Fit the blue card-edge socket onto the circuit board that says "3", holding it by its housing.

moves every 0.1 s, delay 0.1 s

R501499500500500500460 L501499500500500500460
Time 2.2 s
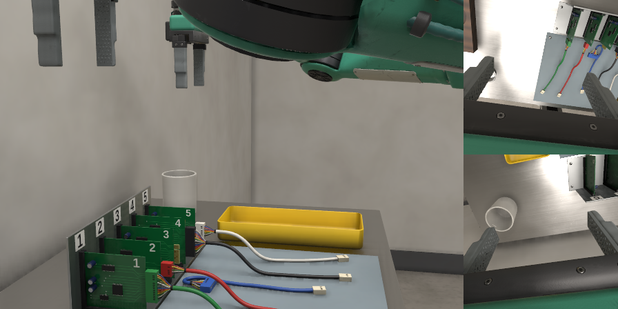C510 R479513510500600500480500402110e553497551 L459504395501600500521500598110e506487325

R501499500500492500460e501493500 L503502502e500498501
R501499499500480500460e505481503 L505507505e501495499
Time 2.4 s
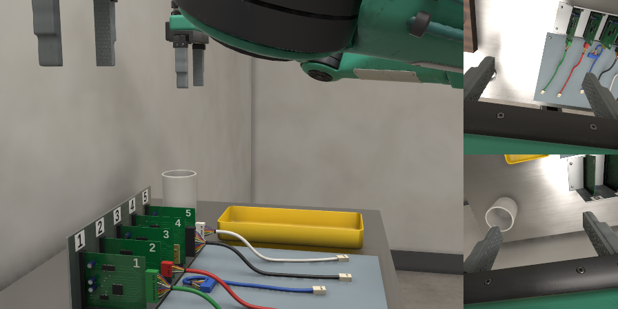C510 R478513510500600500485500401077e554496551 L459504396501600500521499598087e507487325

R502498500500468500460e508470505 L509514510e501493500
R502498500500459500471e510464504 L514521517e501492501
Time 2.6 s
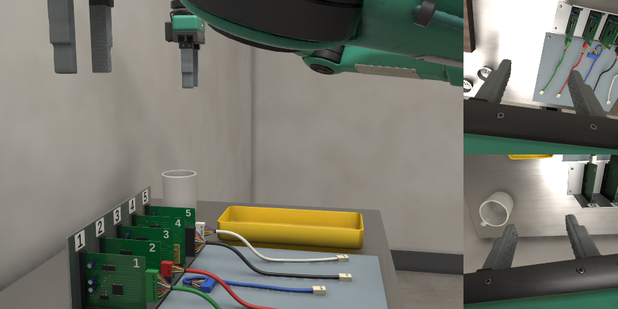C510 R478513510500600500508500400038e556489553 L461507398501600500521500598070e507485324

R502499500500454500500e507473501 L517529523e500493503
R501499500499452500500 L519536527e497502507
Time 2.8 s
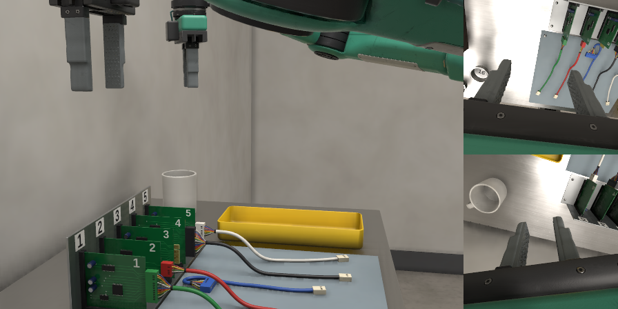C510 R479513510500600500533500406030e557485553 L463512401501600500521500598070e507484324

R501499500499451500500 L521539529
R501499500500451501500e498502499 L521540529
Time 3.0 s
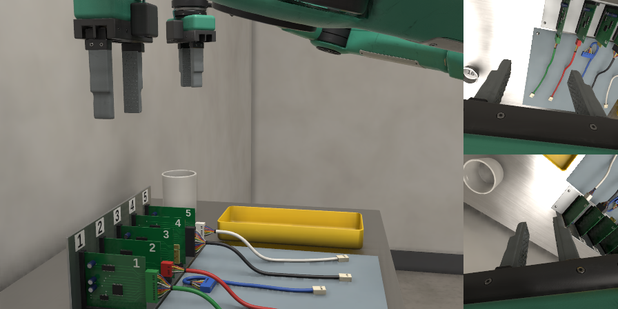C510 R479513510500600500565500424030e558483553 L467520407501600500520500598070e507484325

R501500500500457501500 L522539529
R502499499500465500500 L522538529
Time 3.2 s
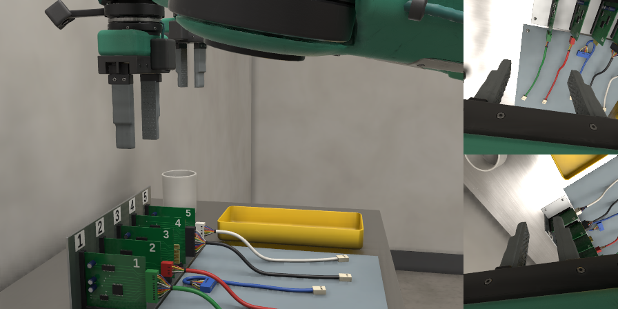C510 R479513510499600500588501452030e558483554 L472529414501600500520500598070e505488327

R502500499500476500500 L522538529500500501500
R503501499500488502500 L521539529
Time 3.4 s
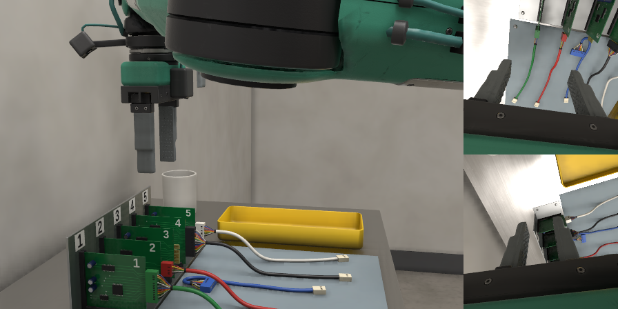C510 R479513510500600499596500474030e558484554 L476538420501600500520500598070e504492331

R506503498499492503500 L521539529e494518522
R508504496498491504500 L521538529501500500500e494517522
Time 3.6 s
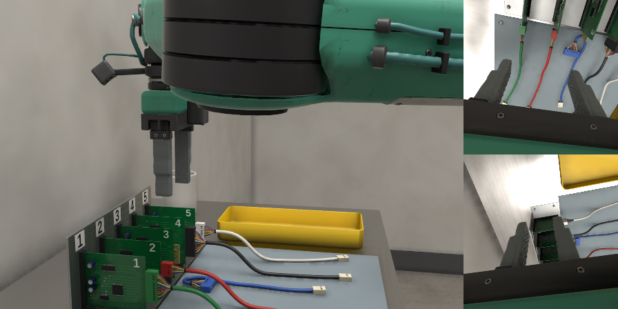C510 R480514510497600499598502483030e559485555 L482549428500600499520501598070e502498338

R510506495498489506500 L520538527
R512508494498486507500e514508513 L519539524e497528523
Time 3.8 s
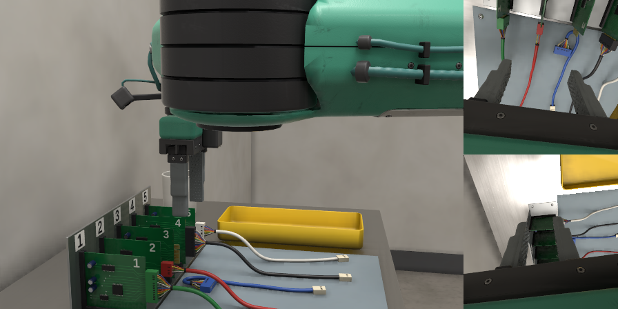C510 R481515509495600497599505488030e560486556 L485555433500600500520500598070e501500340

R513509494497485507500 L516535521e499529519
R513509494496485507500 L513531517e500523516
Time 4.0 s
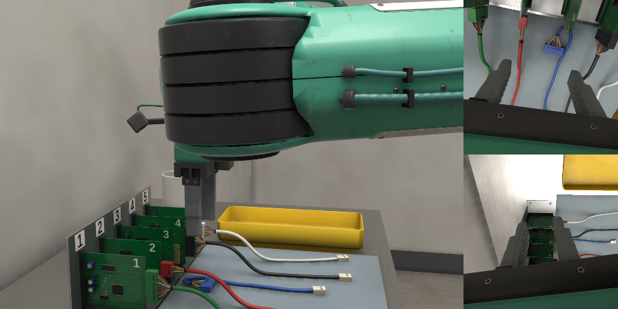C510 R483517508489599495599511499030e564487559 L489564439500600500520500598070e501505345

R513509493496484507500 L509523511e500514513
R513509493497484507500 L506515506
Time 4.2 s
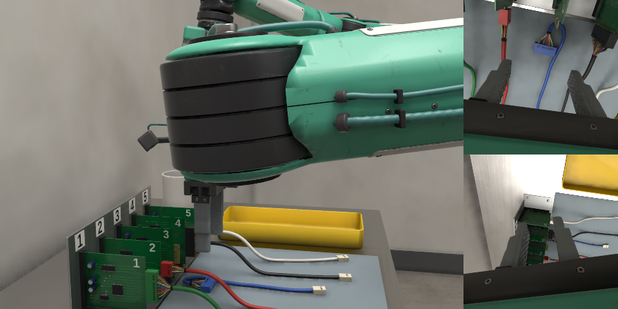C510 R487520506484598489598517514030e570491564 L492571442500600500520500598070e501511350

R513508493497485507500 L504508503
R513508493497485507500e513516509
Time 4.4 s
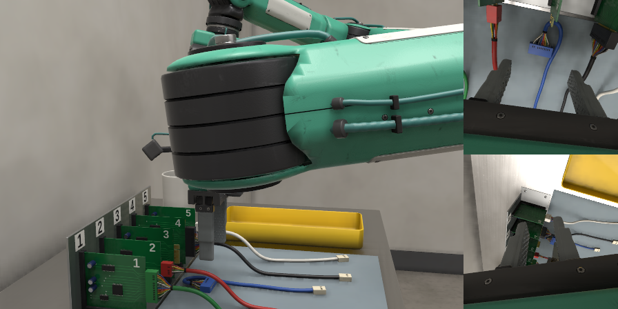C510 R489522505480597485594523524030e573494566 L492573443500600500520500598070e501513351

R513509493497484507500
R513509493497485507500
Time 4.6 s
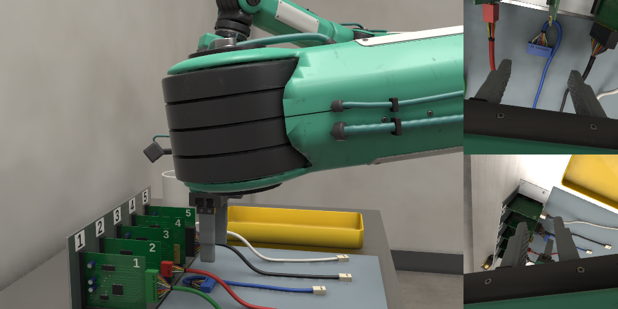C510 R492524504477595481589529535030e577497569 L492574444500600500520500598070e501513351

R512507493497486506500
R511506494497487505500
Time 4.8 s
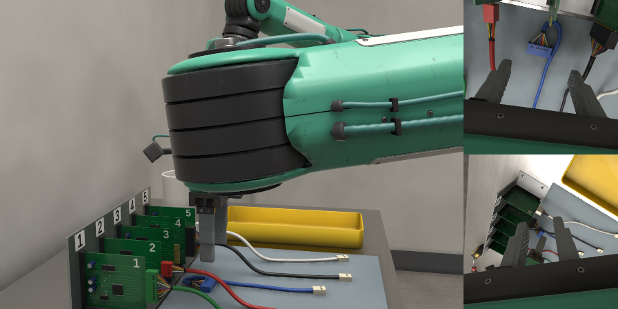C510 R494525503475594477585533542030e579498570 L492573444500600500520500598070e501513351

R509505495498490504500
R506503496499494503500
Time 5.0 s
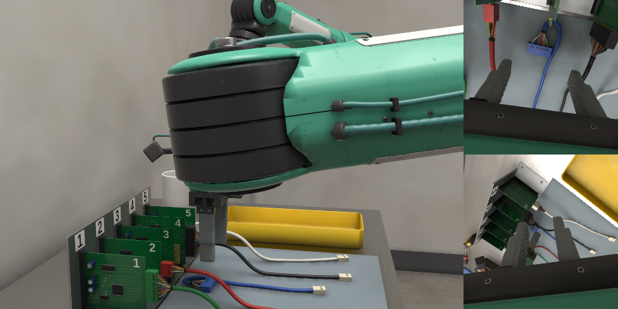C510 R496527502474593473579537549030e582500571 L492573444500600500520500598070e501513351

R504501497499497502500
R502500498
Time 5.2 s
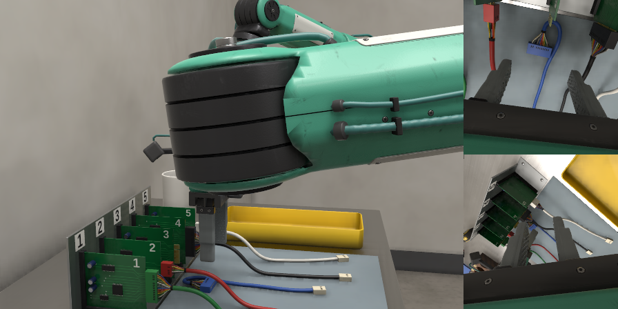C510 R497528502473592471576539551030e584502572 L492573444500600500520500598070e501513351

hold
hold
hold
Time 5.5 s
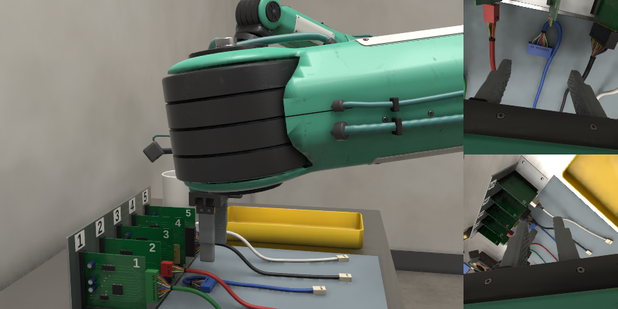C510 R497528502473592471576539551030e584502572 L492573443500600500520500598070e501513351

hold
R501498498
R502498498 L502499498
R502498498
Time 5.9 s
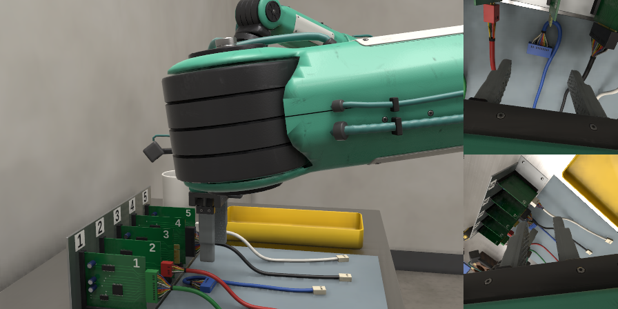C510 R497528502473592471576539551030e584502572 L492573443500600500520500598070e501513351

hold
hold
L500499499500500500474
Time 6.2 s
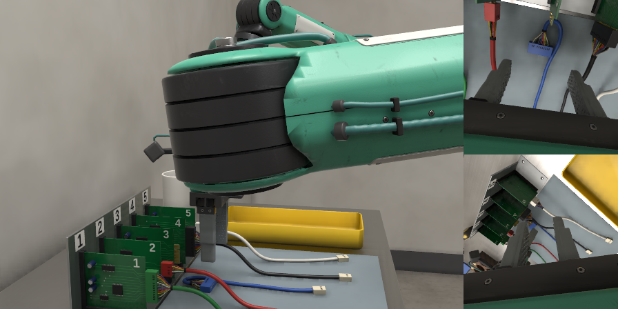C510 R497527501473592471576539551030e584502572 L493573443500600500520500598070e501513350

L500503499
L500508498500501500500
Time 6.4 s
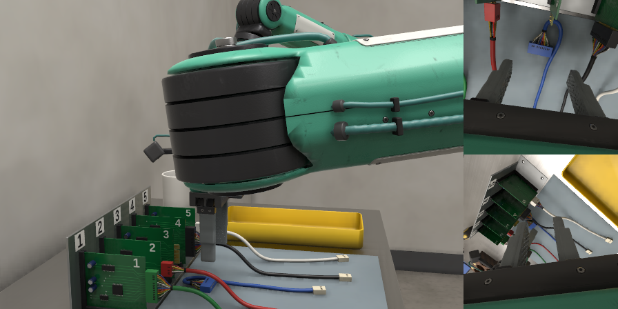C510 R497527501473592471576539551030e584502572 L492574443500600500520500598047e501513350

L500514497500502500500
L500518497500503501500
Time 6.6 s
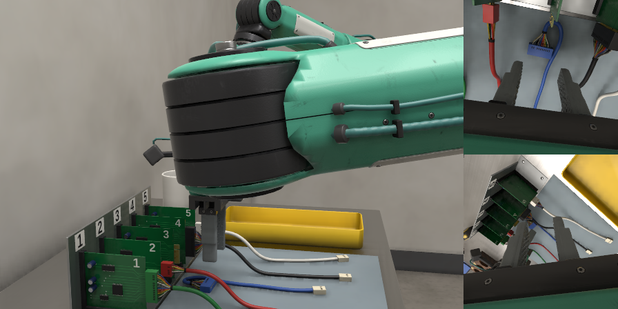C510 R497527501473592471576539551030e584502572 L492575443500600500521500598044e501514350

L501519498
L500516499500502500500
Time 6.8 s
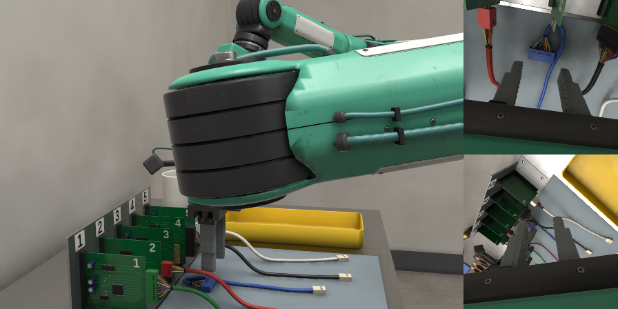C510 R497527501473592471576539551030e584502572 L492579443500600500523500597044e501516350

L500511499
L501509499
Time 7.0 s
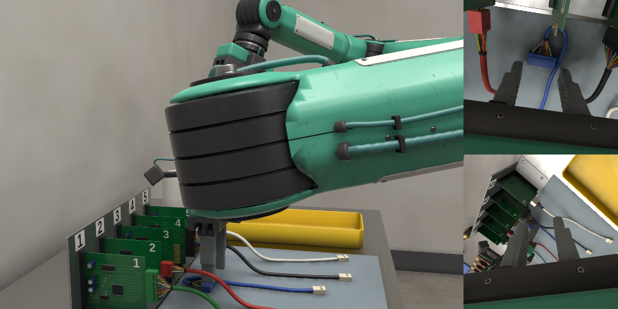C510 R497527501473592471576539551030e584502572 L492584443500600499524501597044e501518351

L501506499
L501503499
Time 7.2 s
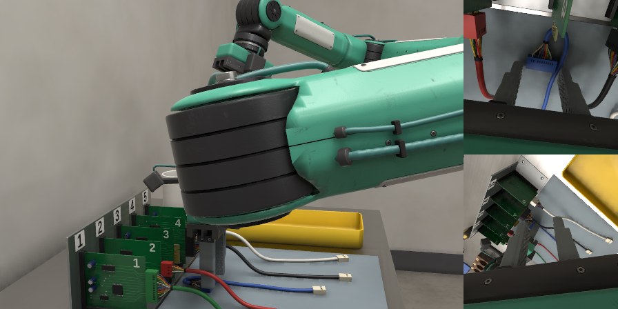C510 R497528501473592471576539551030e584502572 L492586443500600499525501597044e502519351

hold
hold
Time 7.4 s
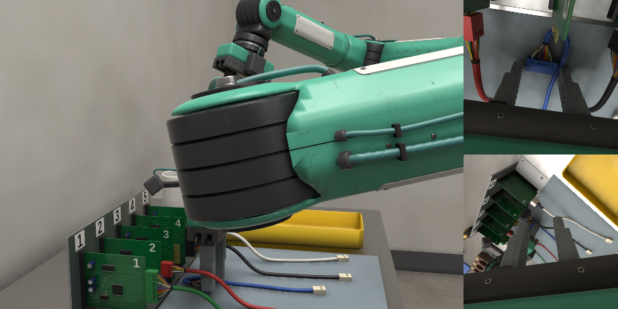C510 R497527501473592471576539551030e584502572 L492586443500600500524500597044e502520351

L501499498501500500460
L500499498501500500460
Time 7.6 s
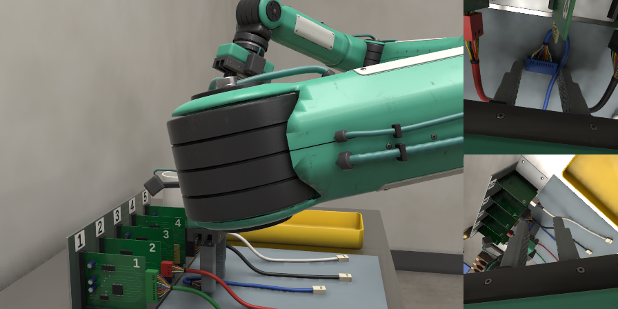C510 R497528501473592471576539551030e584502572 L492586443500600500524500597042e502520350

L500499499500500500464
hold
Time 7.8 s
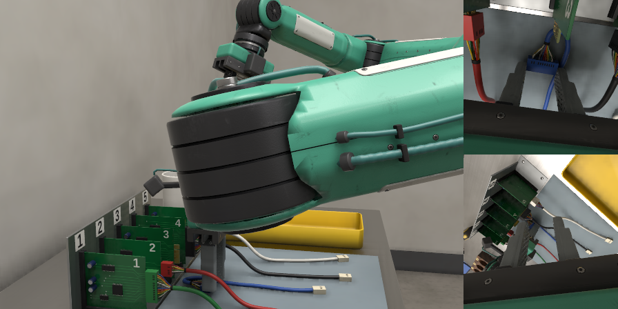C510 R497527501473592471576539551030e584502572 L492586442500600500524500597036e502520350

hold
hold
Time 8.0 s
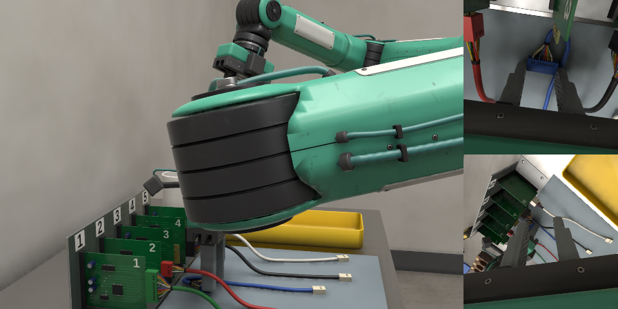C510 R497528501473592471576539551030e584502572 L492586443500600500524500597035e502520350

L501498499500502501500
L502496499501504503500
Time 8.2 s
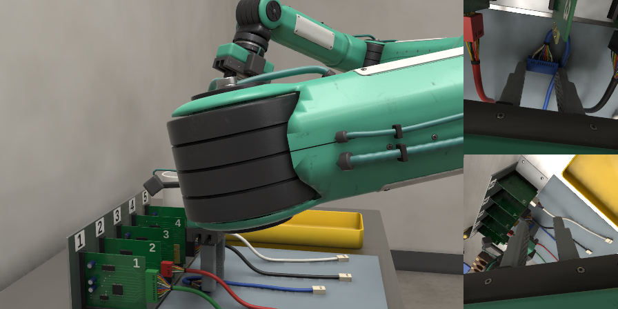C510 R497528501473592471576539551030e584502572 L492586443500600500525500597035e502520350

L502492499501507504500
L502489498501511505500e498489498
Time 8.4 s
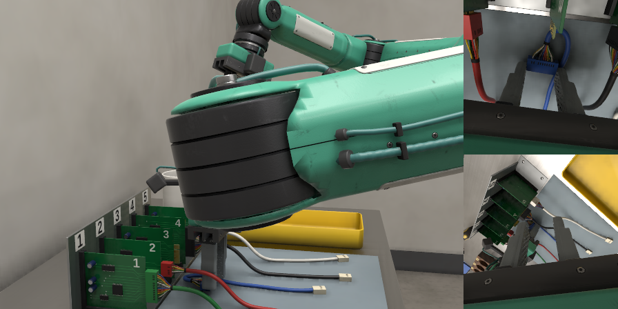C510 R497528501473592471576539551030e584502572 L492585443496600501530500595035e502518350

L502487499502514507500
L503486500502516508500
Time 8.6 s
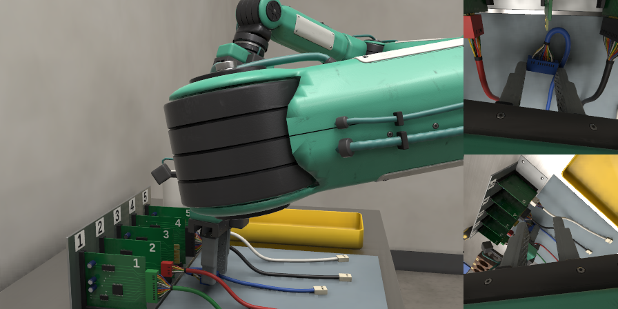C510 R497528501473592471577539551030e584502572 L493582443492600503540501592035e501515348

L503485500502516508500
L503485499502516508500
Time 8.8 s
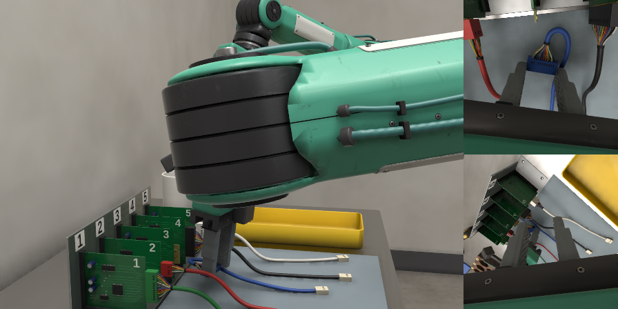C510 R497527501473592471576539551030e584502572 L493580443487599505549502587035e501514348

L503484499502516508500
L503484500502517508500
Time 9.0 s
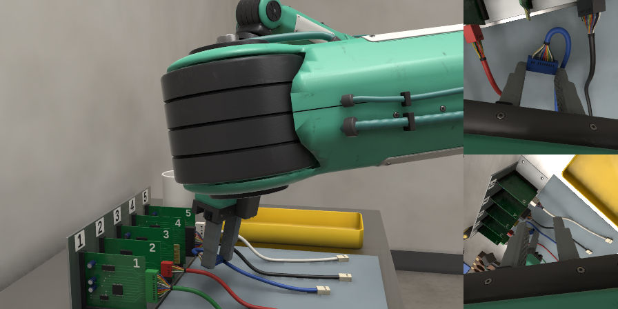C510 R497527501473592471576539551030e584502572 L493577443482598508559504581035e501512346

L503485500502517508500
L503485500502516508500
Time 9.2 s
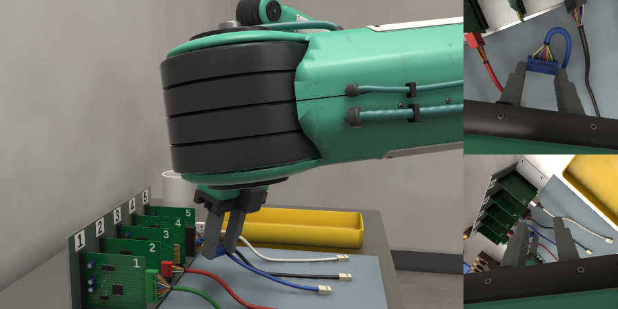C510 R497527501473592471576539551030e584502572 L494573443476596513571508570035e501509343

L503487501502516508500e501490494
R501499498500499500500 L503489501502516508500
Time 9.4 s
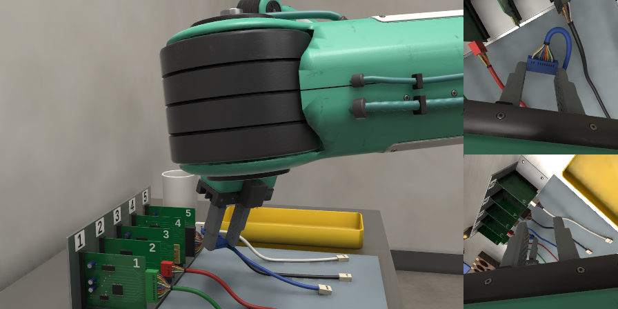C510 R497528501473592471576539551030e584502572 L494570443473595517576510564035e501508342

R501500497500498501500 L503491501502517508500
R502501495500496502500 L503493501502517508500
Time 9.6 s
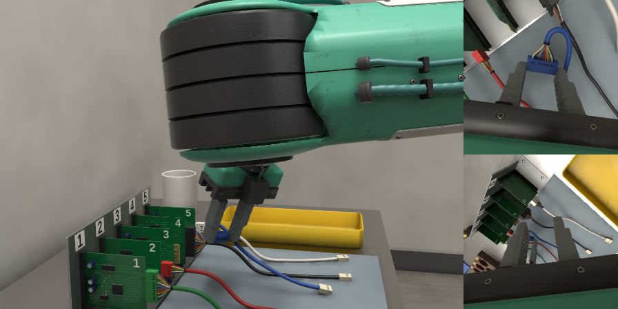C510 R497528501473592470576539552030e584501572 L495568444469592523585515551035e502506339

R503500491499492504500 L502494501502516508500
R504501487498489505500 L502495501502516508500
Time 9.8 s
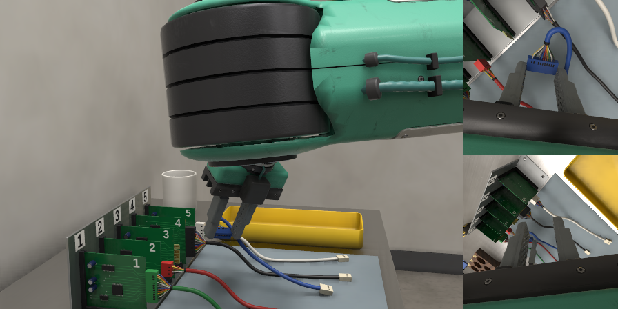C510 R498528500472591469573541555030e584501572 L495567444467591527588519543035e502505338

R505502485497487506500 L503495502502516509500
R506503483497485507500 L502495501502516509500
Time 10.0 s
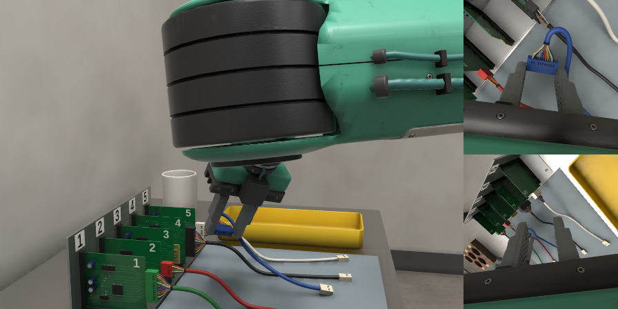C510 R499529496472589464564546562030e585503573 L496566445465587534592526530035e503505335

R506503483497483507500 L503495501502517508500
R506503482497483508500 L503494502502517508500e502495489
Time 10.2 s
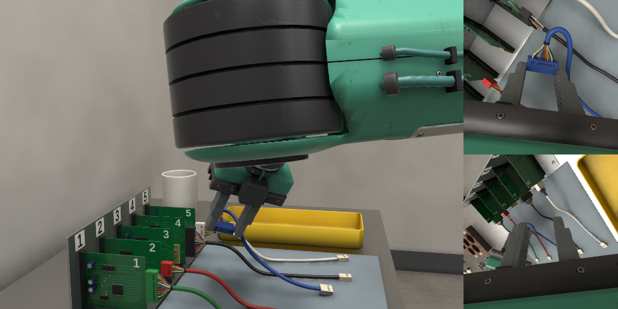C510 R500530493472586458553550568030e586505573 L496565445464585540593531518035e503505332

R506503482496484508500e501510500 L503495502502516508500e502493490
R507503483496484507500 L503494502502516508500e503496488
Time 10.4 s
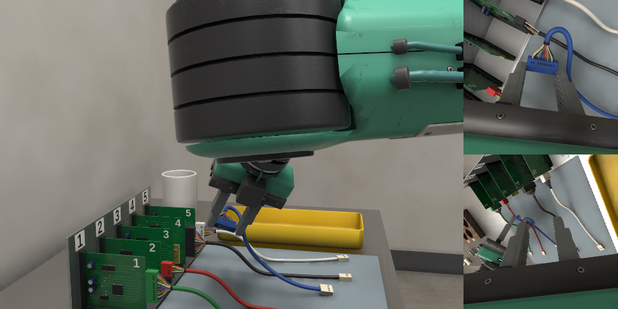C510 R501531490472584454544554572030e586507573 L496565446464582544593536510035e503504331

R507502483497483507500 L503493501502517508500
R508504482497483507500 L504496501502517508500
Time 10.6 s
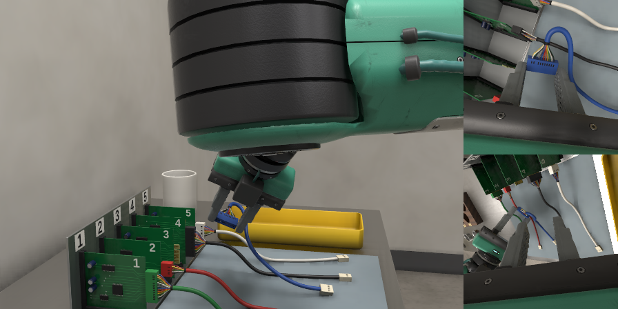C510 R502531486474581447528559576030e586509573 L497563447465579551590542496035e505502328

R507503482496484508500 L504495502502516508500
R507503483497484508500 L503495501502516508500
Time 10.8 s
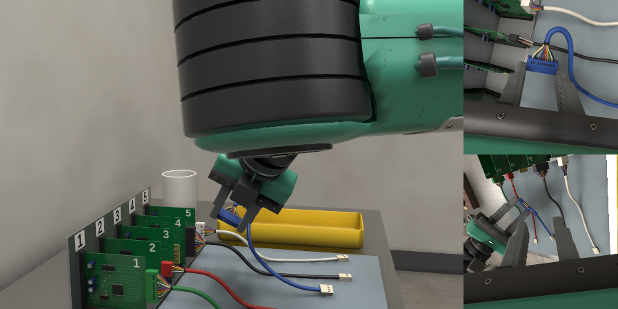C510 R503532483476579443518561577030e586510573 L497562447467577555588547488035e505502326

R507503483497484507500 L504495501502517508500
R507503483497484507500 L504495501502517508500
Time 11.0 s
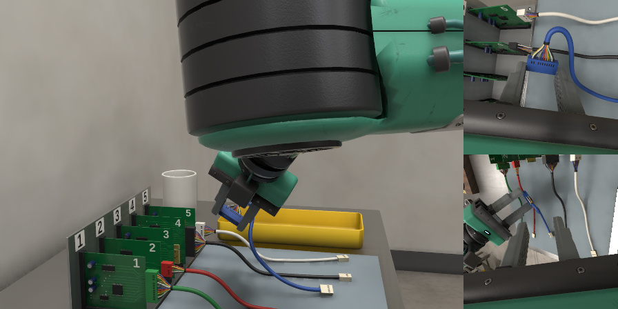C510 R505533479479576439505563577030e586512572 L498561447469574560582552478035e506502324

R506506482497486506500 L504494501502516508500
R504508482497488505500 L504495501502516508500
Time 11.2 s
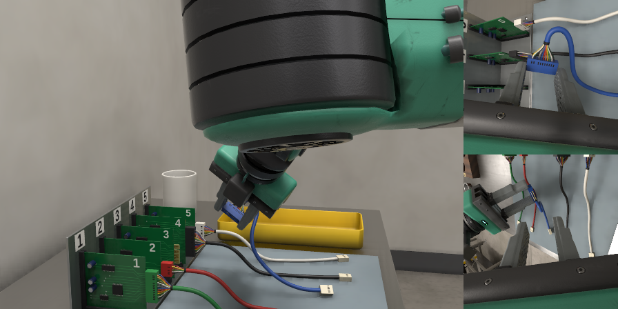C510 R506534475483573434490565575030e584516571 L499560448474571566574559466035e507500321

R502512481498492504500 L504495501502515507500
R500516480499496503500 L503496501502512506500e501488498
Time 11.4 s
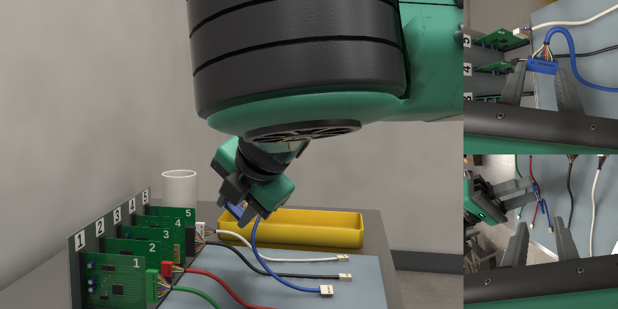C510 R507537471486572432483566573030e582518570 L500559448478568570566563459035e507498320

R498519478500498501500 L503497501501509504500e500489501
R497520479 L503498500500506503500
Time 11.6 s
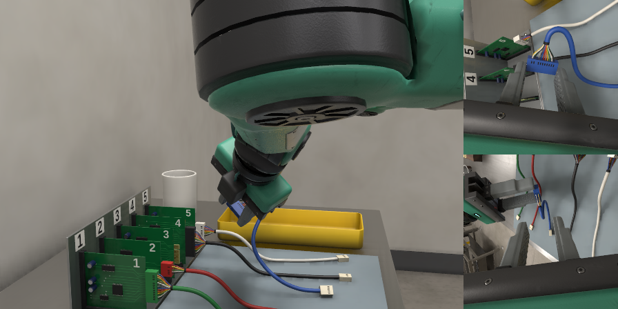C510 R506540468486571431482566573030e581519569 L500559449480567572562565456035e508496320

R497520481
R498516484
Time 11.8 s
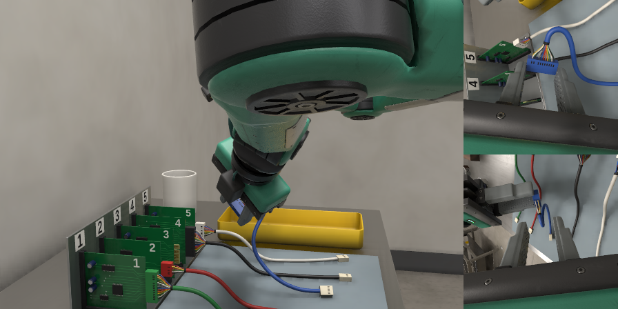C510 R505546462486571431482566573030e577523566 L500559449481567572559566454035e508495320

R499510488
R500506492e494501497
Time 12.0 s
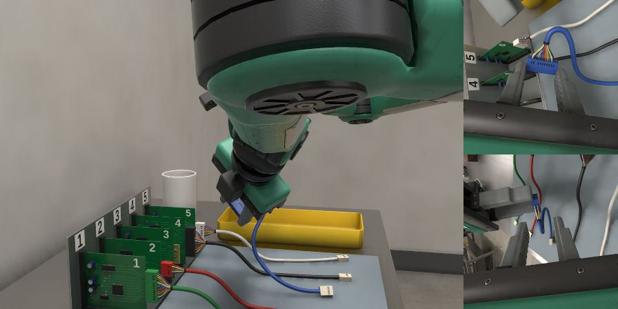C510 R505549459486571431482566573030e575524564 L500559449481567572559566454035e508495320

R501503496
R501500499
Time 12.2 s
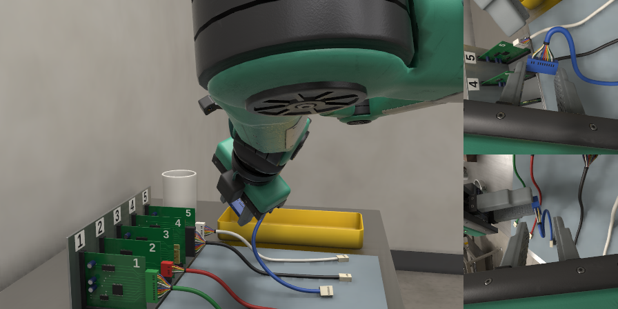C510 R504550458486571431482566573030e575524564 L500559449481567572559566454035e508495320

hold
hold
hold
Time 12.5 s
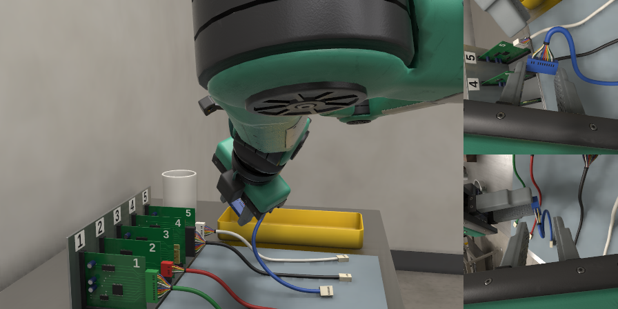C510 R504550458486571431482566573030e575524564 L500559449481567572559566454035e508495320

hold
R501499500
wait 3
R500503496499500501500
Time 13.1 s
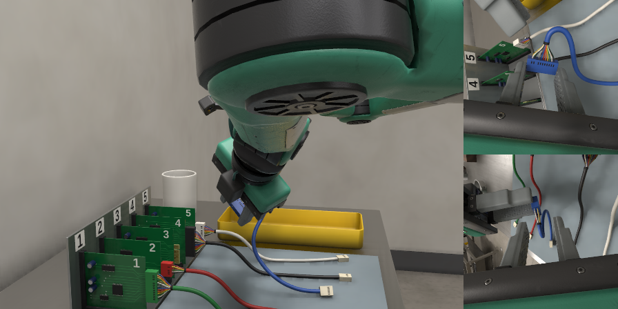C510 R504550459486571431482566573030e575524564 L500559449481567572559566454035e508495320

R498506491
R497510486499499502500
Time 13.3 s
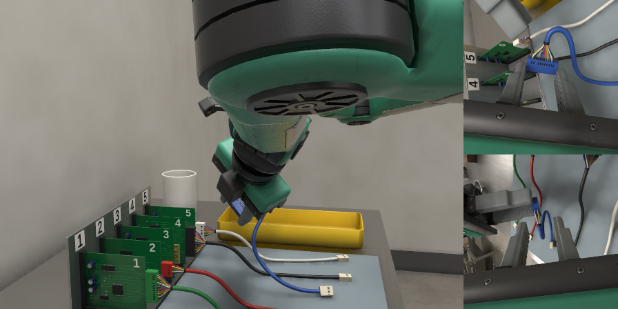C510 R504551457486571431481567572030e574525563 L500559449481567572559566454035e508495320

R496512483499499502500
R497512484
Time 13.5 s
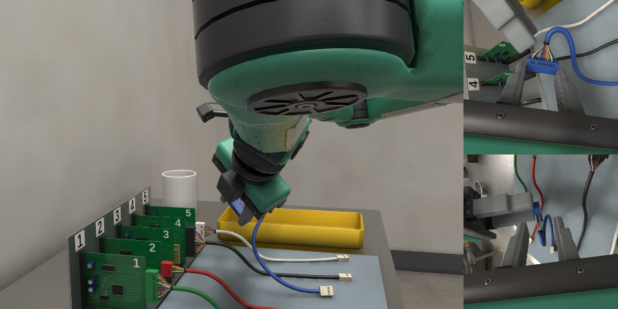C510 R503553454486570430479567571030e573526563 L500559449481567572559566454035e508495320

R497511487499500501500
R499509490
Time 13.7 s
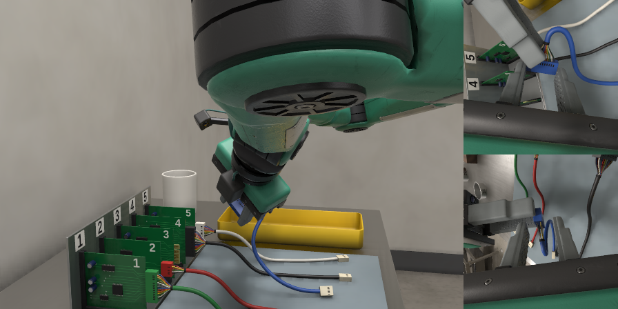C510 R502556451485570430479567571030e571528561 L500559449481567572559566454035e508495320

R500506493
R500502496
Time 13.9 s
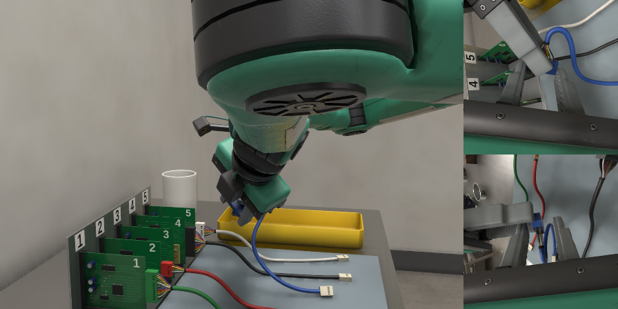C510 R502558449485569429479568571030e570530559 L500559449481567572559566454035e508495320

hold
hold
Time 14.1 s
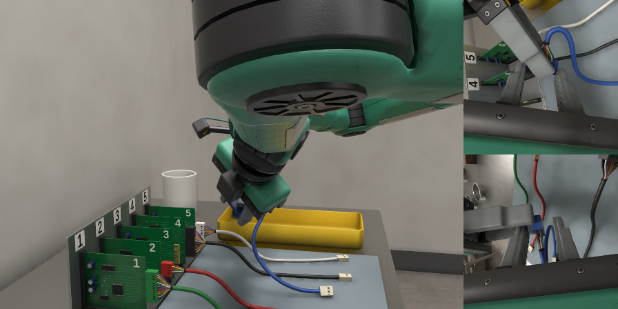C510 R502558449485569429479568571030e570530559 L500559449481567572559566454035e508495320

R501499500500500500470
hold
hold
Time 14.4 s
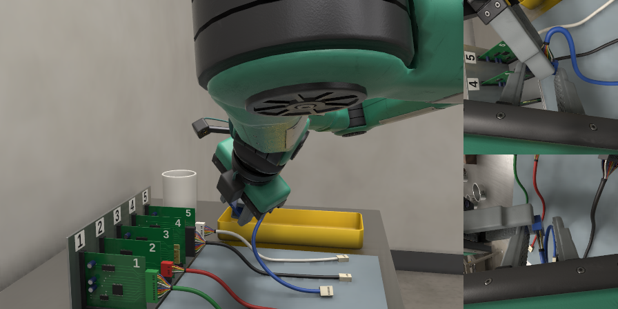C510 R502558449485569429479568570019e570530559 L500559449481567572559566454035e508495320

hold
hold
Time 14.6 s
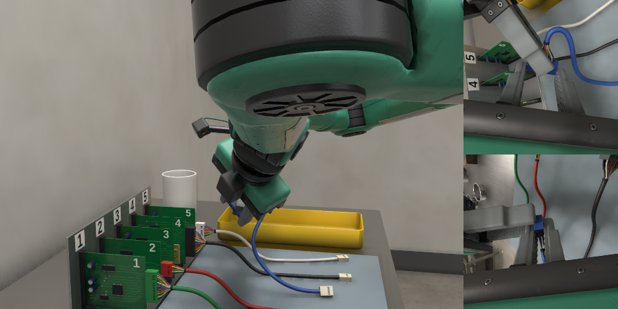C510 R502558448485569429479568570009e569530559 L500559449481567572559566454035e508495320

hold
L501498499500500500515
L502498499
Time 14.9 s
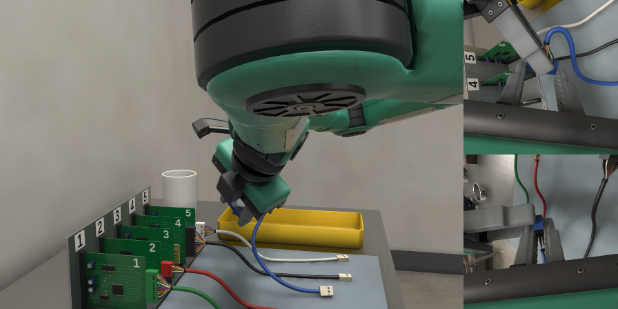C510 R502558448485569429479568570009e569530559 L500559449481567572559566454042e508495320

hold
hold
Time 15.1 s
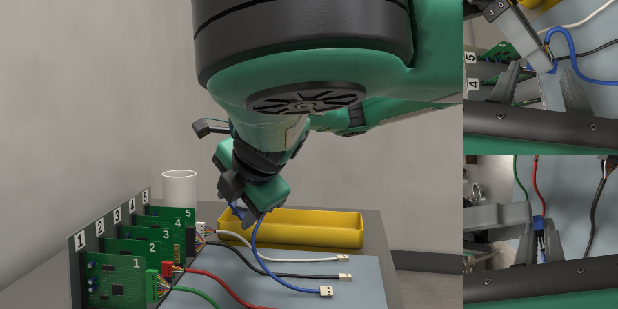C510 R501558449485569429479568570009e570530559 L500558449481567572559566454050e508495320

L500498497
L498497494
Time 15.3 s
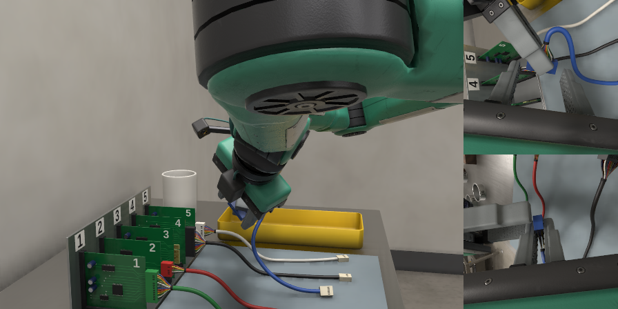C510 R501558449485569429479568571009e570530559 L500558448481567572559566454050e508495319

R501499499501501501500 L497495488
R501500498502502502500 L495492479
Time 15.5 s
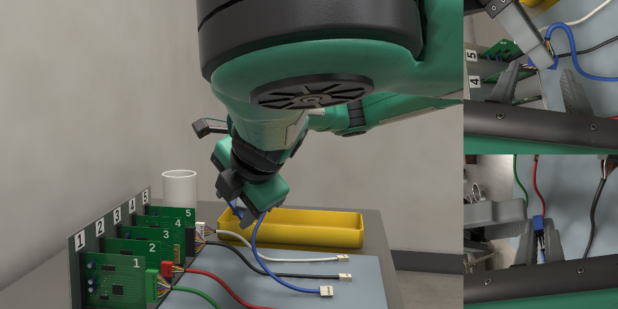C510 R501558449485569429479568571009e570530559 L499558447481567572559566454050e508494319

R499501497504503503500 L494488471499498501530
R498502497507506504500 L495484465498497502500e518482471
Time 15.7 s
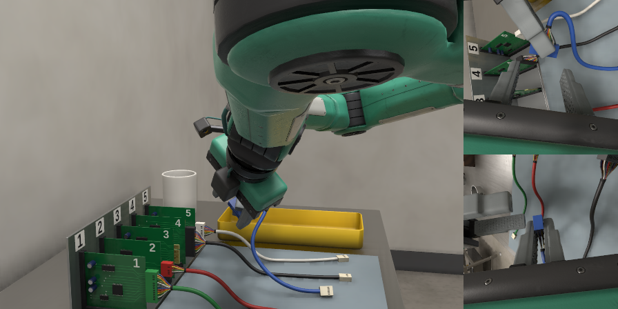C510 R501559448482571432479565573009e569530559 L498555440480567572559566454052e512490311

R497504496510508505500 L496482461497496503500e521481470
R497505495512509507500 L496481459497495503500e525483466
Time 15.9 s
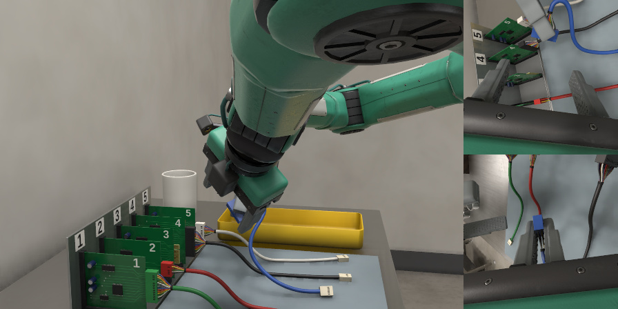C510 R500560447475575438482559579009e567528558 L496551431476568570559567455080e517486304

R496504495512510508500 L496481458497495503500
R496505496512511508500 L496482460496496503500
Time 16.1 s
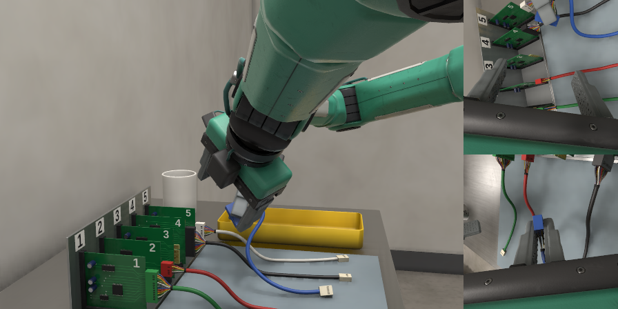C510 R500561446468577445483552584009e566527557 L496548424473568568559567456080e520485300

R495504496512511507500 L497484467497496502500
R496504496512510507500 L498489478498497501500
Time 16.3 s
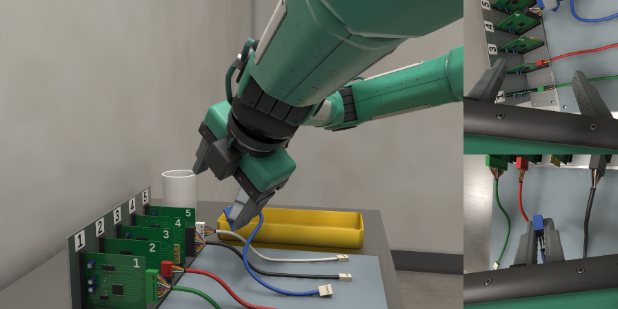C510 R498562446460580455488544589009e562527555 L495544416470570565559567455080e527482293

R496504496513510508500 L499494487
R496504497513511508500
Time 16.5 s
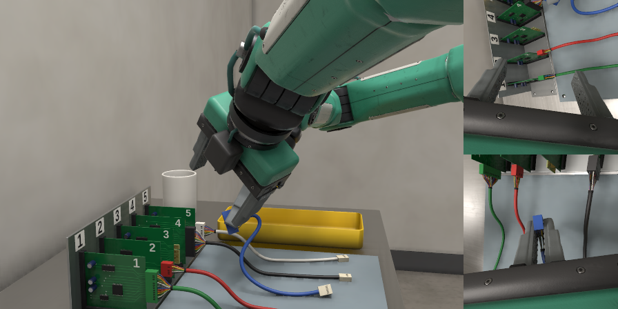C510 R497563445452581466493535593009e559527551 L494542412468570564560567456080e531482289

R496504497512510508500
R496504497512510507500
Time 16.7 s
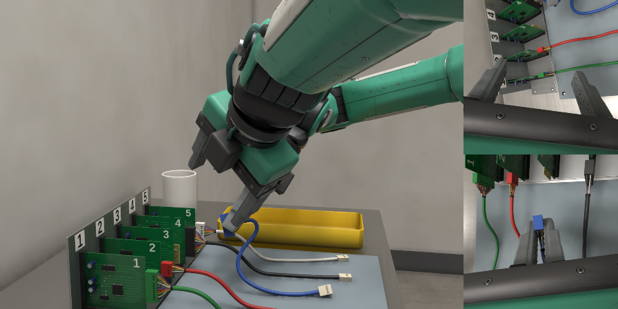C510 R496564444445581478499526597009e554527546 L494542411468570564560567456080e532482287

R494506498511510507500
R492509499510509507500
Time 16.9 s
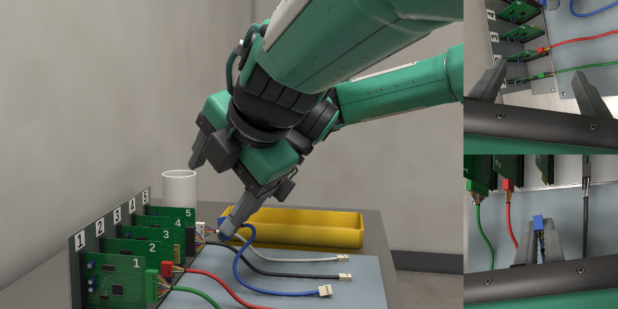C510 R494566443438578492507516599009e548527539 L494542411468570564560567456080e532482288

R489513500509507506500
R486515502508507505500
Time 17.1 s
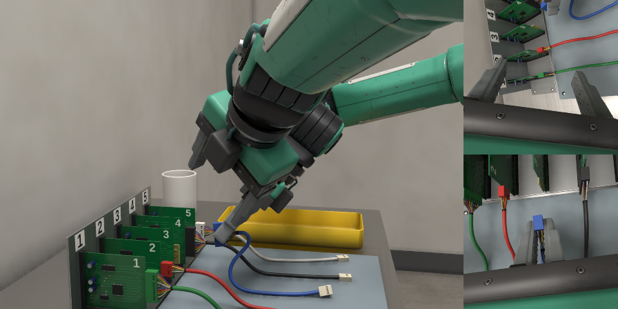C510 R492569443435576501512509599009e545528534 L494542411468570564560567456080e532482288

R486516502507506504500
R488515502506505504500
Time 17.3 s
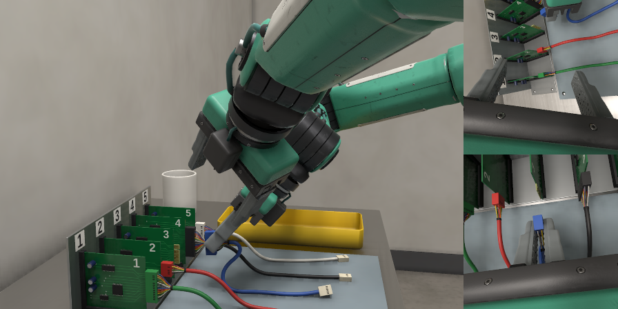C510 R489571443433574507516505599009e544529532 L494542411468570564560567456080e532482288

R491512502505504503500
R495508502503502502500
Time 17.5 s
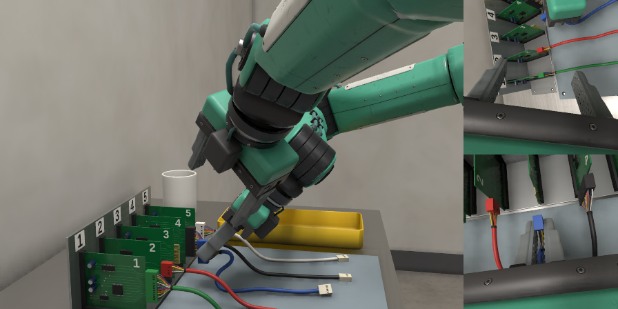C510 R486575444431572512519501598009e543530529 L494542411468570564560567456080e532482288

R497504501502501501500
hold
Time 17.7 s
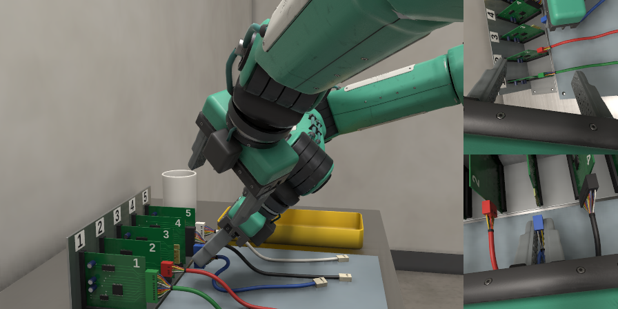C510 R485576444431571515520499598009e542531527 L494542411468570564560567456080e532482288

hold
hold
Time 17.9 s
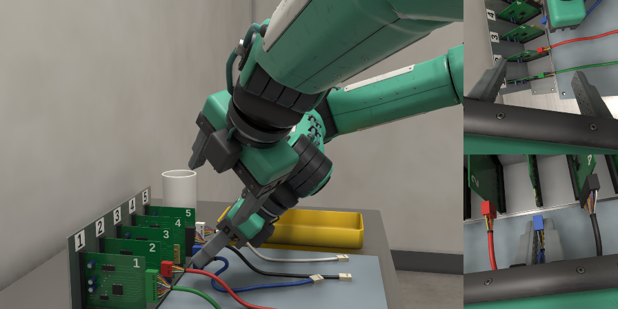C510 R485576444431571515520499598009e542531526 L494542411468570564560567456080e532482288

hold
R501499501
R501499502 L501499502
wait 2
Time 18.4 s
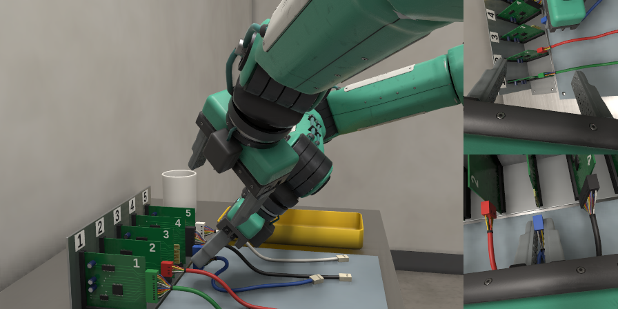C510 R485576444431571515520499598009e542531527 L494542411468570564560567456080e532482288

L502499501
hold
hold
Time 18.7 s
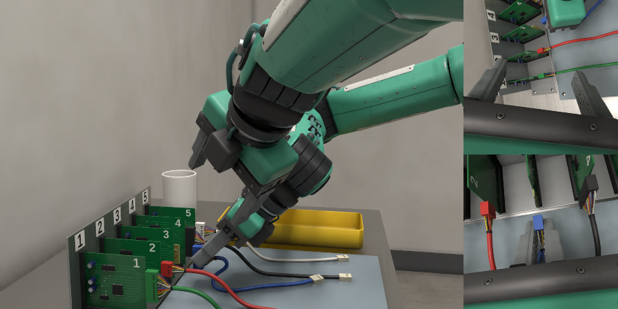C510 R485576444431571515520499598009e542531527 L494542411468570564560567456080e532482288

R499499501499501501500
R497498501
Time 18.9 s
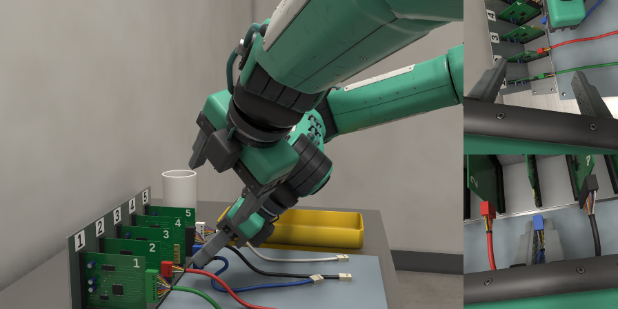C510 R485576444431571515521500598009e542531527 L494542411468570564560567456080e532482288

R495498501499500502500
R494498501499500502500
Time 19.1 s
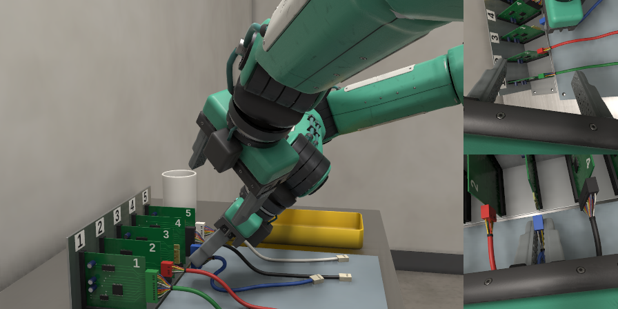C510 R484576444430570515521500598009e542531527 L494542411468570564560567456080e532482288

R495498501
R496498501 L501499501
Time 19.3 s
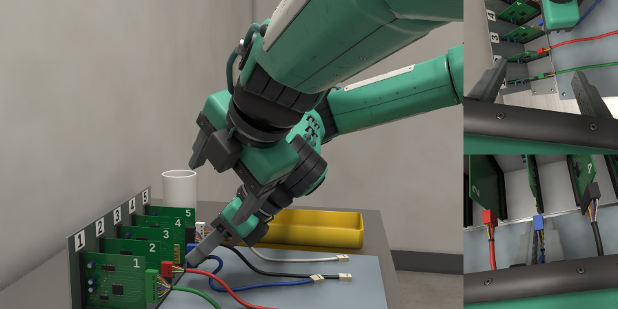C510 R482576444430570515521501598009e542531527 L494542411468570564560567456080e532482288

R497499502
R497499502
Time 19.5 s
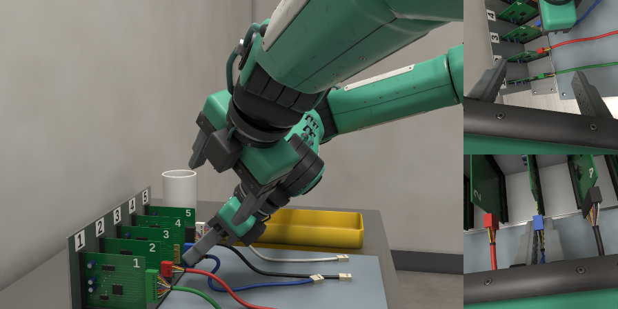C510 R481576444430570515521501598009e542531527 L494542411468570564560567456080e532482288

R496499502
R496499502
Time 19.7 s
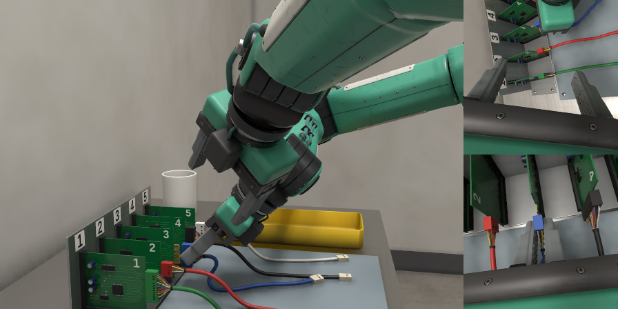C510 R480576445430570515521501598009e542531527 L494542411468570564560567456080e532482288

R496499502
R496500502
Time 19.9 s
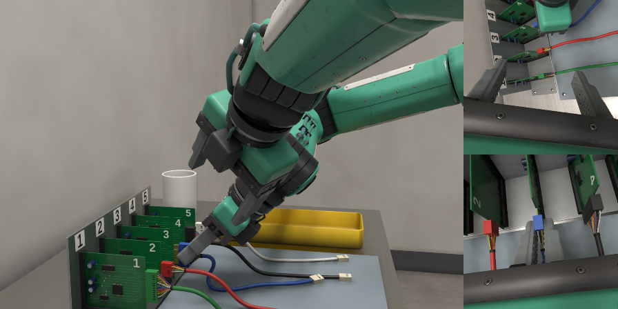C510 R479576445430570515521501598009e542531527 L494542411468570564560567456080e532482288

R495500502
R493500502
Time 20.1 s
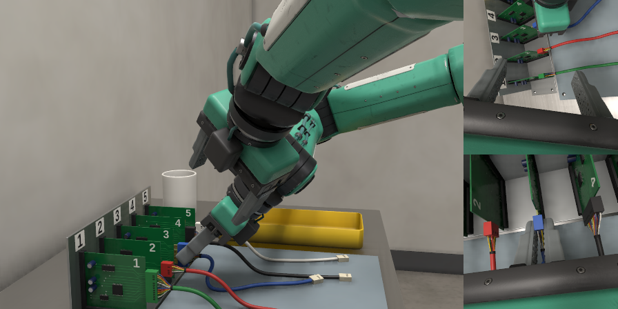C510 R479576445430570514521501598009e542531527 L494542411468570564560567456080e532482288

R490500503
R489500503
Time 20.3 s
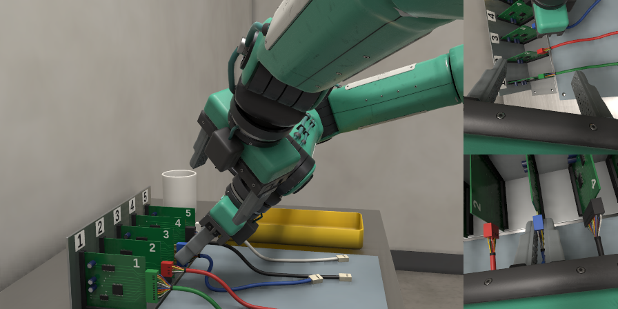C510 R478576445430570515521501598009e541530527 L494542411468570564560567456080e532482288

R489500503
R490500503
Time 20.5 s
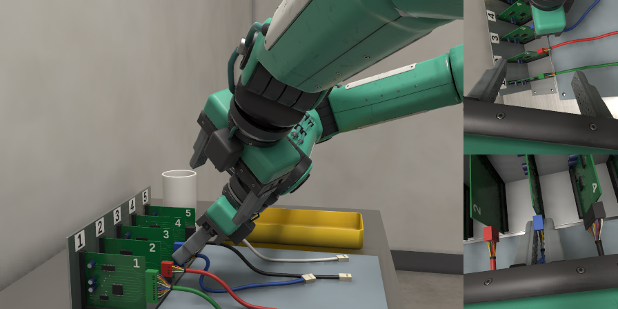C510 R478576445430570515521501598009e541530527 L494542411468570564560567456080e531482288

hold
R491500503
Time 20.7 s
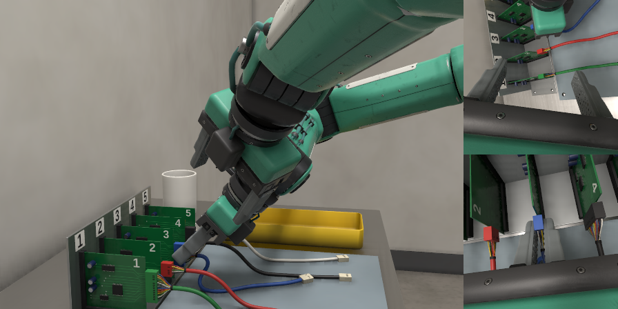C510 R478576445430570515521501598009e541530527 L495542411468570564560567456080e531482288

R494500502
R497499502
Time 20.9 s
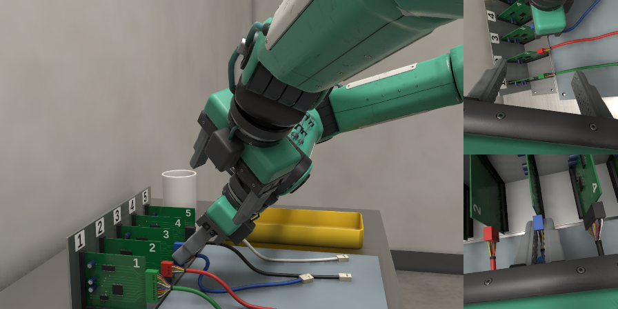C510 R478576445430570515521501598009e541530527 L494542411468570564560567456080e531482288

R500499501
R503499500
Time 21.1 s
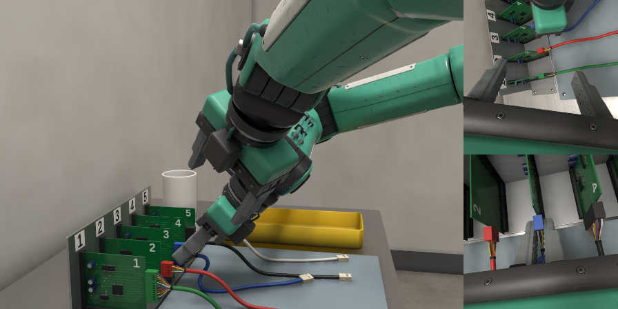C510 R478576445430570515521501598009e541530527 L494542411468570564560567456080e531482288

hold
hold
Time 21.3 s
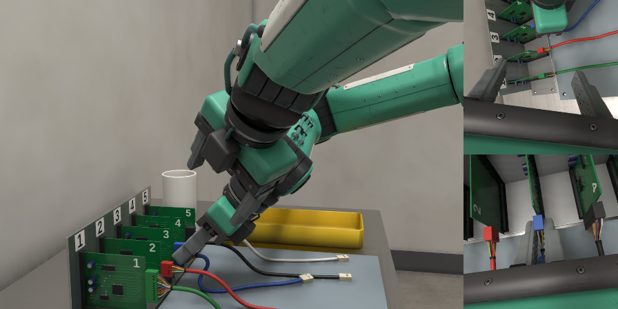C510 R478576445430570515521501598009e541530527 L494542411468570564560567456080e531482288

R502499500500500500523
R501499500 L502499501499500501500
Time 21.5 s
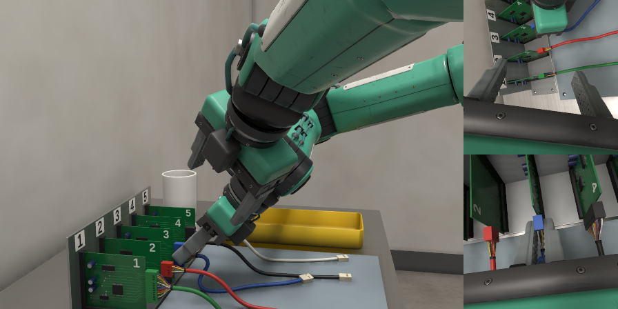C510 R478576445430570515521501598019e541530527 L494542411468570564560567456080e532482288

R500499501
R501499501
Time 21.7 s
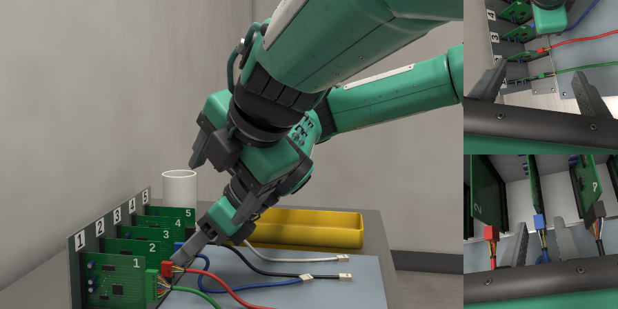C510 R478576445430570515521501598032e541530527 L494542411468570563559567455080e531482288

R503497501e499497499
R507494500e499495500
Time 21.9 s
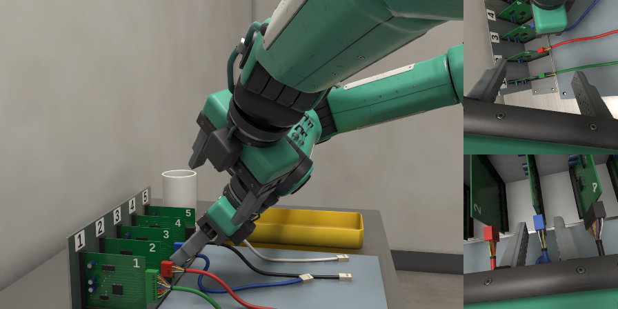C510 R478575445430570515521501598032e541530527 L494542411468571563559567455080e531482288

R511488498 L502499500
R516483497
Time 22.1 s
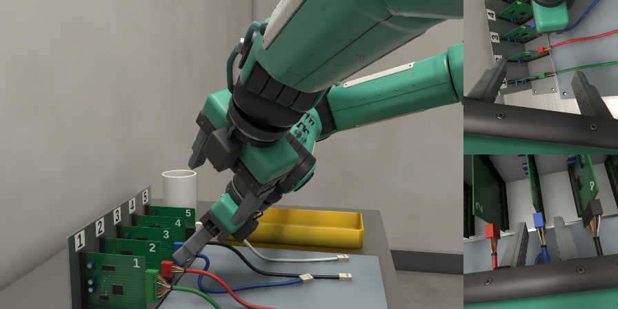C510 R480573445430570515521501598032e541529527 L494542411468571563559567455080e531481288

R519477497
R521472496
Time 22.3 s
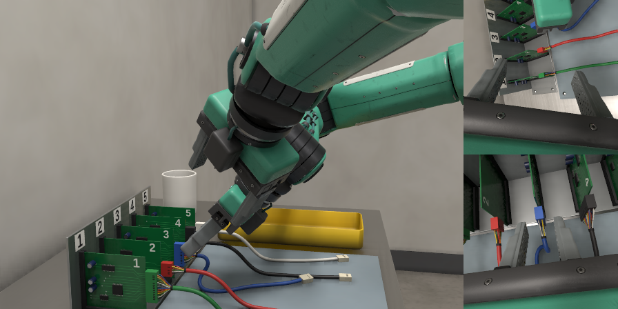C510 R483570444430570515521501598032e541528527 L494542411468571563559567455080e531481288

R522470496
R521471496
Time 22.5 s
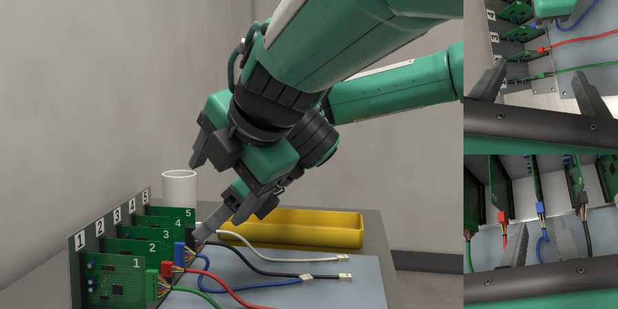C510 R489562443430570515521501598032e540525527 L494542411468571563559567455080e531481288

R516477497
R511485499500501500500
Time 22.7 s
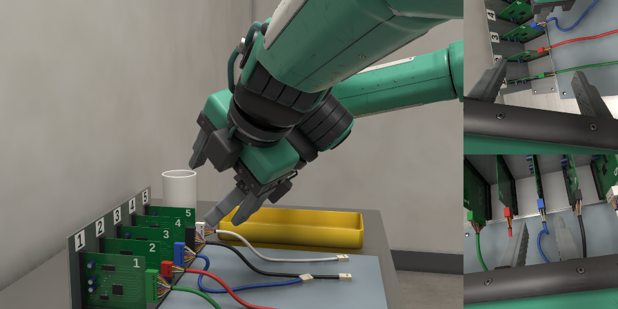C510 R492557442430570515521501598032e539522527 L494542411468571563559567455080e531481288

R505492500
R502497500
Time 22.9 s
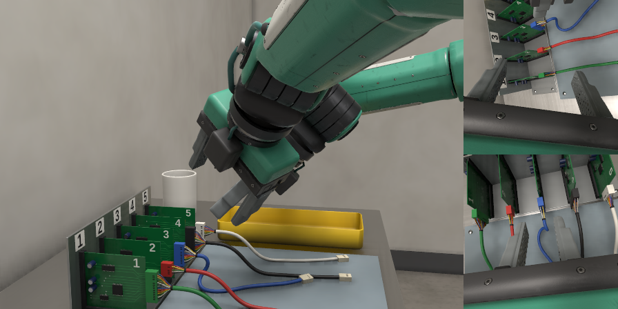C510 R493555442430570515522501598032e539522526 L494542411468571563559567455080e531481288

hold
hold
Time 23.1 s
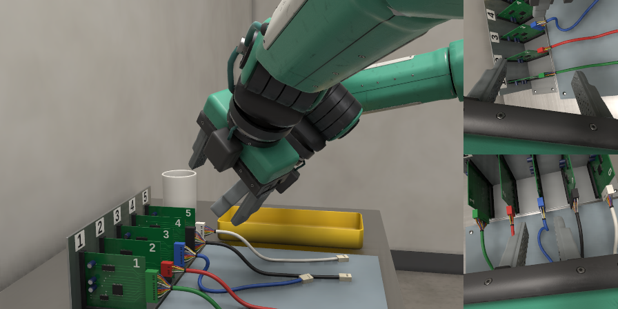C510 R493555442430570515522501598032e539522526 L494542411468571563559567455080e531481288

R501499501
hold
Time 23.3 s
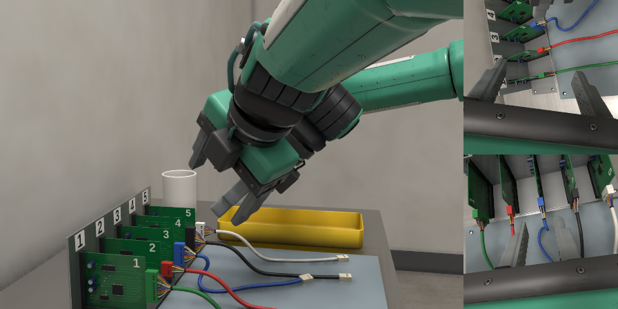C510 R493555442430570515522501598032e539522526 L494542411468571563559567455080e531481288

hold
hold
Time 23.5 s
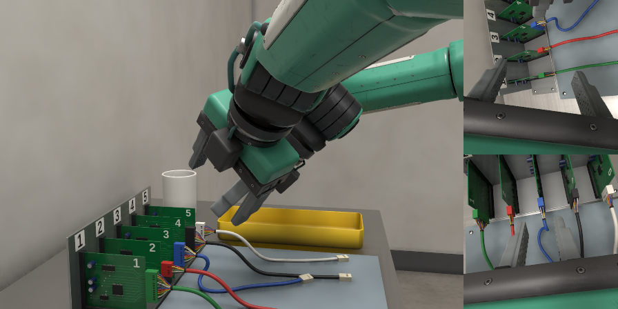C510 R493555442430570515522501598032e539522526 L494542411468571563559567455080e531481288

hold
hold
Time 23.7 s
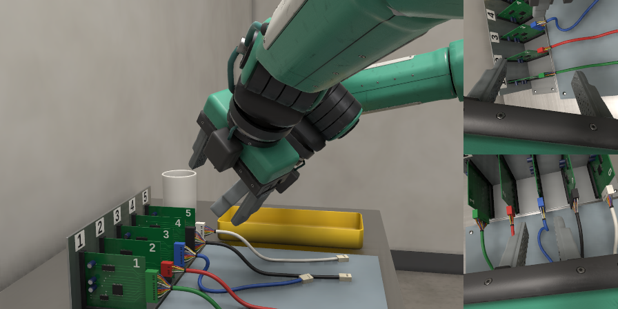C510 R493555442430570515522501598032e539522526 L494542411468571563559567455080e531481288

done
